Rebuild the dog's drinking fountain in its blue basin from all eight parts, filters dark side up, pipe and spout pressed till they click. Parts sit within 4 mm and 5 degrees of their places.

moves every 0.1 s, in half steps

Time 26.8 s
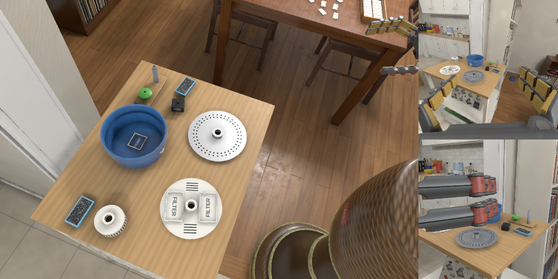C560 R623635400402518500497488599132e673527361

R500496496500500500460
R482502496501500494460
R454512496500502486460
R424520497498504482500
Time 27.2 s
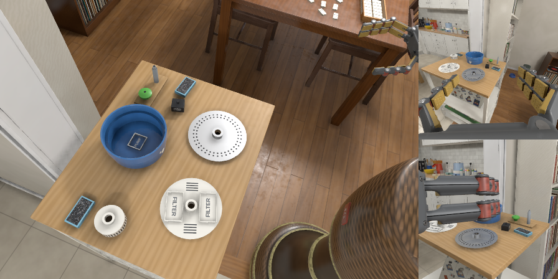C560 R616637401403524500497489599126e670525360

R400526496496504479460
R388530495498504480460
R388532496498504480460
R390530497498504482460
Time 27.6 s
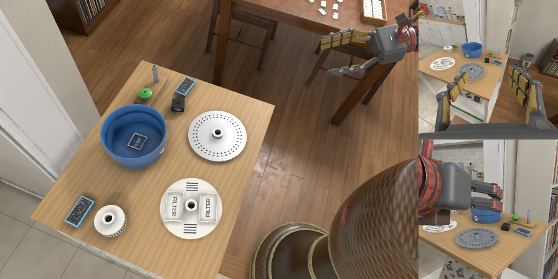C560 R592644401408538502498492600091e653521360

R390530495498504482460
R390530495500504482467
R388530495500504484500
R388530495498504484500
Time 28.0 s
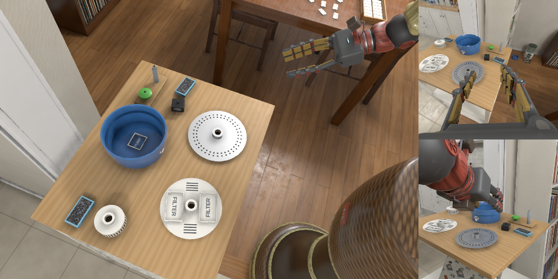C560 R570651400412548503499493600059e634520360

R390532497498506484500
R390532497498506484500
R388532495498504484500
R388532495498504484500
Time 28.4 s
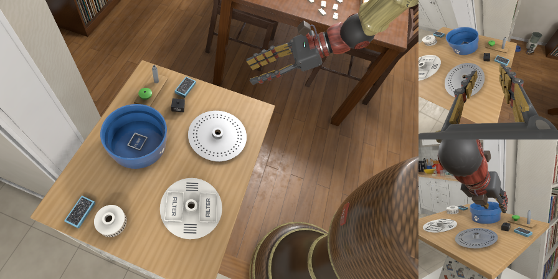C560 R543660400420560504501496600053e614521358

R388532496500504484500
R390532497500504484500
R390532497498504484500
R390534495498504484500
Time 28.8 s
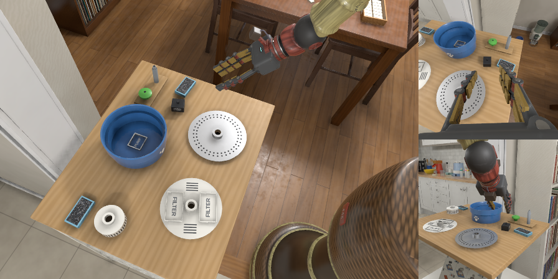C560 R518668400429570504503497600053e596526355

R388534495498504484500
R390536495498504482500
R392538497498504482500
R404540496498504482500
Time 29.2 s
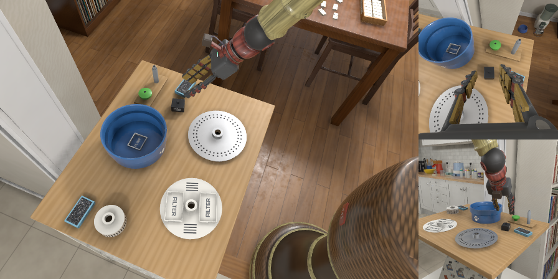C560 R494677400439579504505499600053e579534352

R424540497496504481500
R454526498498504486500
R484508500
hold
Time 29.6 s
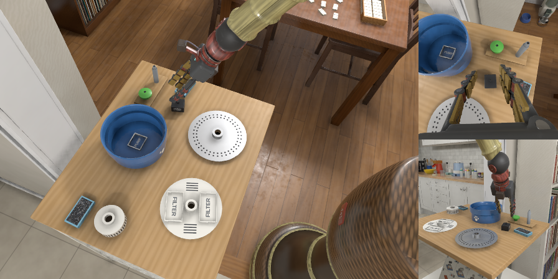C560 R485683400446584504507500600053e569540351

R504494497
hold
hold
hold
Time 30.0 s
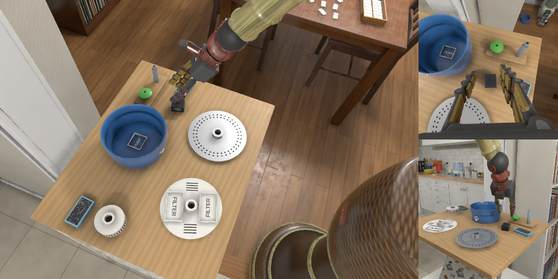C560 R486682400446584504507500600053e569540351

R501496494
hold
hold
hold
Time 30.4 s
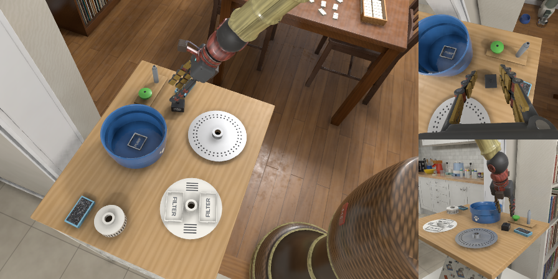C560 R486682400446584504507500600053e569540351

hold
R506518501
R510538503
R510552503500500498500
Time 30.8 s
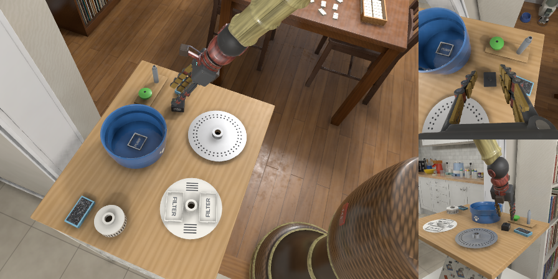C560 R487688401446584504507500600053e569544352

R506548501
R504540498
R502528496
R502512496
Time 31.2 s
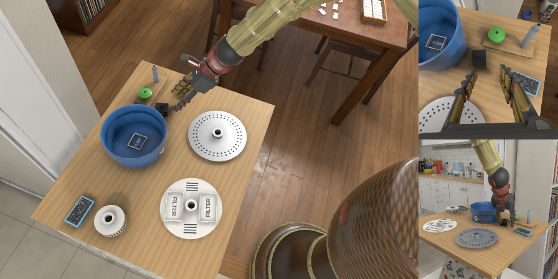C560 R487697401447585504507500600053e567551355

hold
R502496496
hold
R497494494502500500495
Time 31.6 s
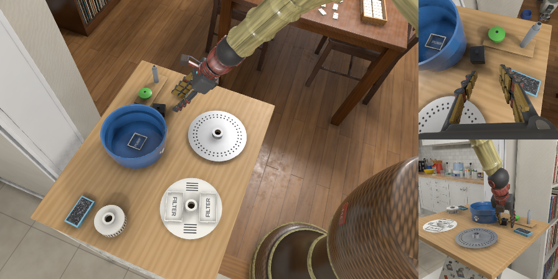C560 R487697401447585504507500600053e567551355

R476478485
R455460474
R443452469500502502500
R445454469
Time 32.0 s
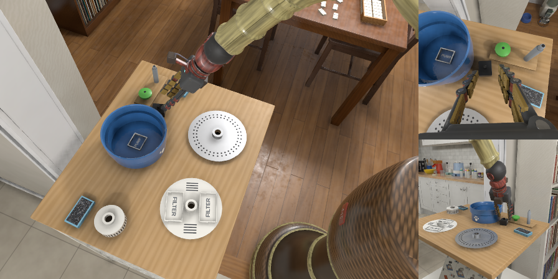C560 R478691397446584505508500600048e563548350

R468470480
R491486491
R504496498
hold
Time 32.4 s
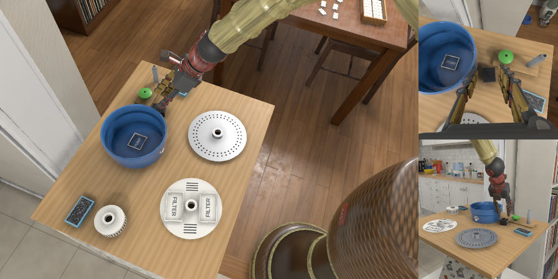C560 R474687395446584505508500600048e562546348

hold
hold
hold
hold
hold
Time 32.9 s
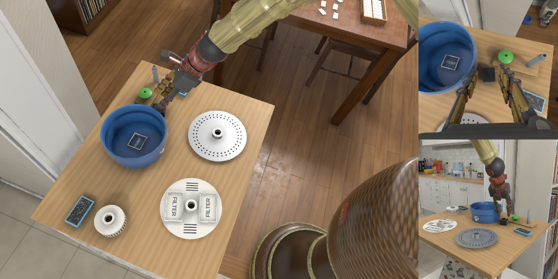C560 R474687395446584505508500600048e562546348

R504494498
R506494499
hold
hold
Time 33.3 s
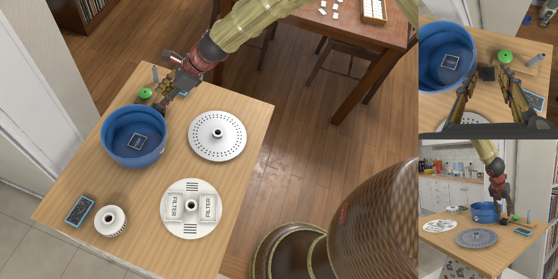C560 R474687395446584505508500600048e562546348

hold
R500520496
R500542496500498500500
R502548496
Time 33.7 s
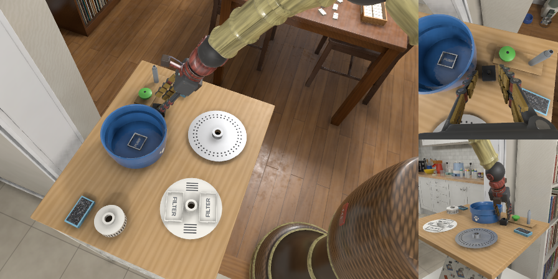C560 R474693395446584504507500600048e561550349

R502534498
R504518497
hold
hold
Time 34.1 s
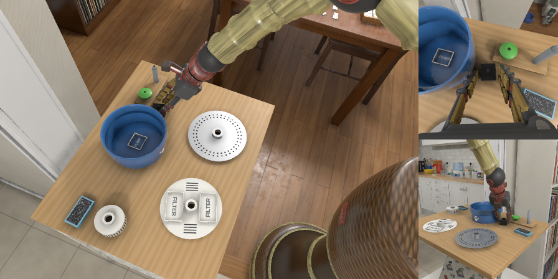C560 R474697395446584504507500600048e560554350

hold
R502506496
R500512498500500500485
R502510496
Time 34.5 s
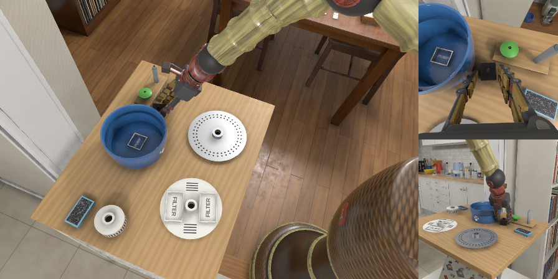C560 R474698395446584504507500600048e560555350

hold
hold
hold
hold
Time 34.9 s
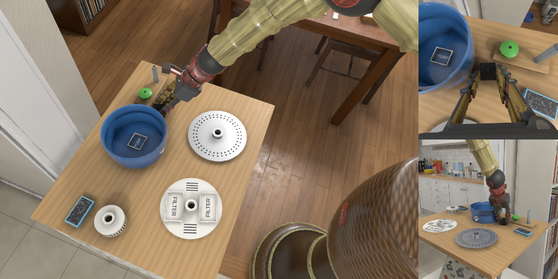C560 R474699395446584504507500600037e560556350

hold
hold
hold
hold
R502480496
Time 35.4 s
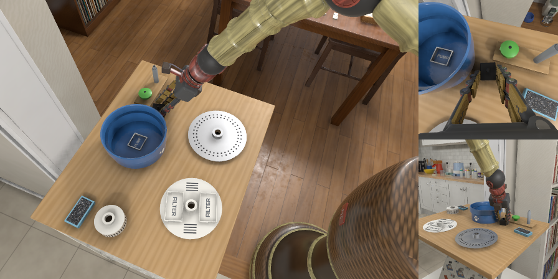C560 R474699395446584504507500600037e560556350

R502460496
R500434496502498500500
R499416492500494500500
R494398483500484500500
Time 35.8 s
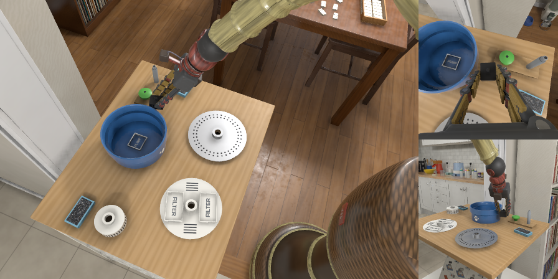C560 R473684394446584503504499600037e562546348

R489394474500472500500
R482408466500458500500
R479432459498450498500
R475458457498448500500
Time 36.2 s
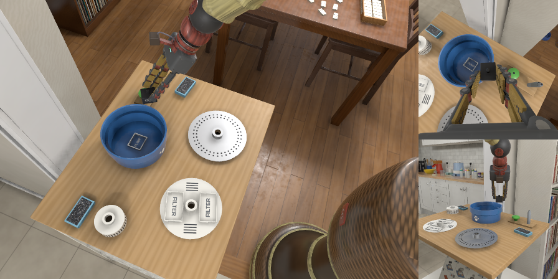C560 R469667387448584486473500596037e565537345

R473478456498446500500
R475496455498446500500
R475506457500446500500
R475516455500448502500
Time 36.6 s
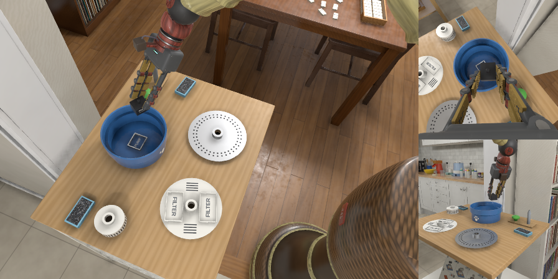C560 R462667378459585466437500578037e560545346

R477522457500448502500
R479526459500448502500
R480526463498450500500
R485524470498456500500
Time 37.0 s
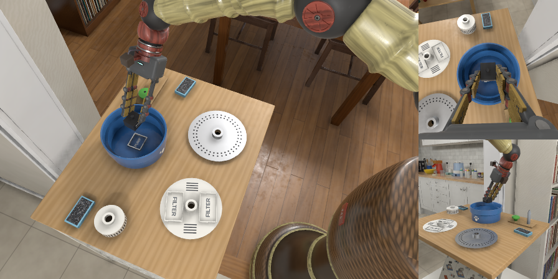C560 R457673370475584452412501548037e552563347

R492518479500466502500
R499506488500480502500
hold
hold
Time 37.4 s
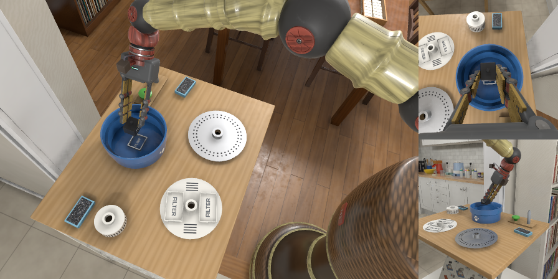C560 R456675368481584449407501537037e549573346

hold
R502526500
R500554500
R502568498500500502500
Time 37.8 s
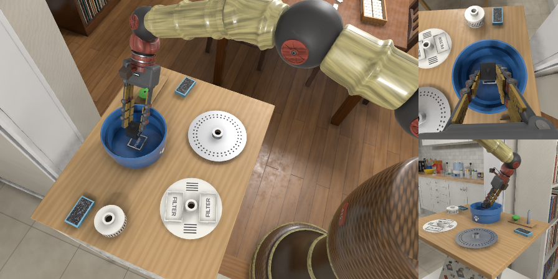C560 R456683368481584449407501537037e548580347

R502558500
R504546498
R504532497
R504514497
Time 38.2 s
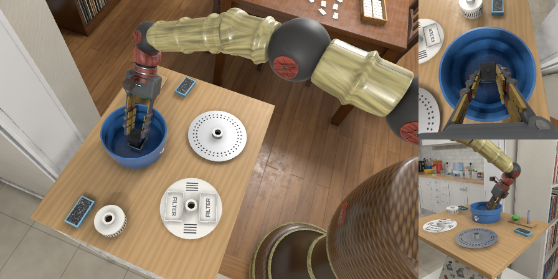C560 R456693369480584449407500537037e548589347

hold
hold
hold
R505498495
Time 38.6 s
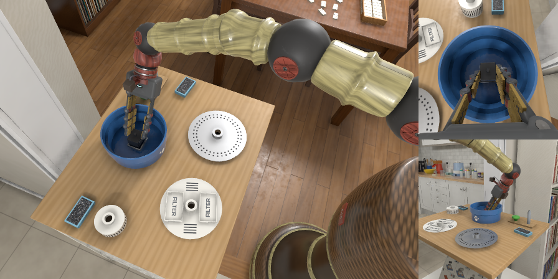C560 R456694369480584449407500537037e548590347

R505500495
R507504495
R506506497
R504510497
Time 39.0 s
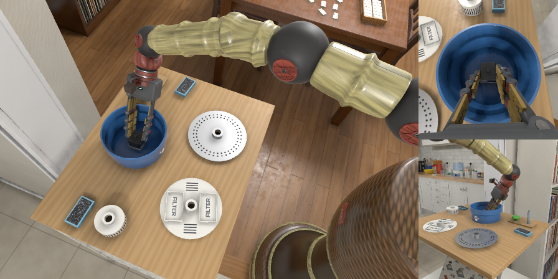C560 R456695368480584449407500537037e548591347

R504508497
R504504497
hold
hold
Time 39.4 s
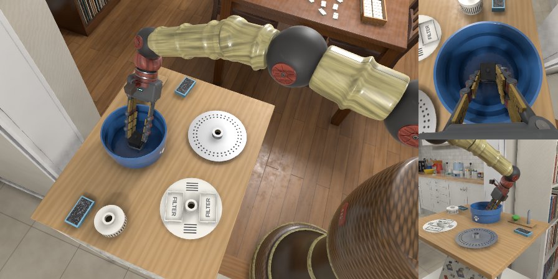C560 R456697368480584449407500537037e548593347

R504500497500500500510
hold
hold
hold
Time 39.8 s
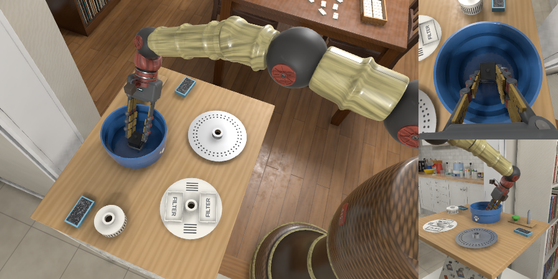C560 R456697368480584449407500537037e548594347

hold
hold
hold
R506496497
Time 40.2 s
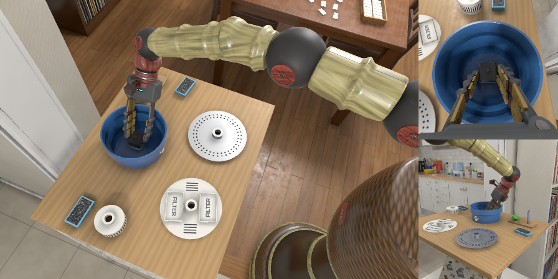C560 R456697368480584449407500537047e548594347

hold
hold
R504462497
R506428499500502500497
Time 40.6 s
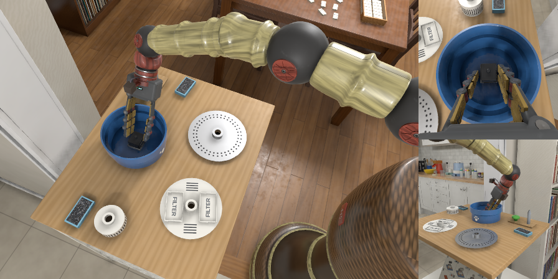C560 R456693368480584449407500537047e548591347

R505406509500506500500
R512412522500514500500
R510428548498528502500
R513448572498540502500
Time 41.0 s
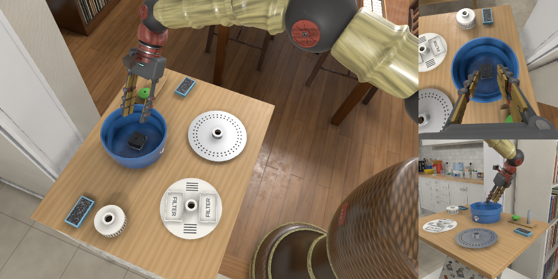C560 R457676376472583453414500551044e551573349

R517468591498548502500
R516474599498552502500
R518480601498552504500
R518484601498552504500
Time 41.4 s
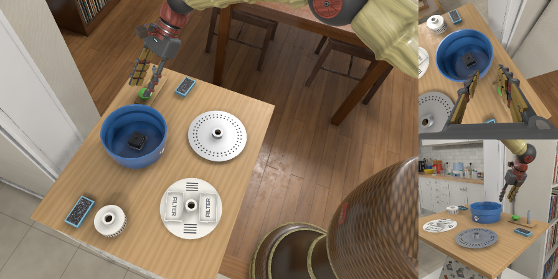C560 R461672398454582465440500580044e559565356

R518490601500554504500
R516498599500554502500
R515504590500552502500
R514508582502550504500
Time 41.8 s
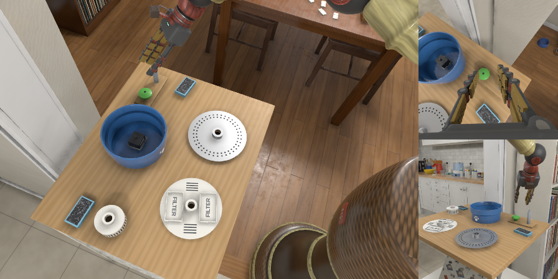C560 R464672418443580482471501596044e566563362

R512514564502544504500
R509518541502536502500
R504512517502520500500
hold
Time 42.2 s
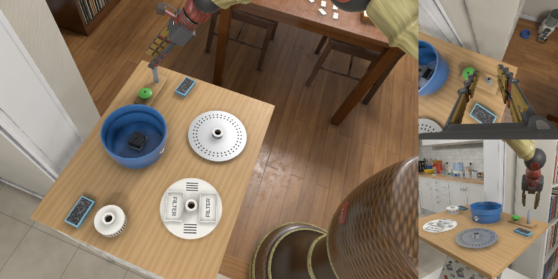C560 R466676428439579497496500600044e567563363

hold
R503498494502500500500
hold
hold
hold
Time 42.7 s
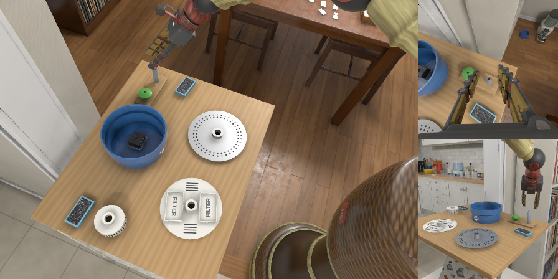C560 R466676428439579498496499600044e567563363

hold
R500494496
R501494494
hold
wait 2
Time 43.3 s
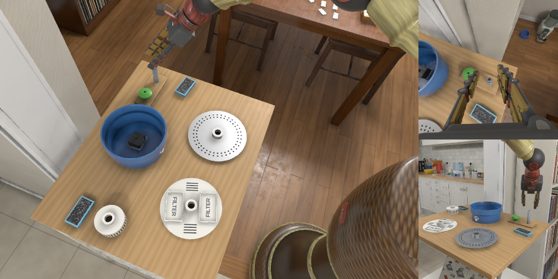C560 R466676428439579498496499600044e567562362

R502518498
R502542498
R502560496
R500556498500500500500
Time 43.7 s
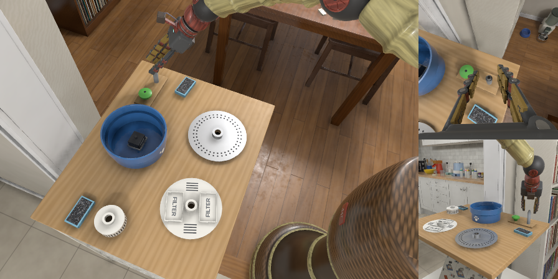C560 R466684428439580498496499600044e566569364

R502546496
R502530496
R502512496
hold
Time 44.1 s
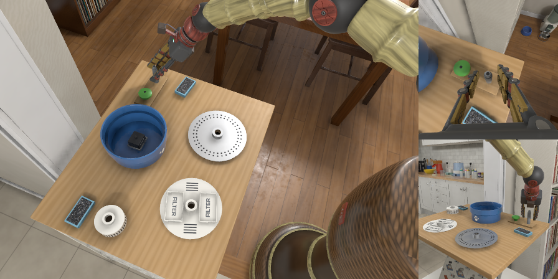C560 R466693428440580498496500600044e565576364

hold
hold
hold
R502504496500500500487
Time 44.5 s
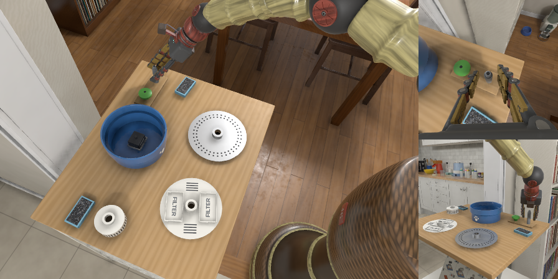C560 R466693428440580498496500600044e565576364

R502510496500500500460
R502508496500500500460
R502498496500500500460
R502494496500500500461
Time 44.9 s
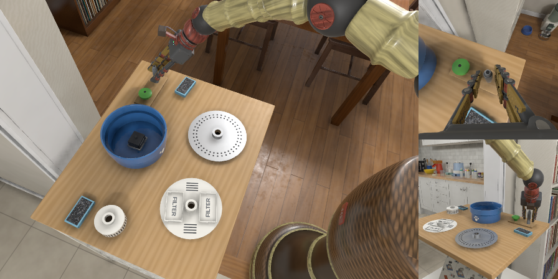C560 R466695428440580498496500600027e565578365

hold
hold
hold
hold
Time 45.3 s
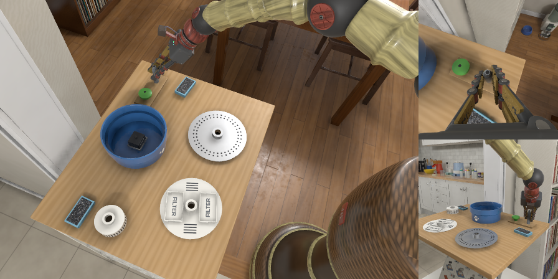C560 R466695428440580498496500600016e565578365

hold
hold
hold
hold
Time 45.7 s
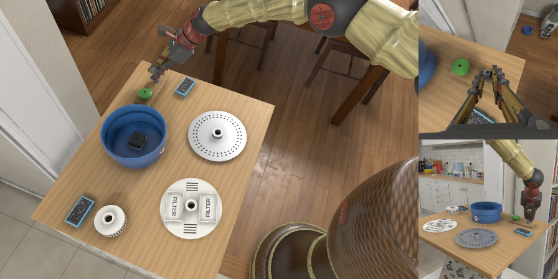C560 R466695428440580498496500600016e565578365

hold
hold
hold
R504496497
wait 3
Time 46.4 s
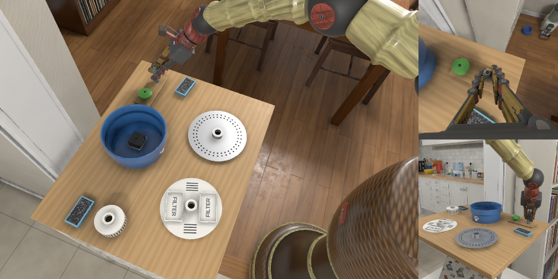C560 R466695428440580498496500600016e565578365

R503484494
R501470494
R499454488
R499448474
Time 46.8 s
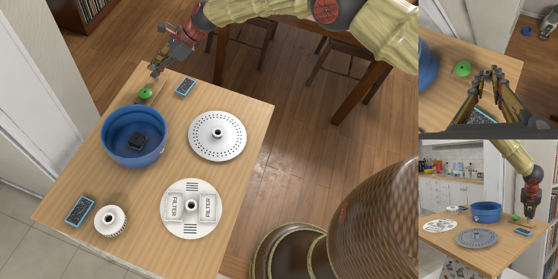C560 R466690428440580498496500600016e565573364

R494440449500498500500
R491436424
R487440404500496500500
R485446391
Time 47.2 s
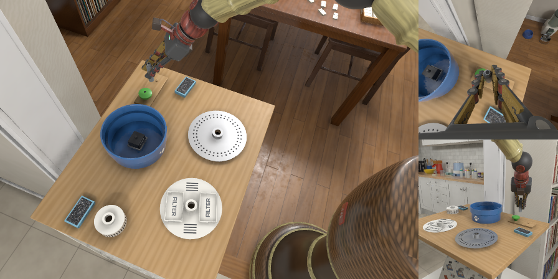C560 R464678413439579498495499600016e564556356

R483456387500496500500
R483462387498496500500
R484470385498496500500
R484476383498494500500
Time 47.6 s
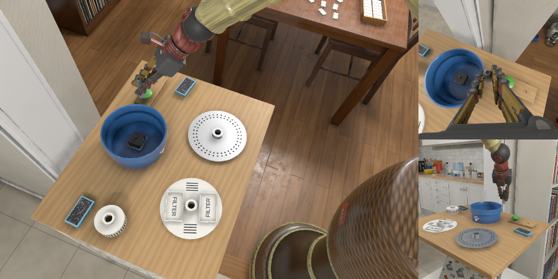C560 R459670389439579496493500600016e562542343

R484488383
R485500391500496500500
R490520418500496500500
R494532449
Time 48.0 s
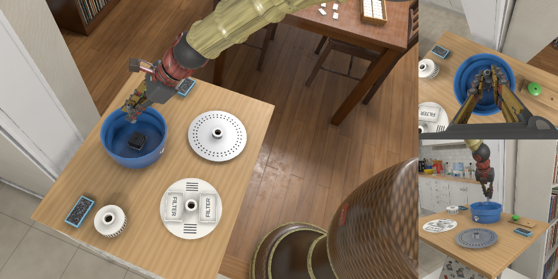C560 R455670367440580495490499600016e559538332

R499522478498498500500
R502504496
hold
hold
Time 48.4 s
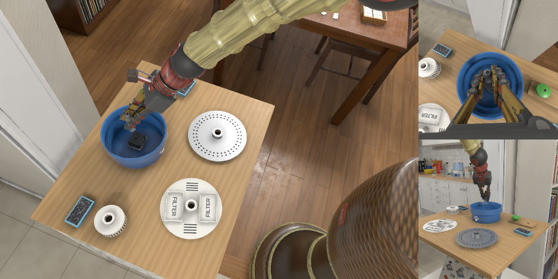C560 R455674364440580493489500599016e557539331

hold
hold
R502498502
hold
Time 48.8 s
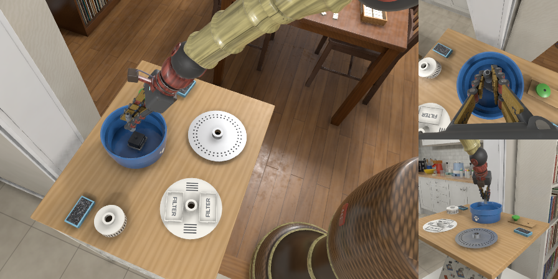C560 R455674364440580494489500599016e557540331

R504498502
hold
hold
hold
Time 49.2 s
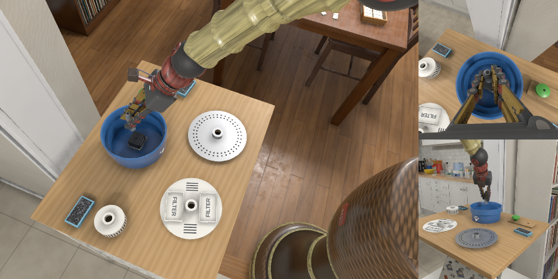C560 R455674365440580493489500599016e557540332

R504522498
R506546501
R506552501
R502534502502500502500
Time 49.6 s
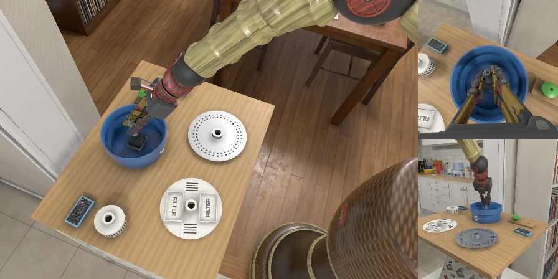C560 R455683365440580493489500599016e555546333

R504516498
hold
hold
hold
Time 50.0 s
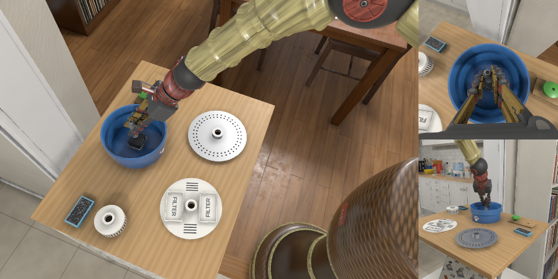C560 R455684365440580494489499599016e555547333

R504500498
R502502500
R504506500
R504510498
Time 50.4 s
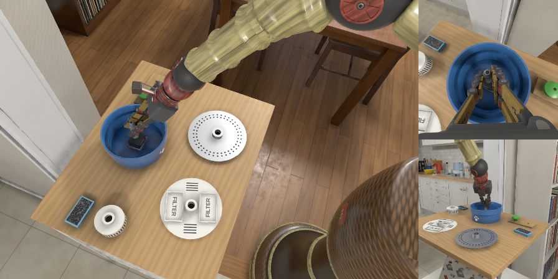C560 R455686365440580494489500599016e555548333

R504516498
R502518498
R502510500
hold
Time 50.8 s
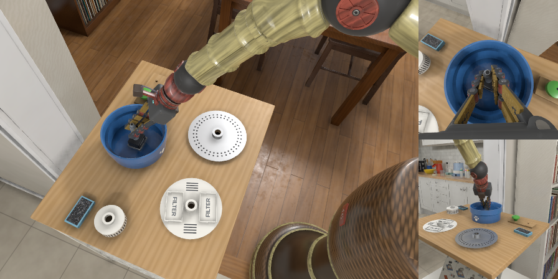C560 R455688365440579494489500599016e554551334

hold
R504520498
R504534498
R504546498
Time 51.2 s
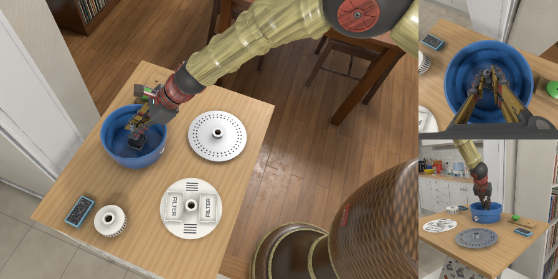C560 R455688365439579494489499599016e554552334

R504556498
R502560498
R502562498
hold
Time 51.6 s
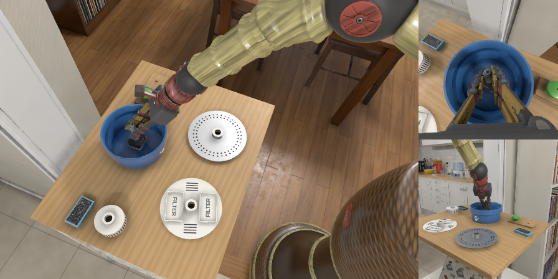C560 R455688365438578494489499599016e553554335

hold
R504562498
hold
R504560498
R504544498
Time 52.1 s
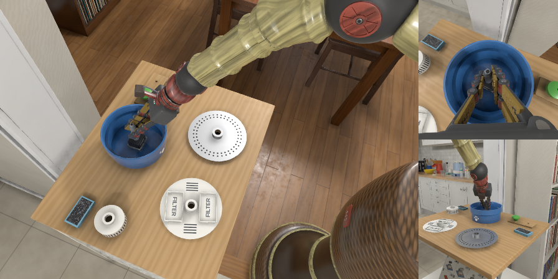C560 R455688365438578493489499599016e553554335

R504526498
R504508498
R504494498
R506490499
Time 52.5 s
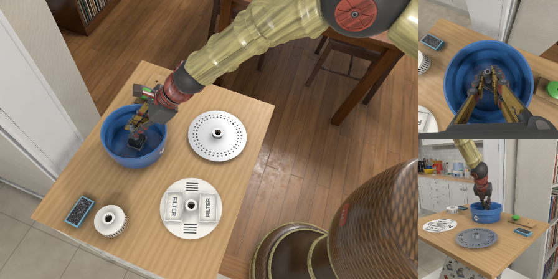C560 R455688365440580493489500599016e554551334

R506492497
R506496497
R506500499
hold
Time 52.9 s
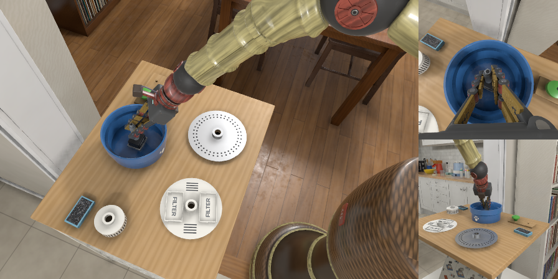C560 R455688365440580494489499599016e554551334

hold
R504500498500500500511
hold
hold
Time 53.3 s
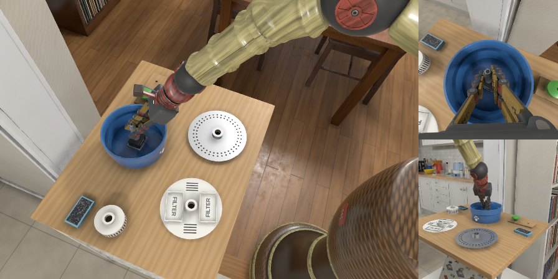C560 R455688365439579494489500599017e554551334

hold
hold
hold
hold
hold
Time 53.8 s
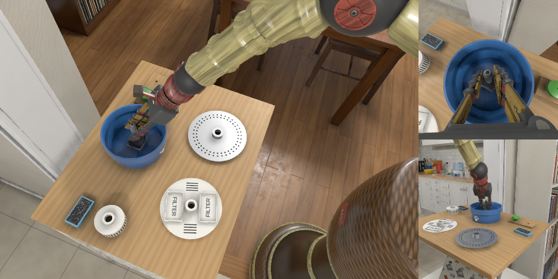C560 R455689365440580494489500599027e554551334

R504464498
R502430498500500500540
R501398494500500500540
R502392480500498498540
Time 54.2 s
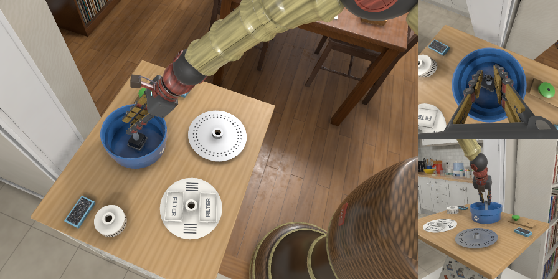C560 R455676364440580494489500599027e557541332

R494402451500494498540
R488426418500488498540
R484464395498486498540
R481496387498486498540
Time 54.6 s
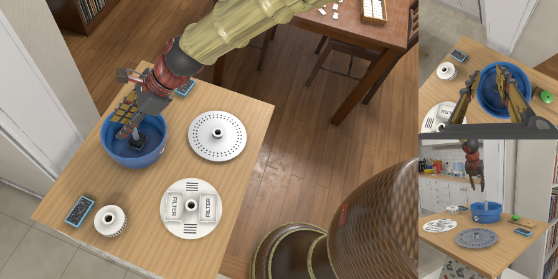C560 R453661352441580491484499599039e559529322

R483526387500486500540
R483538391500486500540
R486550396498486500540
R488558402498488500533
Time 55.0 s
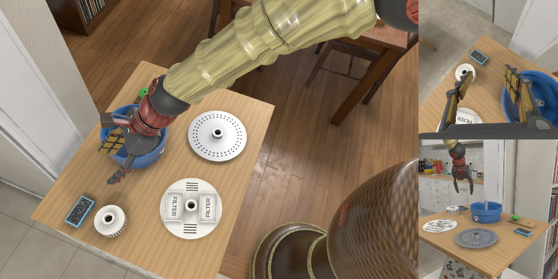C560 R448669325444581484473500596078e553533312

R489568410500488500500
R490574418500488500500
R494576433500490500500
R496570449500492502500e464566482
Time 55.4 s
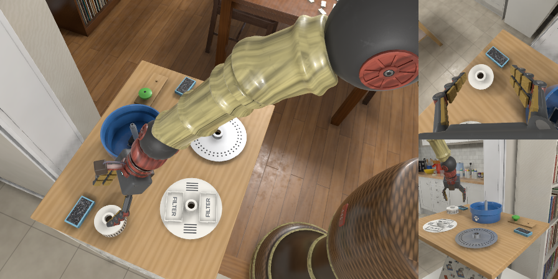C560 R445686307446582480465500594102e546545305

R500558468500494502500e469558490
R502548482
R503536490
R504526497500498500500
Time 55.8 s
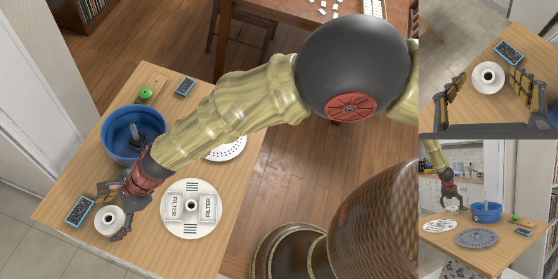C560 R444698302447582478462500593102e542555303

R502510500
hold
hold
hold
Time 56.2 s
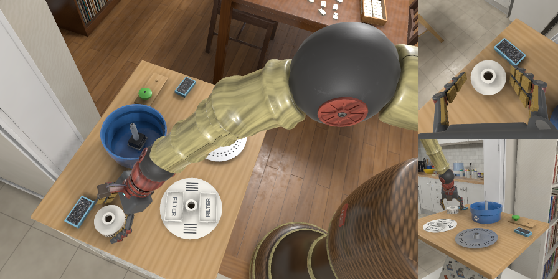C560 R444699302447582478461500592102e541556303

hold
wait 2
R506496503
hold
hold
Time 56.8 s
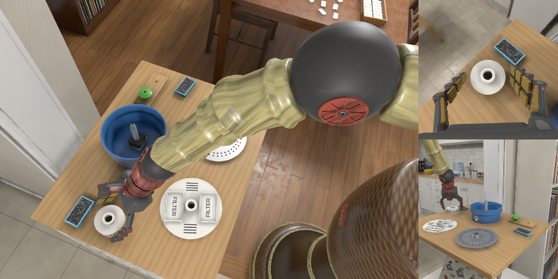C560 R444699302447582478461500592102e541556303

hold
R504504498500500502491
R504510498500500502474
R504508500
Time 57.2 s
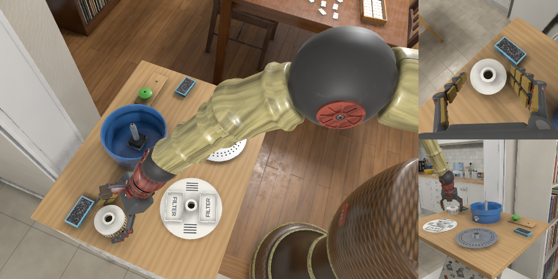C560 R444701302446581478461499592102e541558303

hold
hold
hold
hold
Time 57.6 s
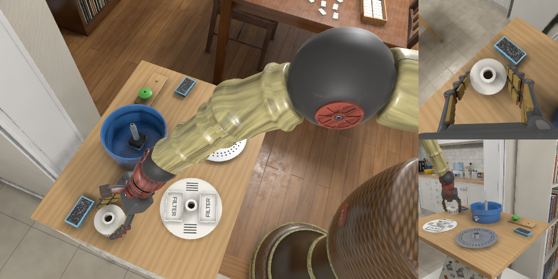C560 R444701302446581478461499592079e541558303

hold
hold
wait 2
R504480500
R504464502
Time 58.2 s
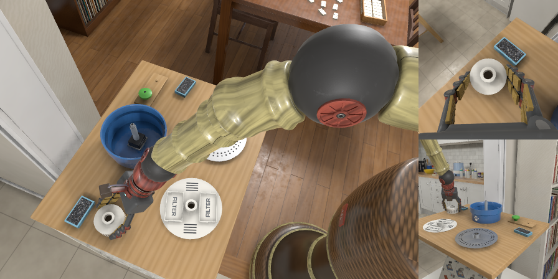C560 R444699302446581478461499592079e541557303

R507444513500502500500
R511434526498504500500
R512424550498506500500
R517424573500510500500
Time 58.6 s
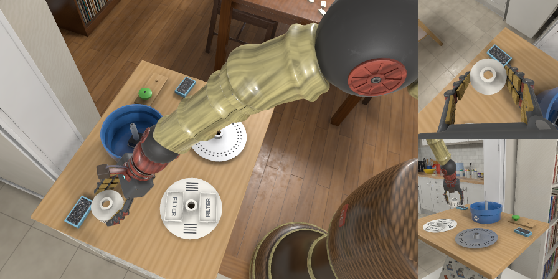C560 R446685310445581480465500594079e545546306

R519432589500512500500
R520442597500512500500
R522452603500512500500
R522458605500512500500
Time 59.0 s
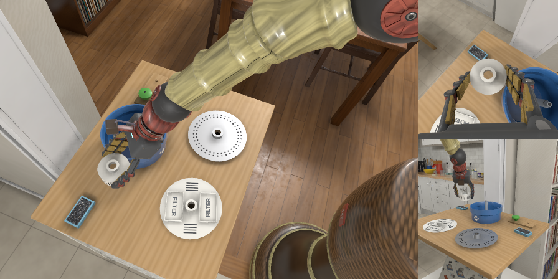C560 R449674328444581484473500596079e552537315

R524466606500512500500
R524472606500514500500
R524478606502514500500
R522488601502514500500
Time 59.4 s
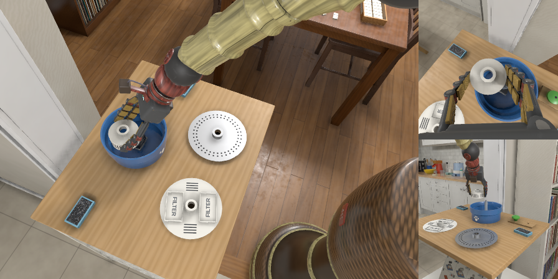C560 R454669351442581490482500598079e557534325

R516500583500512500500
R513512558500510500500
R509510529502506500500
hold
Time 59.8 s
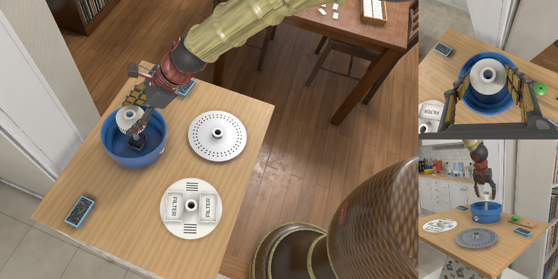C560 R456671365442581494489500599079e558537331

hold
hold
hold
hold
hold
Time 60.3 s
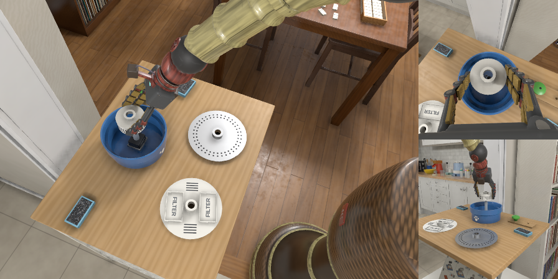C560 R456671365442581494489499599079e558536331

R502498498
hold
hold
hold
R502530500
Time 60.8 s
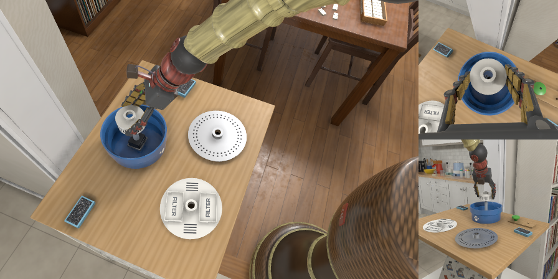C560 R456671365442581494489499599079e558536331

R502564500
R504584498
R502580500
R504574498
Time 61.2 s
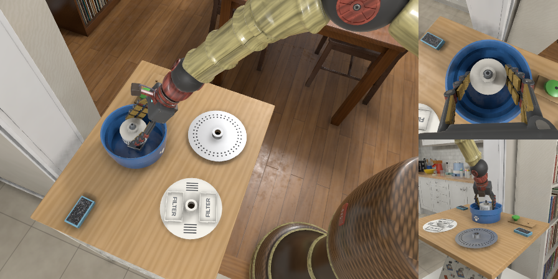C560 R456687365442581494489499599079e554549333

R506562499
R506546501
R504532498
R502514498
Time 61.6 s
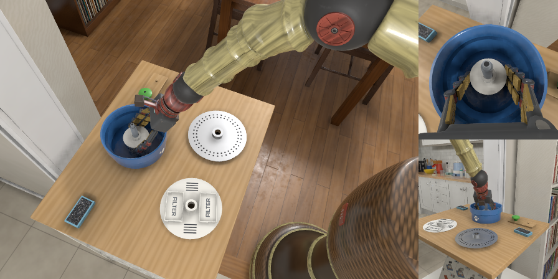C560 R456699365442581494489499599079e552558335

hold
hold
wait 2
R504498500500500500510
hold
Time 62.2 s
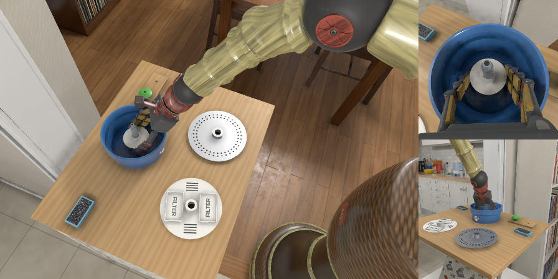C560 R456699365442581494489499599079e551559335

hold
hold
hold
hold
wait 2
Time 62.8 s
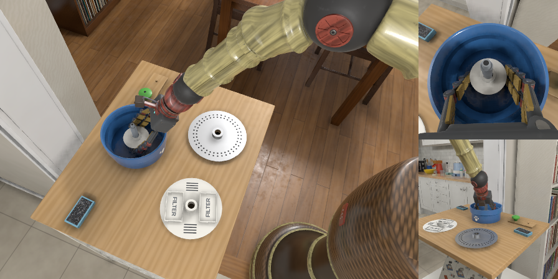C560 R456699365442581494489499599083e551559335

hold
hold
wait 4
R504494498
hold
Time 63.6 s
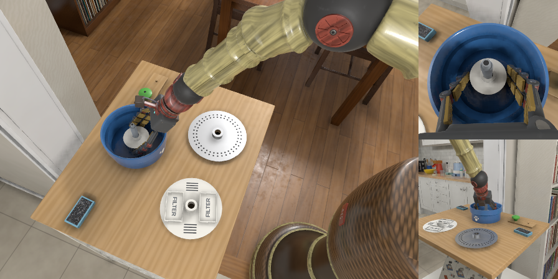C560 R456699365442581494489499599089e552559335

hold
hold
R502466498
R502432498500500500460
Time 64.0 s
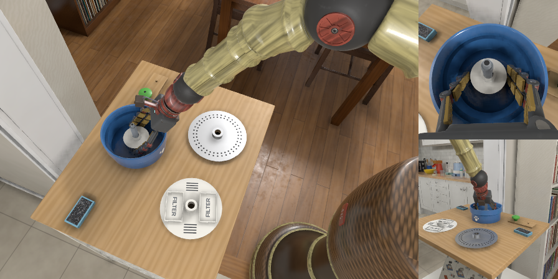C560 R456697365442581494489499599089e552557334

R502400498500500500460
R509392491500500500460
R526406471500498498500
R547434445500496496500
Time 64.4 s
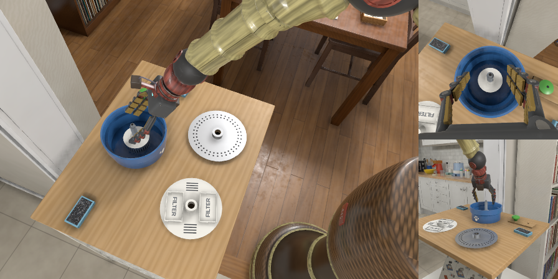C560 R458676362442581495489499599088e557539330

R561468425498494496460
R571494416498494496463
R575516412498494496500
R575522412500494496500
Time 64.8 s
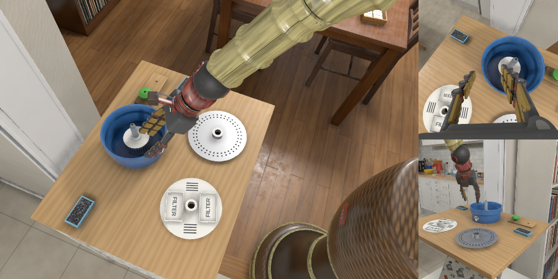C560 R470673348445583493486499599061e564530322

R575528414501494494500e510496467
R573534416501494494500
R572542418499494494500
R568544422498494496500
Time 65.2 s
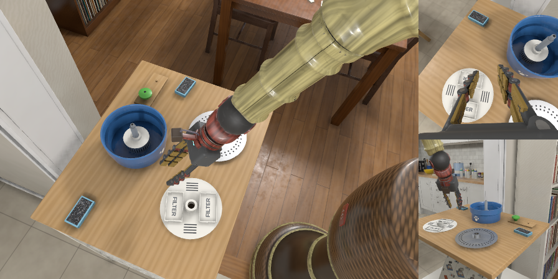C560 R485681329448585491482499598045e568530313

R560544435500494496500
R551544448500496496500
R537540460498496498500
R525534473498496498500
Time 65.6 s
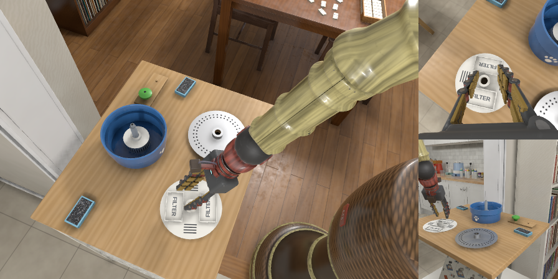C560 R498692314451586489478500598045e571535307

R516530486500498498500
R509524493
R506512497
hold
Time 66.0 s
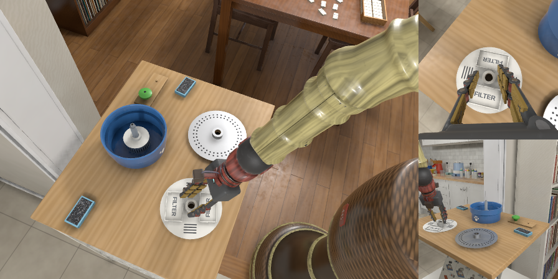C560 R499698312452587489478500597045e570540306

hold
hold
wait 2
R504498502
hold
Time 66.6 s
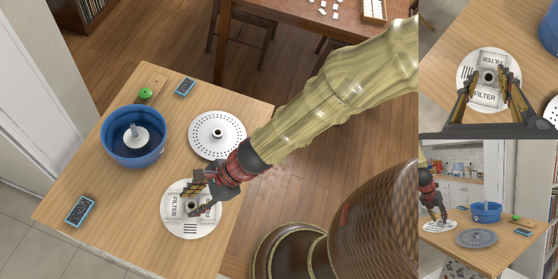C560 R499697312452587489478500597045e570540306

hold
R502496500
hold
R504500500
R504508500
R504510500500500500484
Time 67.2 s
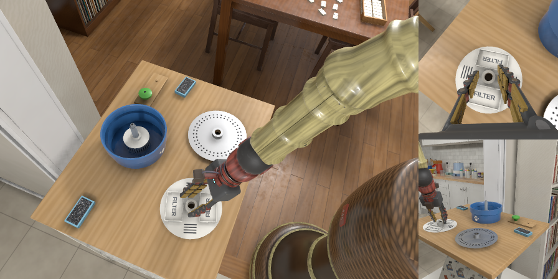C560 R500699312452587489478500597045e570541306

R504504500
hold
hold
hold
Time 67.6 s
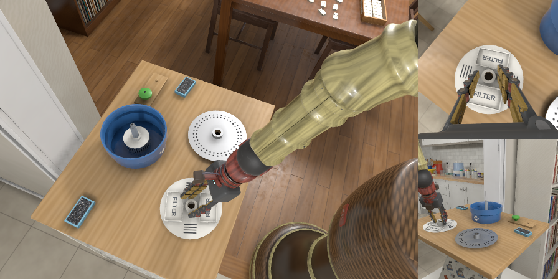C560 R500700312452587489478500597042e570541306

hold
hold
hold
hold
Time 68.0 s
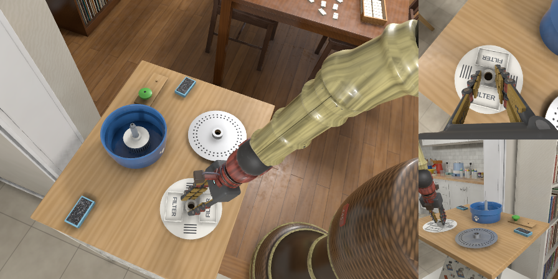C560 R500699312452587489478500597032e570541306

hold
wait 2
R502480500
R502458504500498500500
R494436513500490500500
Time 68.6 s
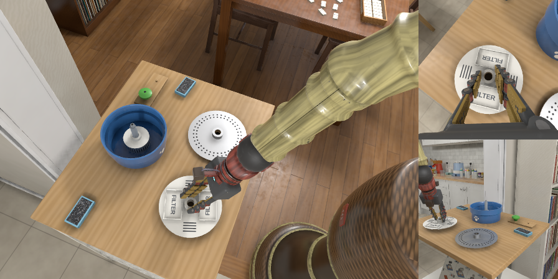C560 R499695312452587489477499597032e571538306

R487426525498480500500
R475424543498470500500
R467430558498460498500
R461436570498454498500
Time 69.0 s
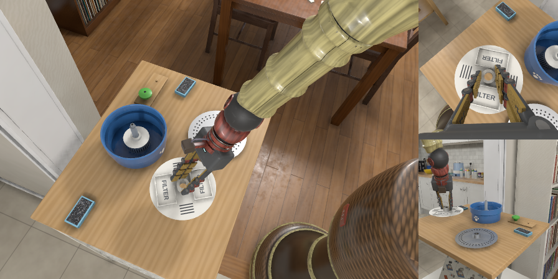C560 R492678323457587477453500588032e568526315

R459442576500452500500
R458448582500450500500
R457454586500448500500
R455462587500446500500
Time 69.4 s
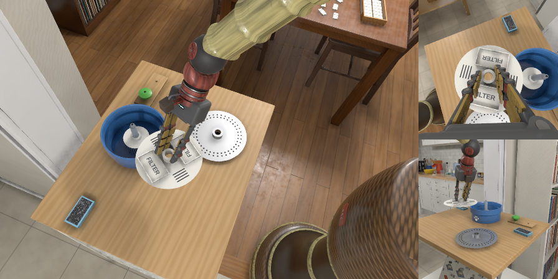C560 R482668340469587461423501564032e564527328

R453468587500446502500
R454476583500446502500
R459484576500448502500
R467494560500452502500
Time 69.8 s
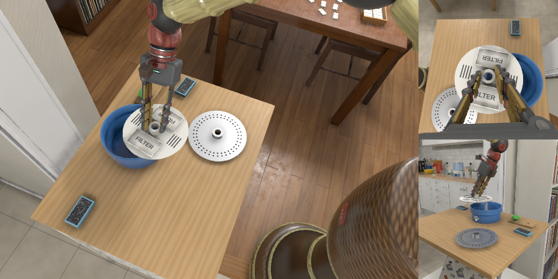C560 R472664358487587452404502528032e556545339

R477506544500460502500
R489508523500474502500
R497504506
R502496498502498502500
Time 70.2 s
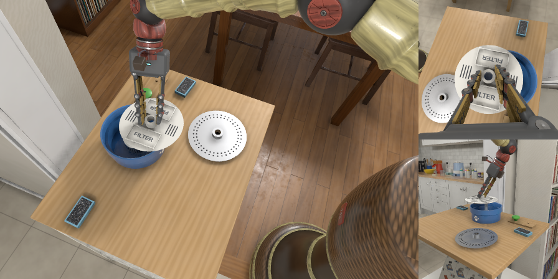C560 R469666363495586450401501512032e552558343

hold
R502496496
hold
hold
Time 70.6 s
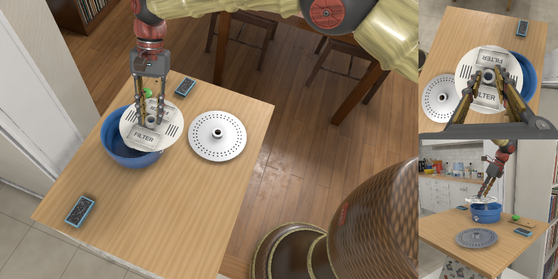C560 R470666363494587450401501512032e551558343

R500498496
hold
hold
hold
hold
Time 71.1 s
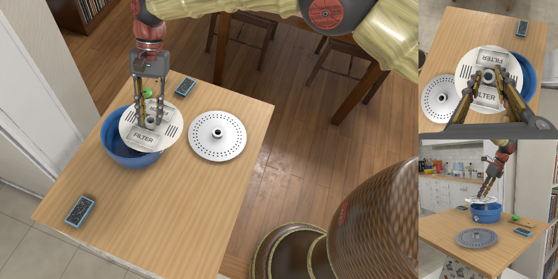C560 R469666363494587450401501512032e551558343

R473498503
R444498509
R439504509
R451506506500500502500
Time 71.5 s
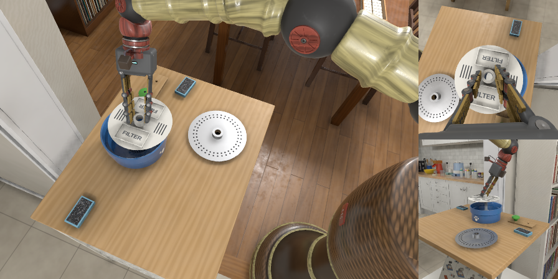C560 R461667365495587450401501512032e547573343

R469508504
R488508501
R500512496
R509518495
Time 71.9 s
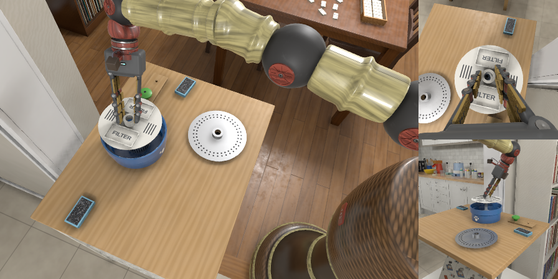C560 R453670366495587450401501512032e545591343

R513528492
R515532492
R517532490
hold
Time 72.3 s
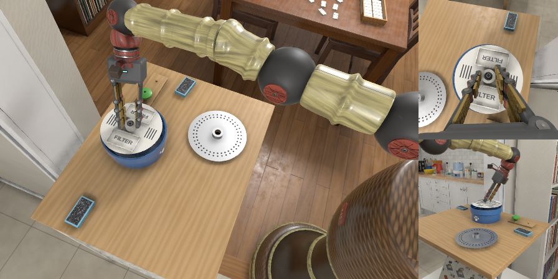C560 R453678366494586450401501512032e545602343

R515498492
hold
hold
hold
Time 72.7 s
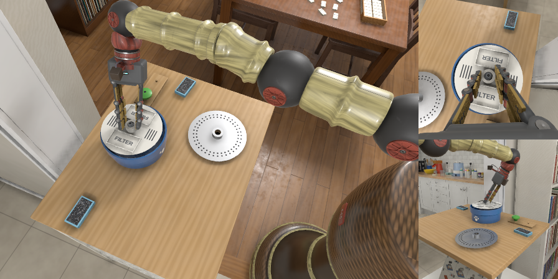C560 R453678366494587450401500512032e545603343

R518496488502500502500
R524496483
R524488485504500502500
R517488490
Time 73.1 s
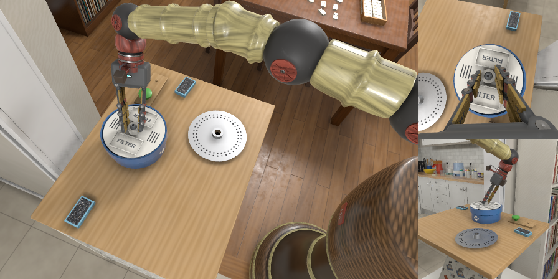C560 R456678365493587451401499512032e545585343

hold
hold
R498496502
R493494505
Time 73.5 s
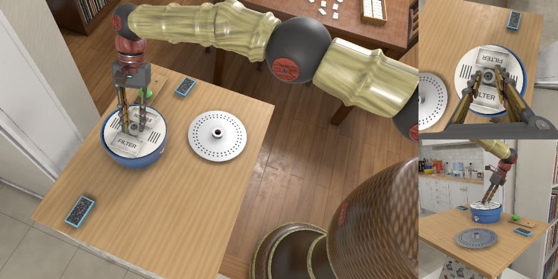C560 R456678364494587451401499512032e545586343

R500494502498500500500
hold
hold
hold
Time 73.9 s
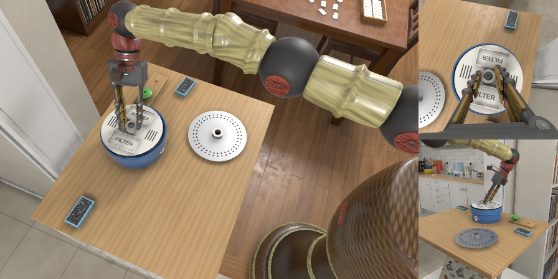C560 R454678366494587451401500512032e545596343

R515494492
R517494490 B502500500
R522494488 B504500500
R524492489 B507500500
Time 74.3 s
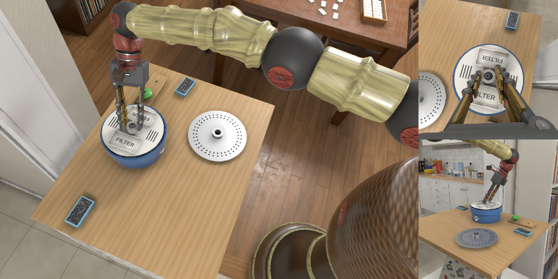C560 R454678366494587450401500512032e544589343

R526496487 B510500500
R526496489 B513500500
R528496487 B514500500
R528494487 B514500501
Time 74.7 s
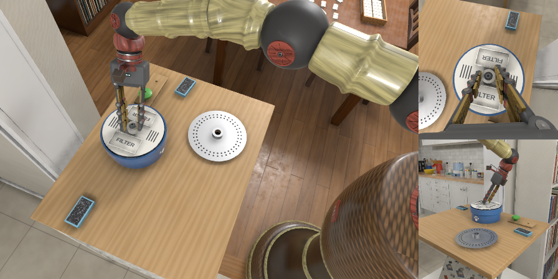C560 R455678365494587451401499512032e541577345

R528494487 B514500501
R528494487 B513500500
R523494491 B511500500
R519494492 B508500500
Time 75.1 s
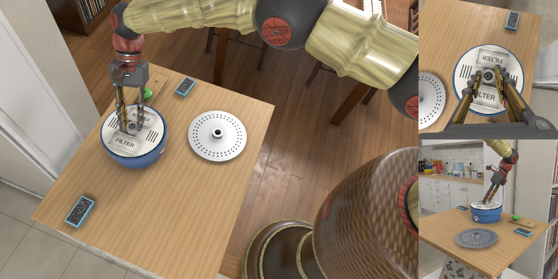C560 R454678365494587451401499512032e538569347

R513494495 B505500500
hold
hold
hold
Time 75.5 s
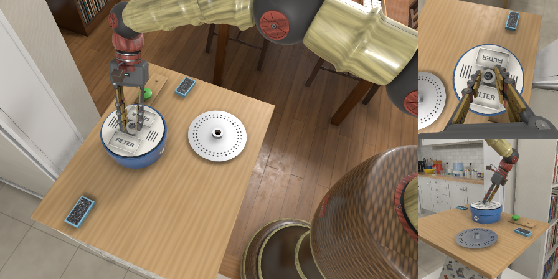C560 R454678365494587451401500512032e537568347

R504496498
R504502498
R504508498
R504516498
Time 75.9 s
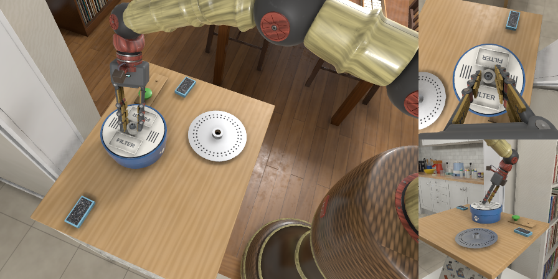C560 R455679365494587451401500511032e537568347

R502520498
R504524498
R504522498
R502516500502502502500
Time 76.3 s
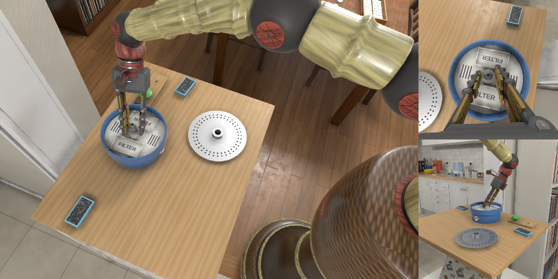C560 R455685365494587451401500511032e536573348

hold
R504498498
hold
hold
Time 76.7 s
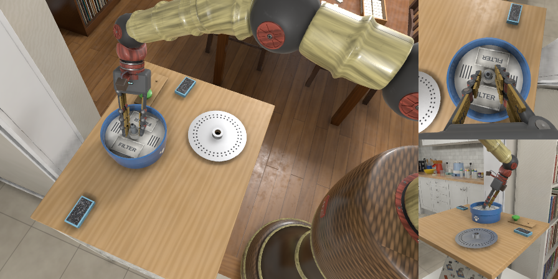C560 R455686365493587451401499512032e536573348

R502498498500498500511
hold
hold
hold
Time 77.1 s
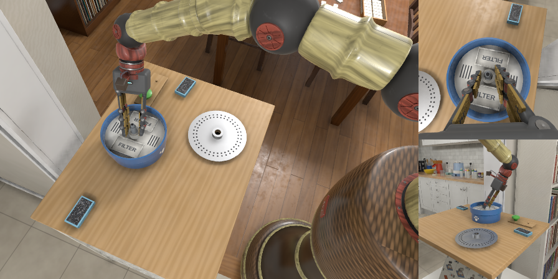C560 R455686365494587451401499511032e536573348

hold
hold
hold
hold
R504496498
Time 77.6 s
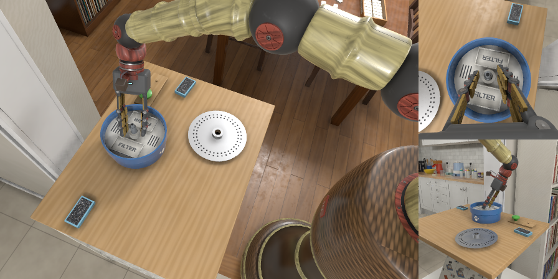C560 R455686365494587451401499511043e536573348

hold
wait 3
R504494498
hold
R504494498
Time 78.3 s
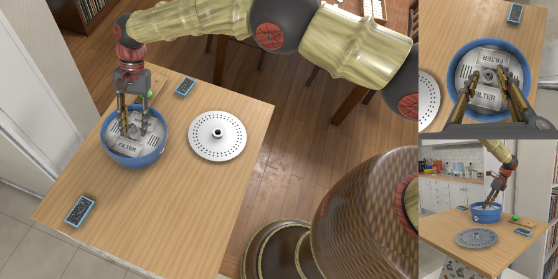C560 R455686365494587451401499511043e536573348

hold
hold
hold
R504462498500500500540
R502430496502500500540
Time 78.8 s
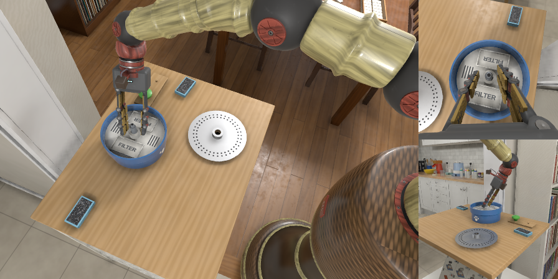C560 R455681365494587451401499512043e537571347

R494422483506490501540
R488446464512478499540
R474472445518468498540
R466492429524460499540
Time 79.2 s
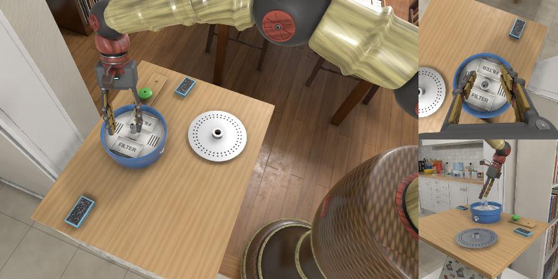C560 R451672357502592460400499493063e534562340

R463508421526456503540
R461512419526454505533
R464518417525454507500
R461522419525454511500
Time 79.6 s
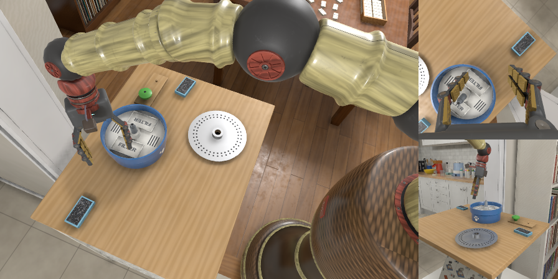C560 R441676339509598481409500459098e527562323

R461528421524454515500
R459530421522454517500
R459536421520454517500
R463542423520454519500
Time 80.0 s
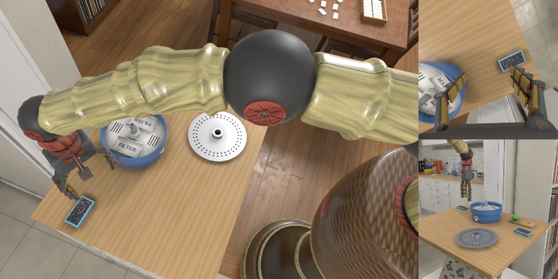C560 R431684322501600500428500430100e523563307

R464546429518456520500
R467546438515458522500
R475544453512466520500
R486540468508472515500
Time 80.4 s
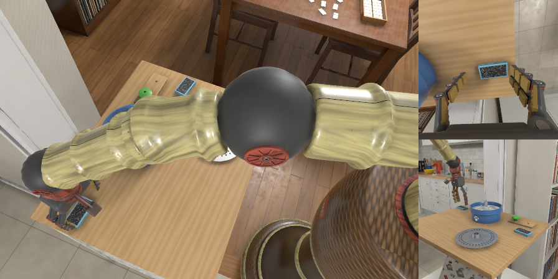C560 R425694310488599509449501414100e521565296

R492532483505480511500
R499526494501488508500
R502512500
hold
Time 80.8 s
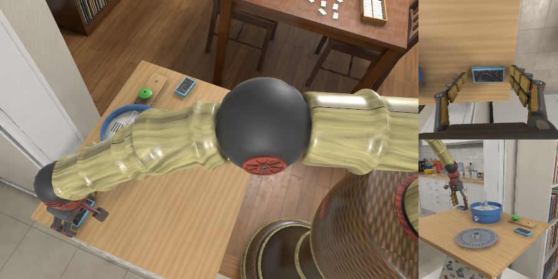C560 R423700307481598509459501409100e521568294

hold
R504496500
hold
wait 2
R504496502
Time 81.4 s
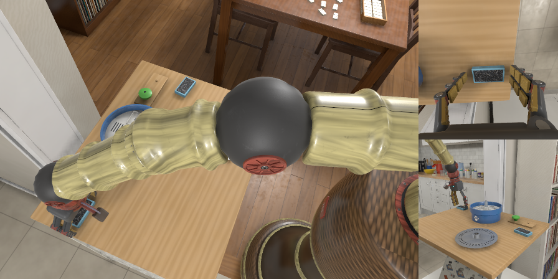C560 R423700307481598509459500409100e521568294

hold
hold
hold
R502502502500500500493
R500506502500500500477
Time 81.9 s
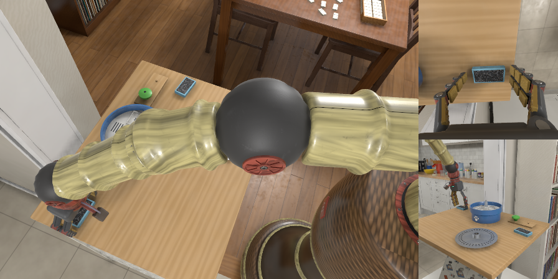C560 R423701307481598509459501409100e521569294

R500504500
R500496500
hold
hold
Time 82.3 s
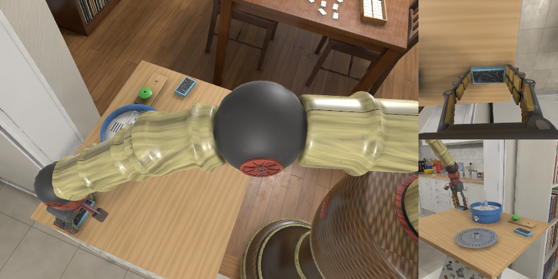C560 R422702307481598509459500409079e521570294

hold
hold
hold
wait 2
R504480502
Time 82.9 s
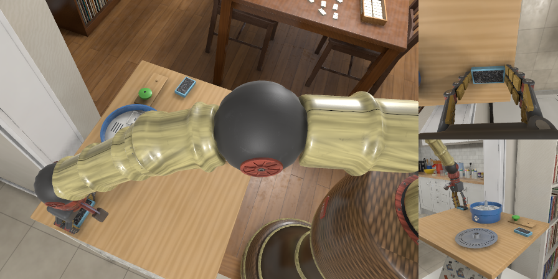C560 R422702307481598509459500409079e521570294

R505460505500502500500
R510440513500510500500
R519432526500518500500
R527426546500530500500
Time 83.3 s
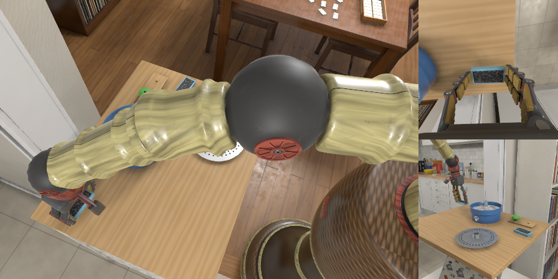C560 R425689311482598511450500413079e523561295

R535428565500540500500
R541434575500548500500
R546438584500552498500
R548446586500552498500
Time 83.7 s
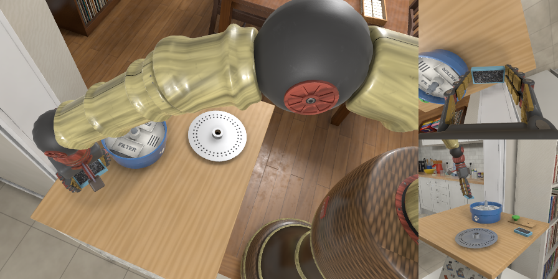C560 R433675328487598516422500437079e529548302

R548454588500552498500
R550462587500552498500
R548466586502552500500
R548472586502552500500
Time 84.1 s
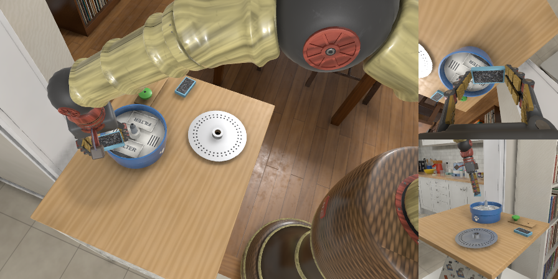C560 R443668346494598520404500471079e533542310

R548476586500552498500
R546482584500552498500
R545490580502552500500
R542498572502550500500
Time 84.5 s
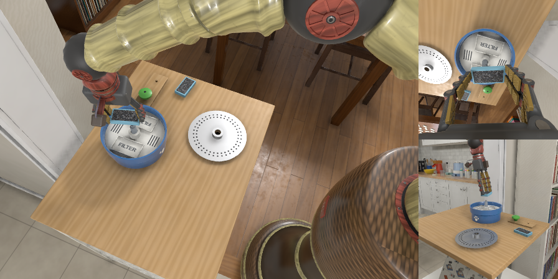C560 R453666364502598521401500511079e536541318

R537508563500546500500
R526520548500538500500
R518526530500530498500
R510518513502516500500
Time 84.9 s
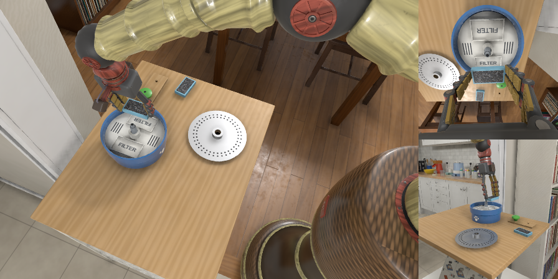C560 R458670373508598519406501535079e536546325

hold
hold
hold
hold
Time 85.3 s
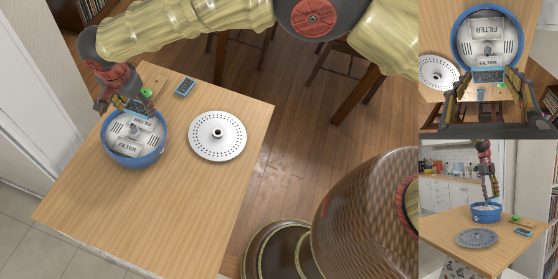C560 R458671373508598520407500537079e536546325

R504520502
R506542503
R508552503
R504544502
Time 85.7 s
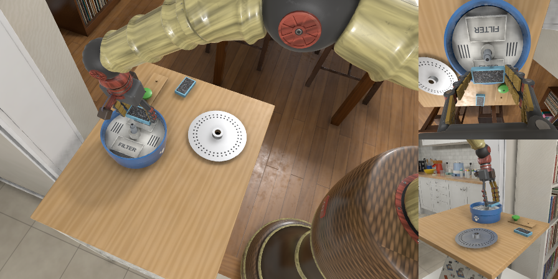C560 R458680374508598520407500537079e534551326

R504534500
R504522500
R502508500
hold
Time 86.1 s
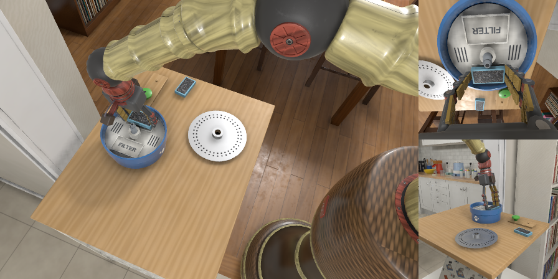C560 R458685374508598520407500537079e533555326

hold
R504496500
R504498500
R504500500498500500500
R504502500498502500500
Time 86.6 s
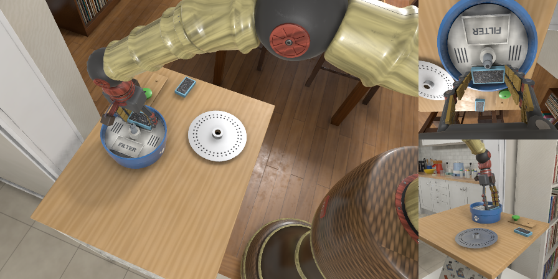C560 R458685374508598519407500537079e533555326

R502504500
R502508500
R504512500
R504514500
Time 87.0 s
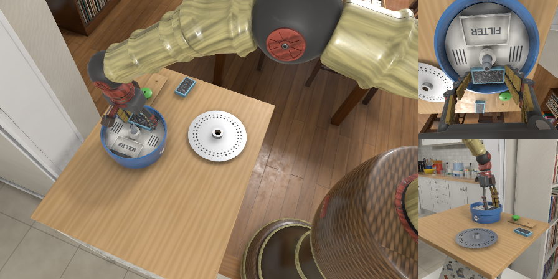C560 R458687374508598519407500537079e532557327

hold
hold
R504506500
R504502500
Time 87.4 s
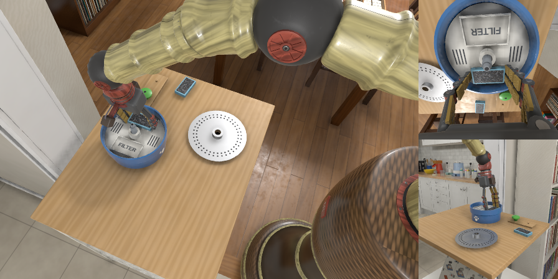C560 R458687374508598519407500537079e532558327

hold
hold
R506502501500500500509
hold
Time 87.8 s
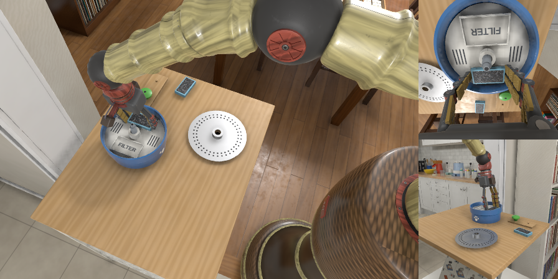C560 R458687374508598519407500537079e532557327

hold
hold
hold
R504496500
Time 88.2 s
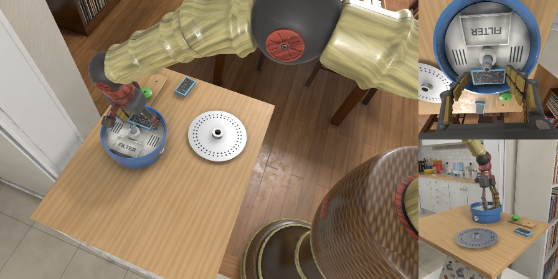C560 R458688374508598519407500537088e532557327

hold
hold
R502462500500500500512
R506432503500502500500
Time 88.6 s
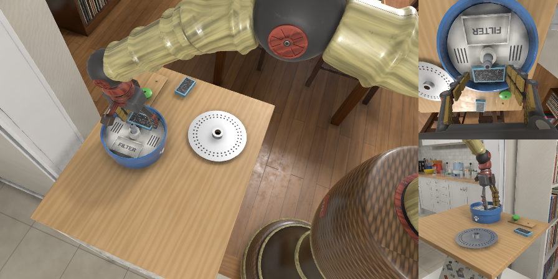C560 R458683374508598519407500538088e533556326

R512434514498512502500
R525464525494526503500
R531486540491540505500
R536496549489548507500
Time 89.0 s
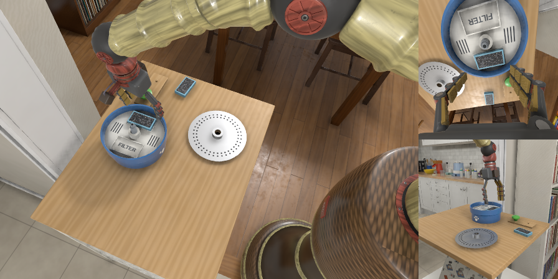C560 R463677380508599513418500558100e537550330

R540504553489550507500
R544506554491550509500
R546510554491552509500
R546510556493552511500
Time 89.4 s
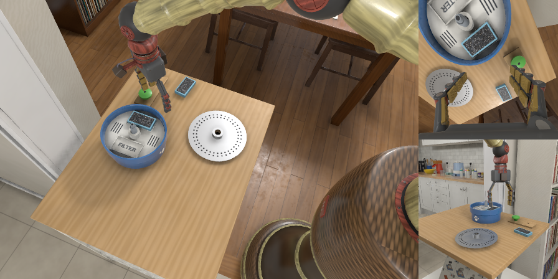C560 R471679390506600504442500582100e542550340

R543512558495552511500
R544516556495552511500
R544520556497552512500
R542522555499552512500
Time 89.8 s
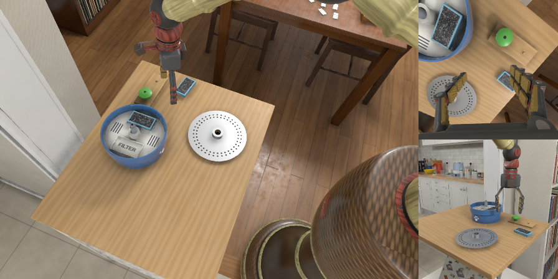C560 R481684404496600499484501599100e549551350

R540522553500552514500
R540526551500552514500
R540530549503550512500
R537534547505550513500
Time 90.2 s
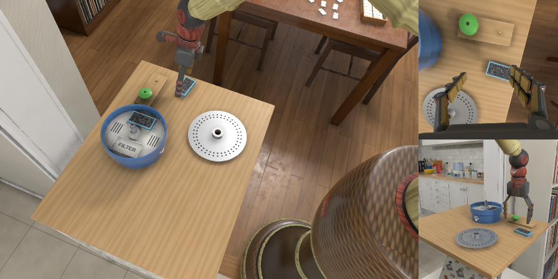C560 R490690416486599503523500597100e556552357

R530534538505546511500
R523536527505540509500
R514532516503530506500
R509526505503518504500
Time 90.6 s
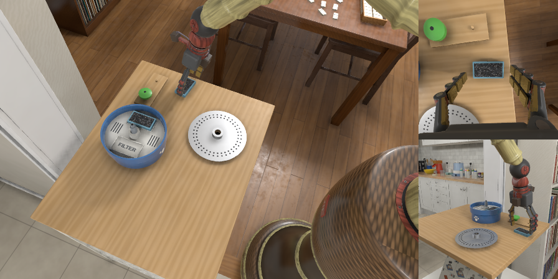C560 R494699422482598509548501587100e558556360

R502512502
R500500498502502500500
hold
hold
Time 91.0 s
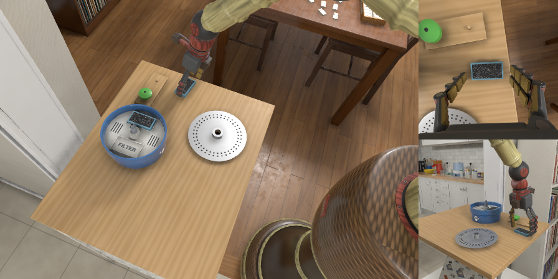C560 R494700422482598510550500586100e558557360

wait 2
R500496496
R499496494
hold
R500494496
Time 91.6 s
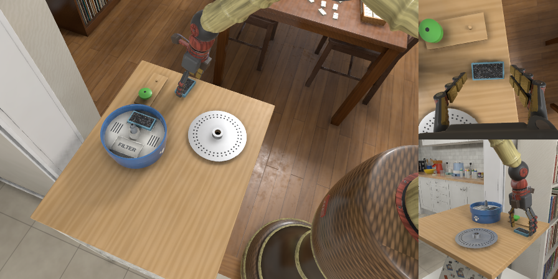C560 R494700422482598510550500587100e558557360

hold
hold
R502504496500500500492
R503512494500500498476
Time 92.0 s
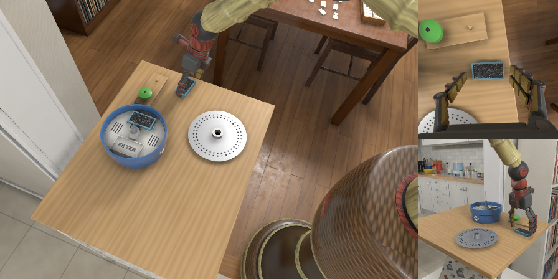C560 R494700422482598510550500587100e558557360

hold
hold
hold
hold
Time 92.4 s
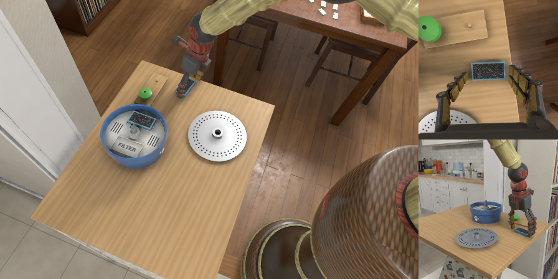C560 R494702422483598510550500587096e557558360

hold
hold
R500498498
hold
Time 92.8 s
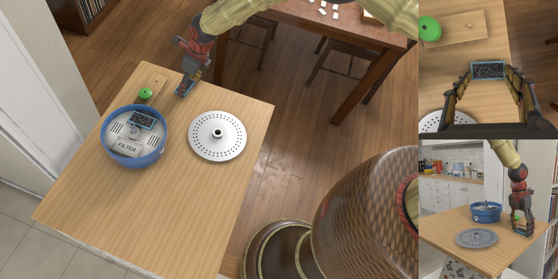C560 R494702422483598510550500587079e557558360

hold
R500482496
R501464494500498500500
R494442485500490502500
R487432472500482500500
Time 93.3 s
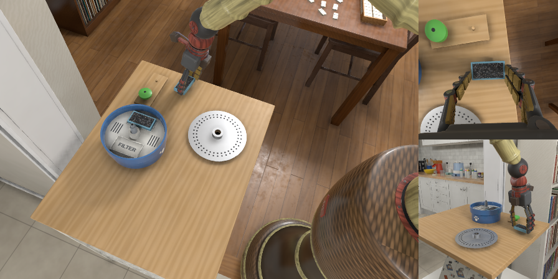C560 R493695421482598510547500588079e558553359

R475430457500470500500
R465432443500458500500
R458438432498452500500
R454442428498450500500
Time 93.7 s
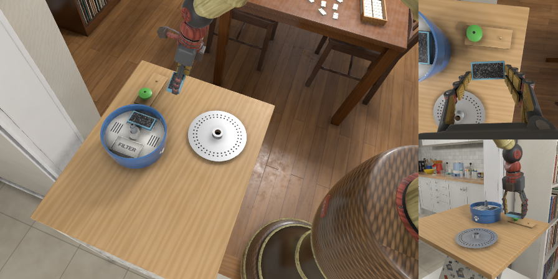C560 R486681409480598505521500598079e558543352

R453450422498448500500
R455456420500448500500
R453462420500448500500
R453466422498448500500
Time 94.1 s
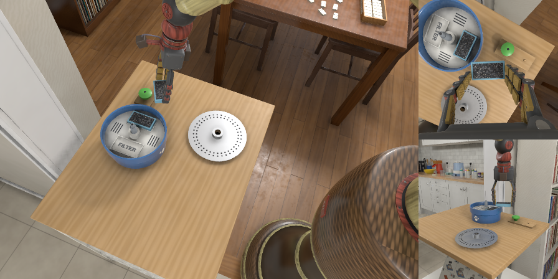C560 R475672393480598497482499598079e554538344

R453470422498450500500
R455474422498450502500
R455476424498448502500
R457480426498448500500
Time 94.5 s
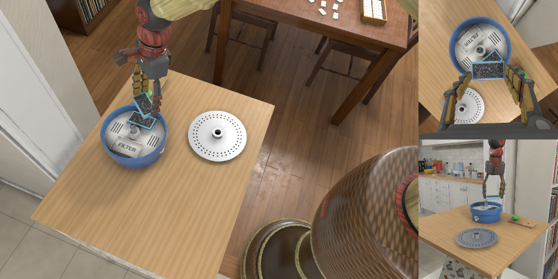C560 R465667376483598489446500584079e549537337

R458488428500450500500
R460496431500450500500
R463500437498450502500
R468508446498454502500
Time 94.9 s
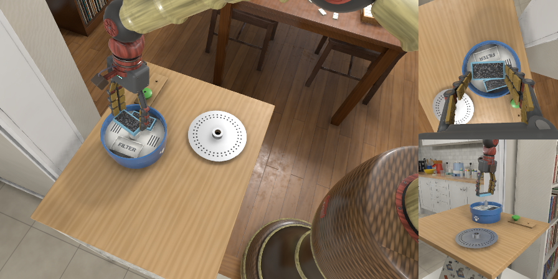C560 R455666361489598483418500557079e543542331

R479520461498462500500
R487526476500470500500
R497516490500484502500
hold
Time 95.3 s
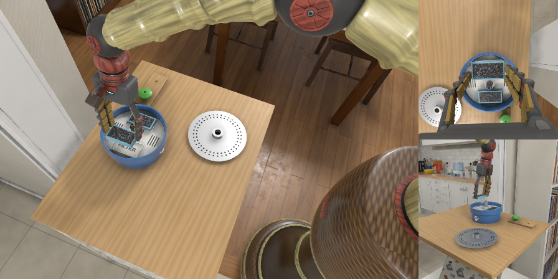C560 R451672355493598481407501537079e538548329

hold
hold
hold
hold
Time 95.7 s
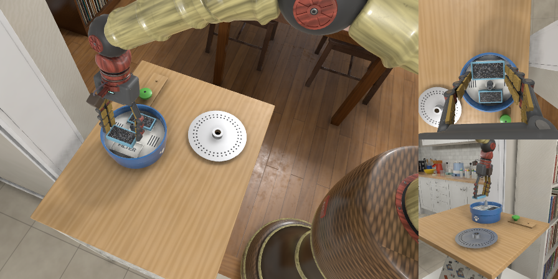C560 R451671355493598481407500537079e538547329

R502498502
R503498504
hold
hold
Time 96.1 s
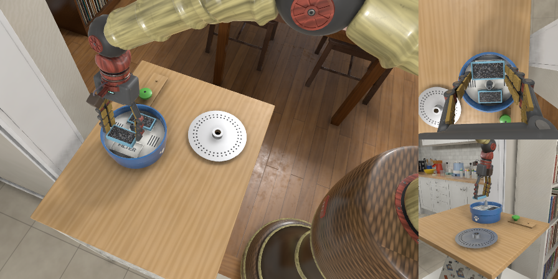C560 R451672356493598481407500537079e538548329

hold
R502518502
R502540502
R502550502
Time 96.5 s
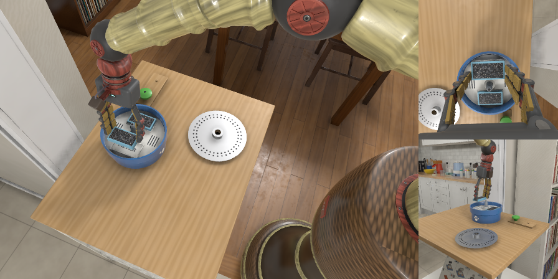C560 R451675356493598481407500537079e537551330

R502542502
R504532500
R506522501
R504510500
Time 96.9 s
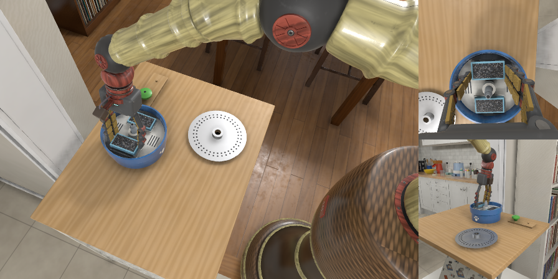C560 R451684356493598481407500537079e535556331

hold
hold
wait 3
R504494500
hold
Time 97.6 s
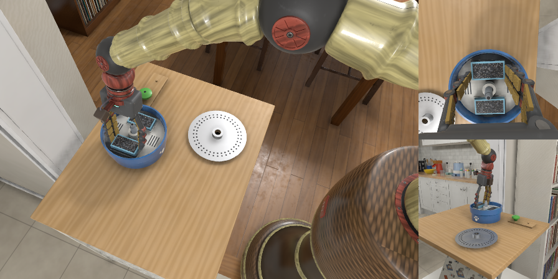C560 R451685356493598481407500537079e535557331

hold
hold
R504498500500502500500
R504502500
R504504500
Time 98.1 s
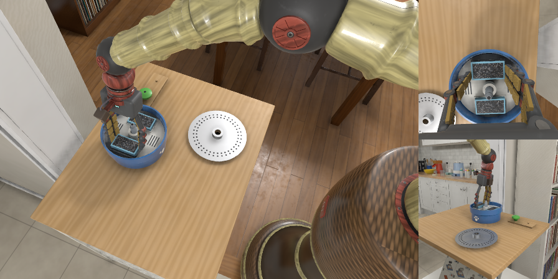C560 R451685356493598481408500538079e535557331

R502508500500500502500
R502510500
R504514500
hold
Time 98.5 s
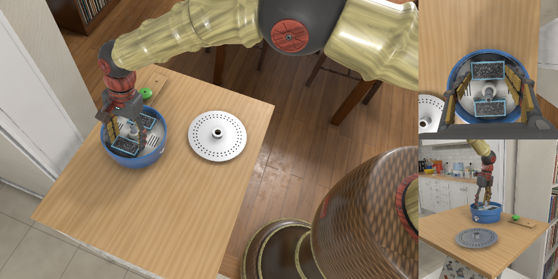C560 R451687356492598481408500538079e535558331

hold
R504506500
R504502500
hold
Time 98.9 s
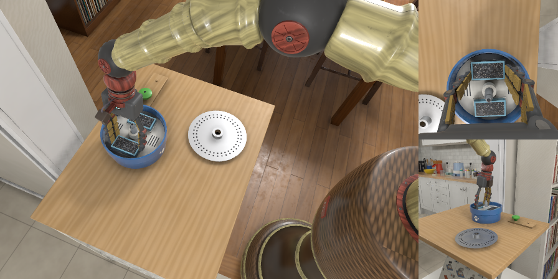C560 R451687356492598481408500538079e535558331

hold
R504502500500500500510
hold
hold
hold
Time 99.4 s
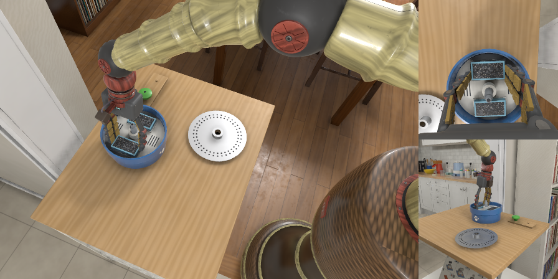C560 R451688356492598481408500538082e535558331

hold
hold
hold
hold
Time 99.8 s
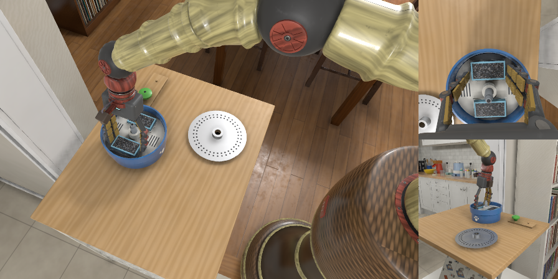C560 R451688356492598481408500538089e535558331

hold
hold
R504464500500500500471
R506432501500502500500
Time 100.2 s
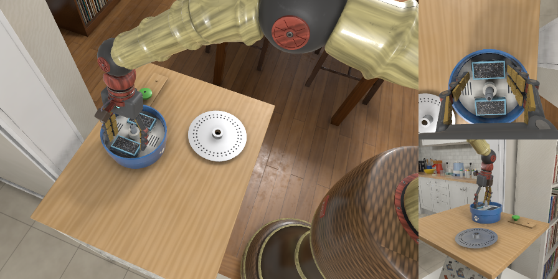C560 R451684356492598481408500538089e535557331

R518414504500508502500
R539420507496514502500
R565440516492526503500
R584466522489538505500
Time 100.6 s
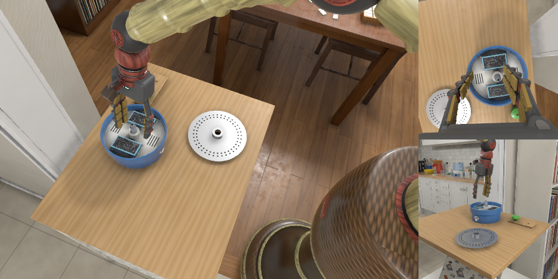C560 R461670358486597480415499552067e544541331

R600492524489542507500
R606506527489544507500
R608518525489544507500
R606526527491544509500
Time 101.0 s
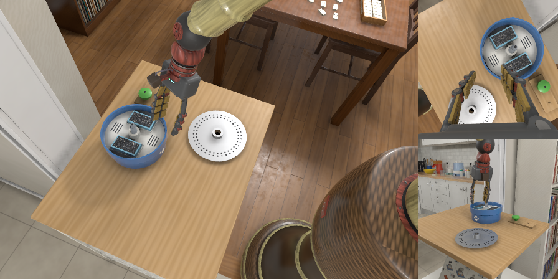C560 R481671363475594479434499575060e559530335

R604534527493542509500
R602540524493542509500
R600544524495542509500
R596548524495542509500
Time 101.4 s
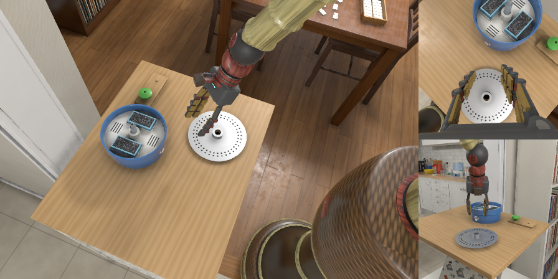C560 R506682369460591486465499594060e572529340

R582548520497538510500
R565548516499534510500
R547542512499528506500
R532536506500520504500
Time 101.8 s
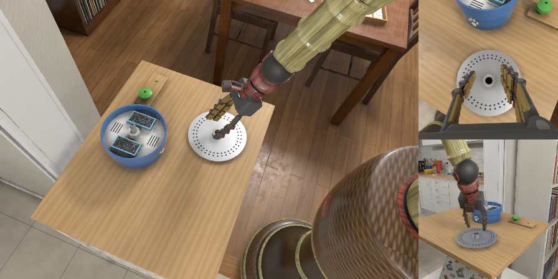C560 R519692373452588494488500599060e581536341

R518530504502514504500
R510524501502510502500
R506510499
hold
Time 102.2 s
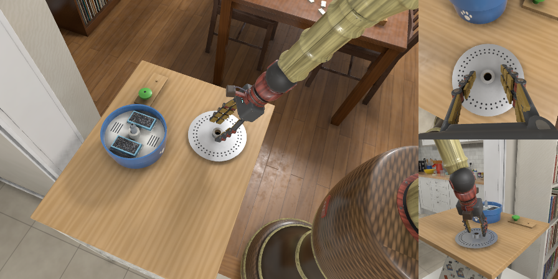C560 R521697373451587497493499600060e583541341

R502496498500500500500
R500498496
R500498496500500500489
R502506496
R504512497500500498470
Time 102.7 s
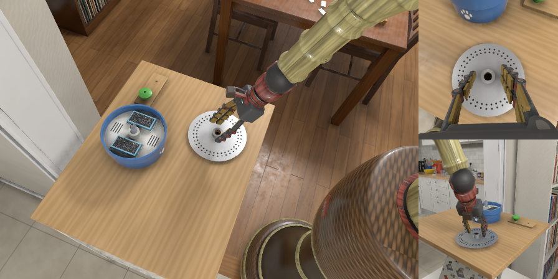C560 R521698373451587497493500600060e583542341

R504508497
hold
hold
hold
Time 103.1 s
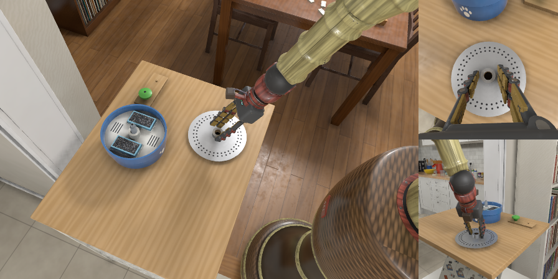C560 R521699373451587497493500600040e583543341

hold
hold
R500498498
R500498498500500500495
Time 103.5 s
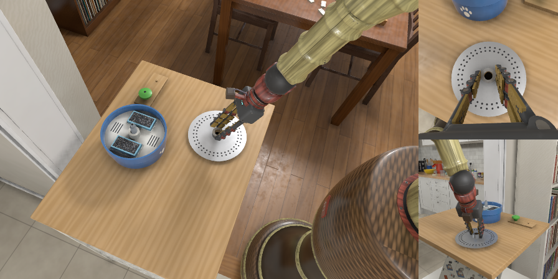C560 R521699373452587497493500600035e583543341

hold
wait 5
R500482498
R498464498
R490442497
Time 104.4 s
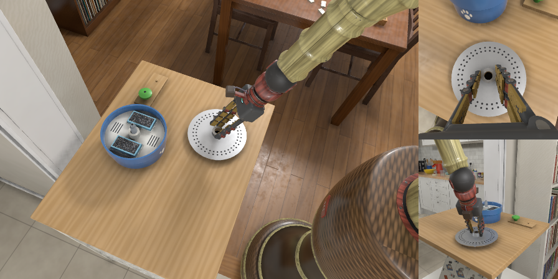C560 R521696373452587497494500600035e583540340

R481428494
R457418491500498500500
R433416488
R415424486498498500500
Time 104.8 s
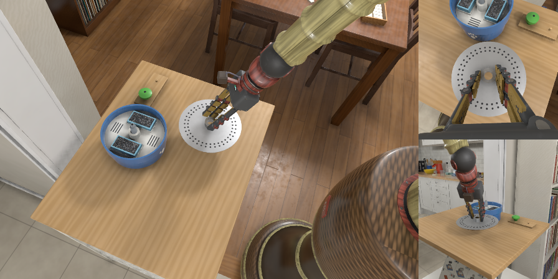C560 R512679372452588497493499600035e581527336

R407434485498496500500
R401444484
R399452484500498502500
R399462482500498502500
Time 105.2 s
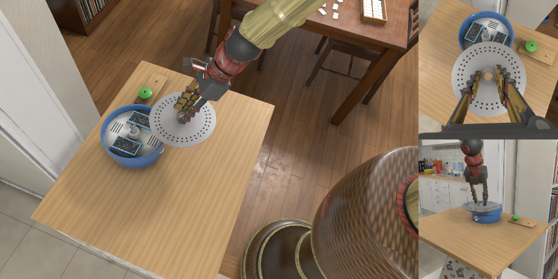C560 R490668369452588496491500600035e571521333

R401472484
R419492486500498502500
R445506491
R474506495
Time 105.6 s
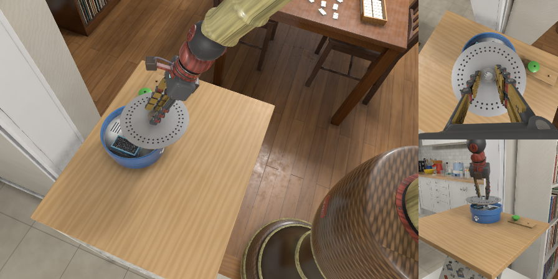C560 R472667366453588495490500599035e561524332

hold
R506494501502498502500
hold
hold
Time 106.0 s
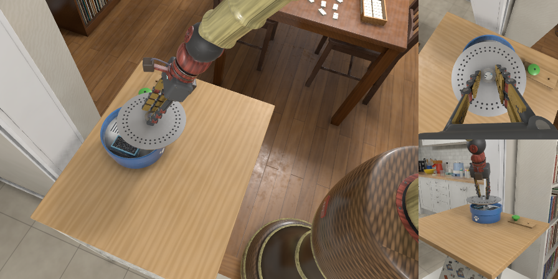C560 R471666366452587495489499599035e561525332

hold
hold
hold
R502496498
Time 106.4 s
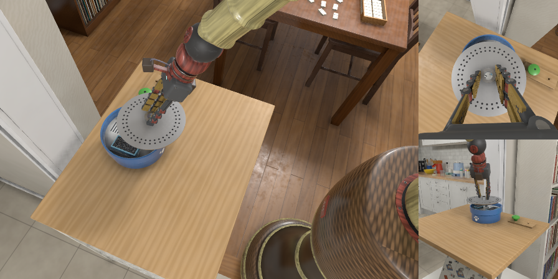C560 R470667366452587495489499599035e561525332

hold
hold
hold
R476496497
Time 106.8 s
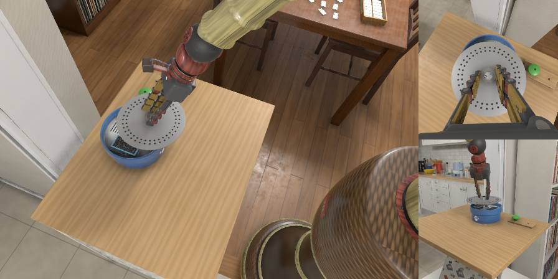C560 R470667366452587495489499599035e560525332

R450496494
R442500493
R453500492
R468498494
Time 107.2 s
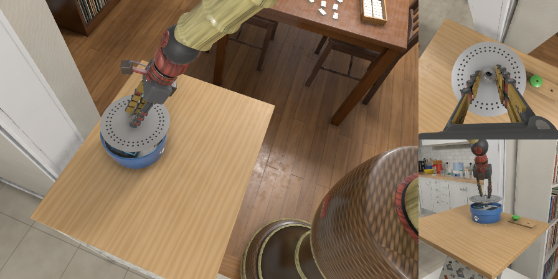C560 R458668365452588495489500599035e554529331

R482498496
R494506497
R500512500
R502518502
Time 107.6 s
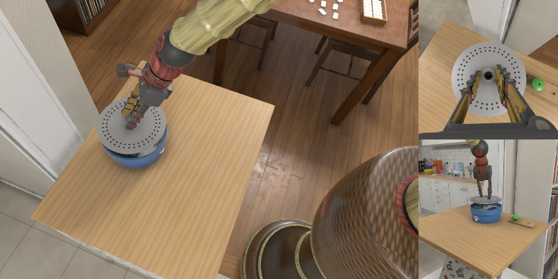C560 R456670364452587495489499599035e552531331

R502522502
R504526500
R504530500
R504528500
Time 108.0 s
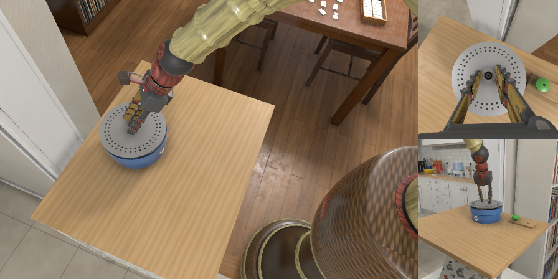C560 R456676365452587495489500599035e550536333

R504522498
R504510498
hold
hold
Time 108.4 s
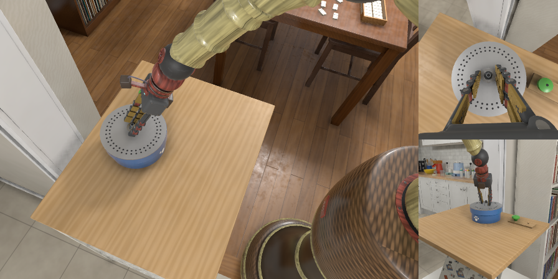C560 R456680365452587495489499599035e549538333

hold
R502498500500500500510
hold
hold
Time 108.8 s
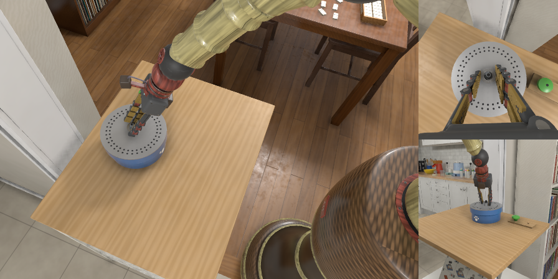C560 R456680365452587495489499599035e549539333

hold
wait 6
R504496498
hold
hold
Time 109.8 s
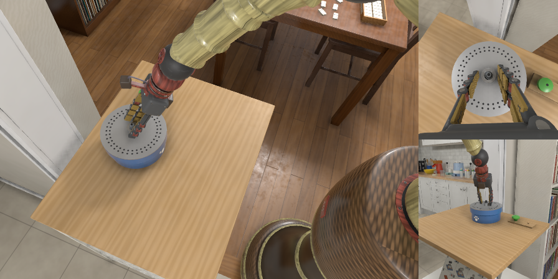C560 R456680365452587495489499599045e549538333

hold
R505466509500502502525
R505440523500504502500
R507440559499508506500
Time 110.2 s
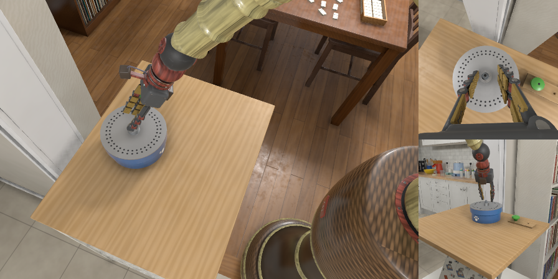C560 R456672368450587496491499600045e551534333

R511470592499514508500
R510498614499516508500
R510522616499516508500
R511542610499516508500
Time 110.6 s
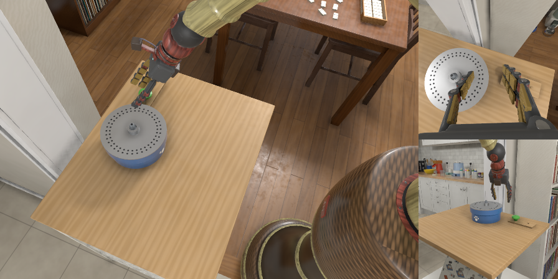C560 R458674392445584501503500600070e554538343

R510556598501516508500
R509562576503514508500
R507564555503510506500
R506556533502508504500
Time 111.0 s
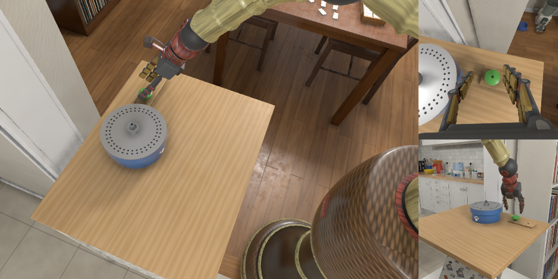C560 R460688408442581506511500599070e554553353

R504548517502506502500
R501536506
R502528500502502502500
R502512498
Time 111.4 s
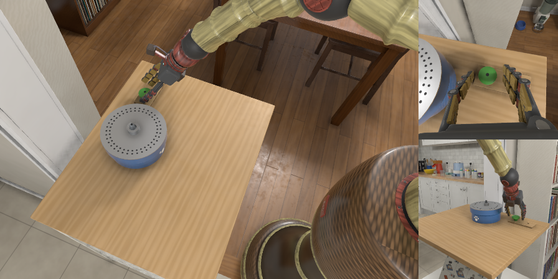C560 R460695410441581508513500599070e554562355

hold
hold
hold
hold
hold
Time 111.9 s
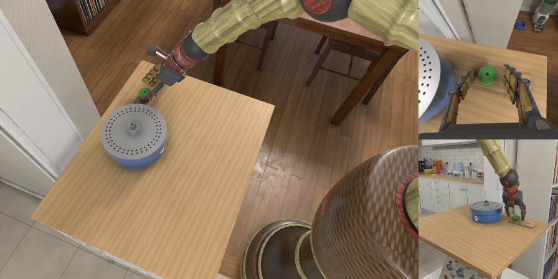C560 R460696410441580508513500599070e554563355

R501496494
hold
R501496494
hold
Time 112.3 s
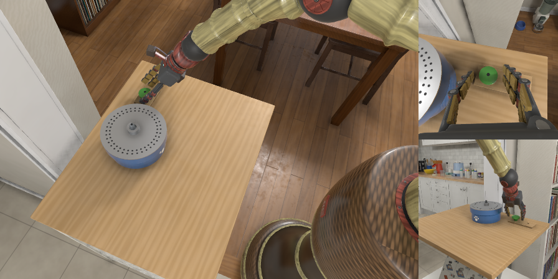C560 R460696410441580508513500599070e554562355

hold
hold
R502506496500500500489
R502514496500500500462
R502510496
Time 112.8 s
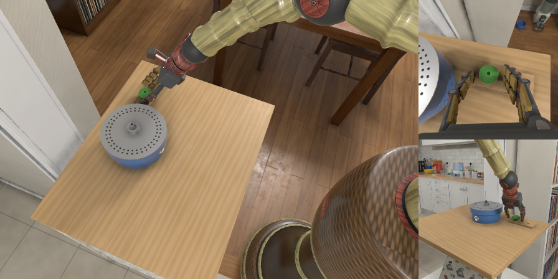C560 R460699409441581508513500599070e553564355

hold
hold
R502496496
hold
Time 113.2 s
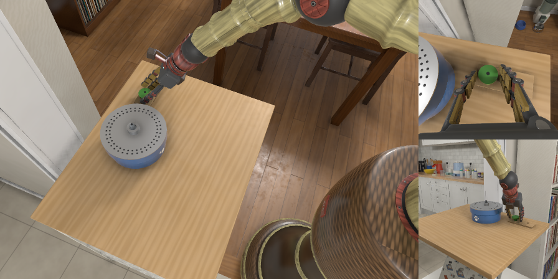C560 R460698410441581508513500599050e553564355

hold
hold
hold
hold
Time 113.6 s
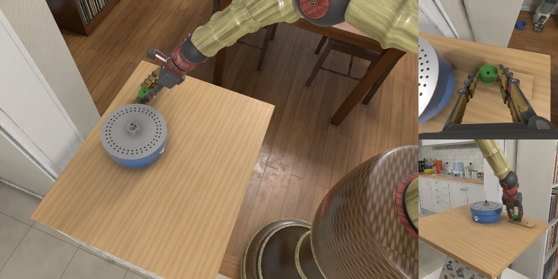C560 R460698410441581508513500599044e553565355

hold
hold
hold
hold
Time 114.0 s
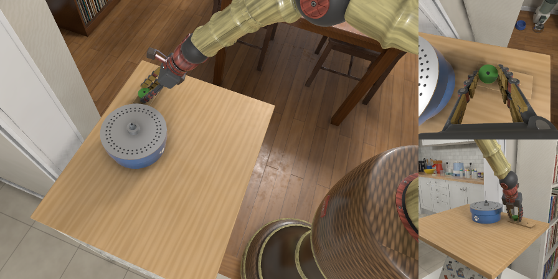C560 R460698410441580508513500599043e553565355

R502488496
R502474496
R500458496
R501448490
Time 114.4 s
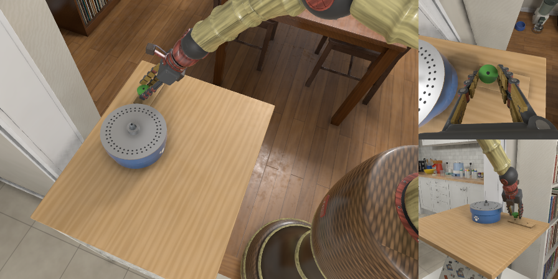C560 R459694409441580508514500599043e554561354

R503436474500496500500
R501426456500492500500
R498428429500490500500
R497436409500486500500
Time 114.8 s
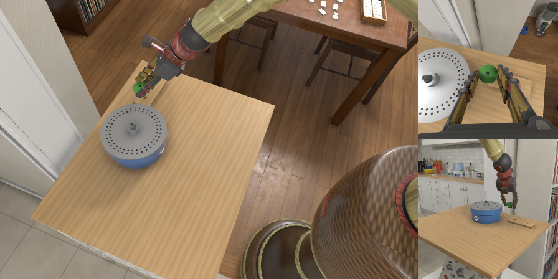C560 R459678398440580505508499600043e556548349

R496450397500484500500
R495464391498484500500
R495476391498484500500
R496482397498484500500
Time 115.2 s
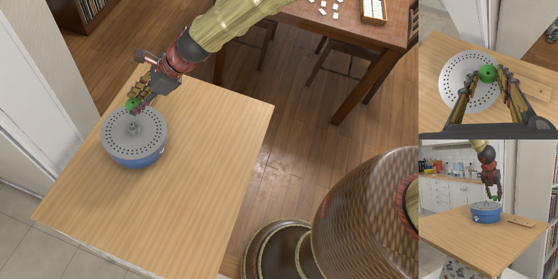C560 R458671376440580498497499600043e557537337

R498490413498486500500
R500494436500488500500
R502496466500492500500
hold
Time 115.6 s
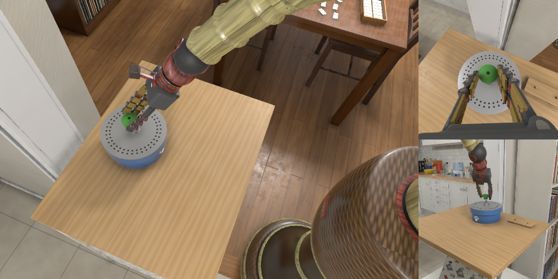C560 R457670364441581494490499599043e557535331

hold
hold
hold
R502496498
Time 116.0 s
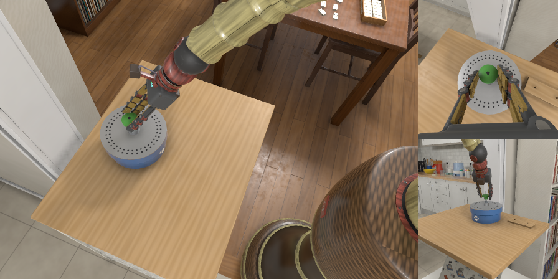C560 R457671365441581494489500599043e557535332

hold
R504496500
hold
hold
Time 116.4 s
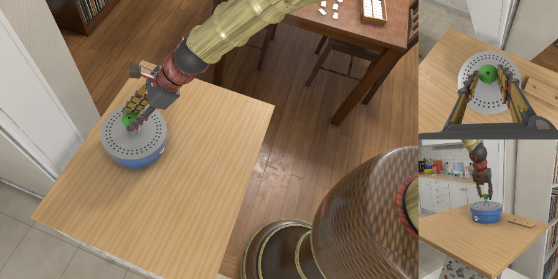C560 R457671365441581494489500599043e557535332

hold
R502500500
R504504500
R504508500
R504510500
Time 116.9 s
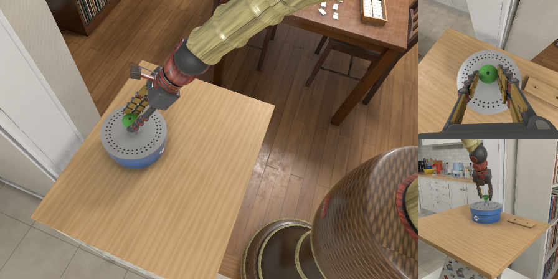C560 R457672365441581494489500599043e556536332

R502514500
R502518500
hold
R504506498
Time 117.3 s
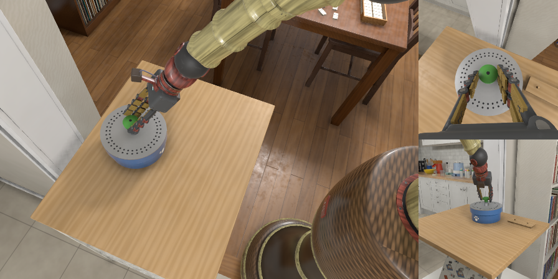C560 R457674365441580494489500599043e556538333

hold
R504506498
R504508498
R504518498
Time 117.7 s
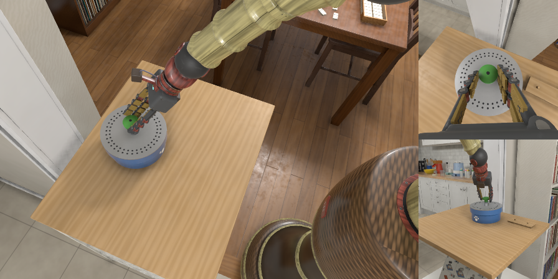C560 R457675365441580494489500599043e556538333

R504530498
R504542497
R504550497
R504554497
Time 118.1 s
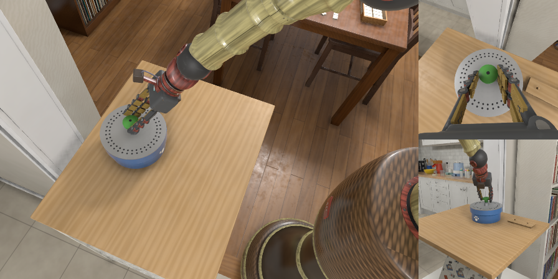C560 R457675365439579494489499599043e555541333

R504556497
hold
hold
R506540497
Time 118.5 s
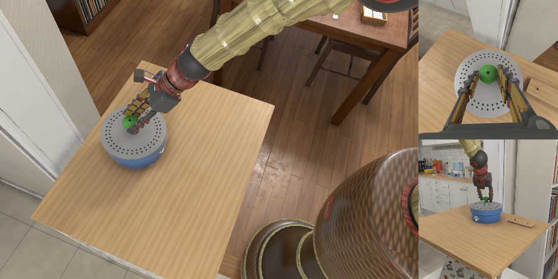C560 R457675365438578493489500599043e555542334

R506522497
R506506497
R507494495
R509492495
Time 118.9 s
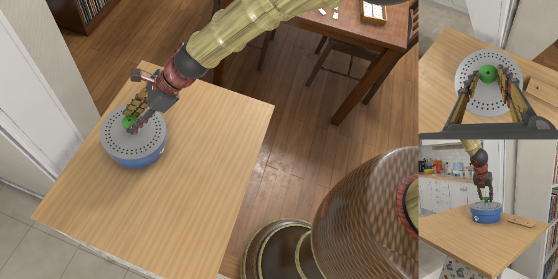C560 R456675365440580493489500599043e555539333

hold
R508496497
R506500499
R506502499
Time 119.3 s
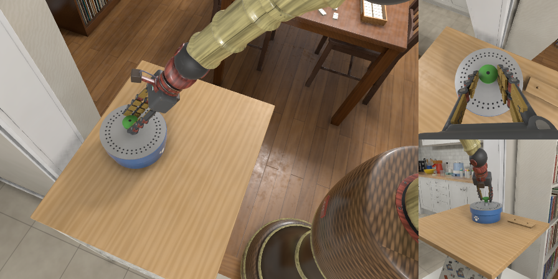C560 R457675365440580494489499599043e556538332

hold
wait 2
R504502498500500498518
hold
hold
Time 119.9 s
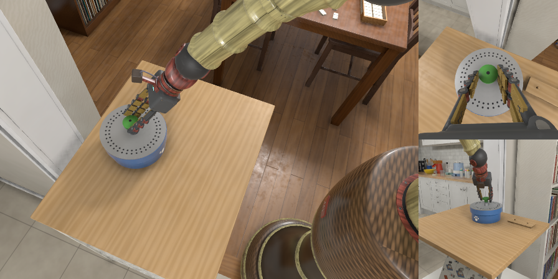C560 R457675365440580494489499599045e556539332

hold
hold
hold
hold
hold
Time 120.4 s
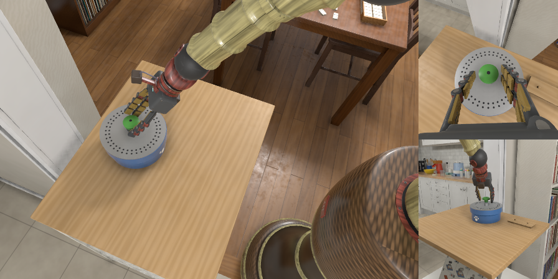C560 R457675365441580494489499599062e556538332

R506480499500500500540
R510454499500500500540
R520430502500500500540
R534418502500500500540
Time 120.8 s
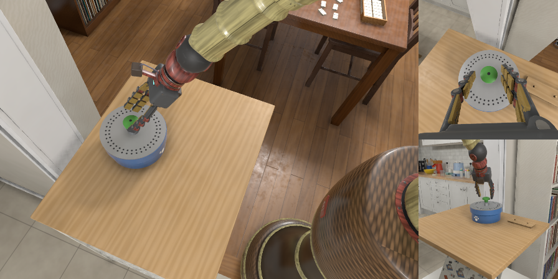C560 R459667365441580494490499599063e559532331

R548418504498500500540
R558422507498498500540
R560438507498498500540
R554454506500500500540
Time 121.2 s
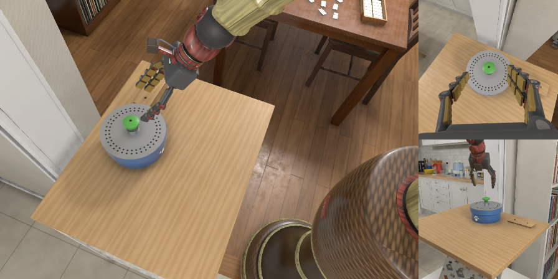C560 R470651366440580494489500599095e570518328

R538472505500500498537
R516486500
hold
hold
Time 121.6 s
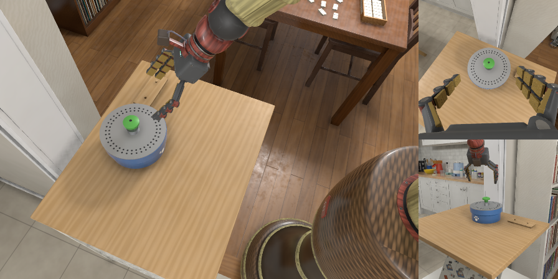C560 R474648367441581494489500599129e573515327

hold
hold
R506496499
R506496501
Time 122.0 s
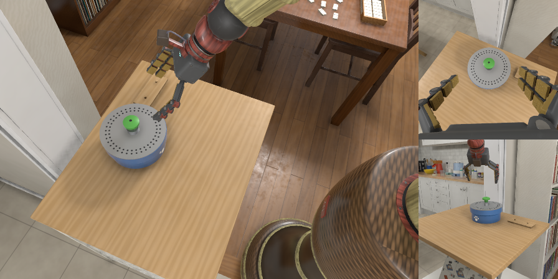C560 R474648367441581494489500599132e573515327

hold
R504498500
hold
hold
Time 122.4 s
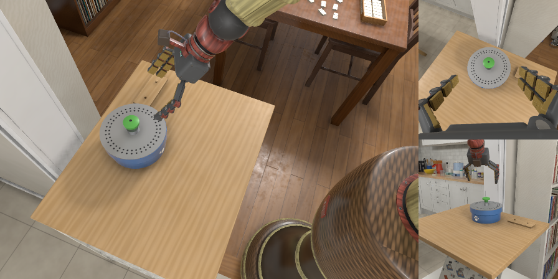C560 R475648367441581494489500599132e573515328

hold
hold
hold
hold
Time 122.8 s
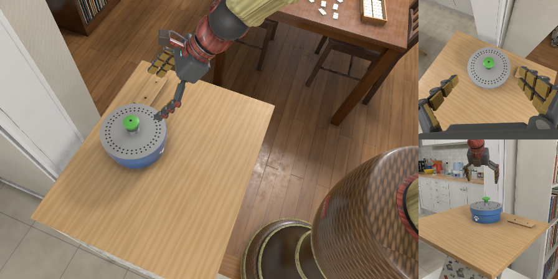C560 R475648367441581494489500599132e574515328

hold
hold
hold
hold
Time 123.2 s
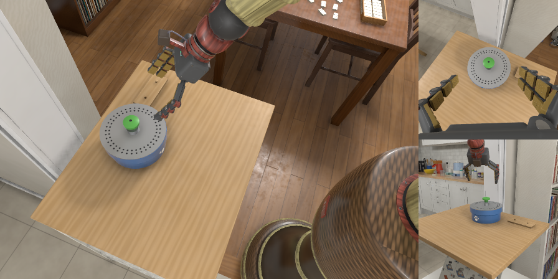C560 R475648367441581494489500599132e574515328

done
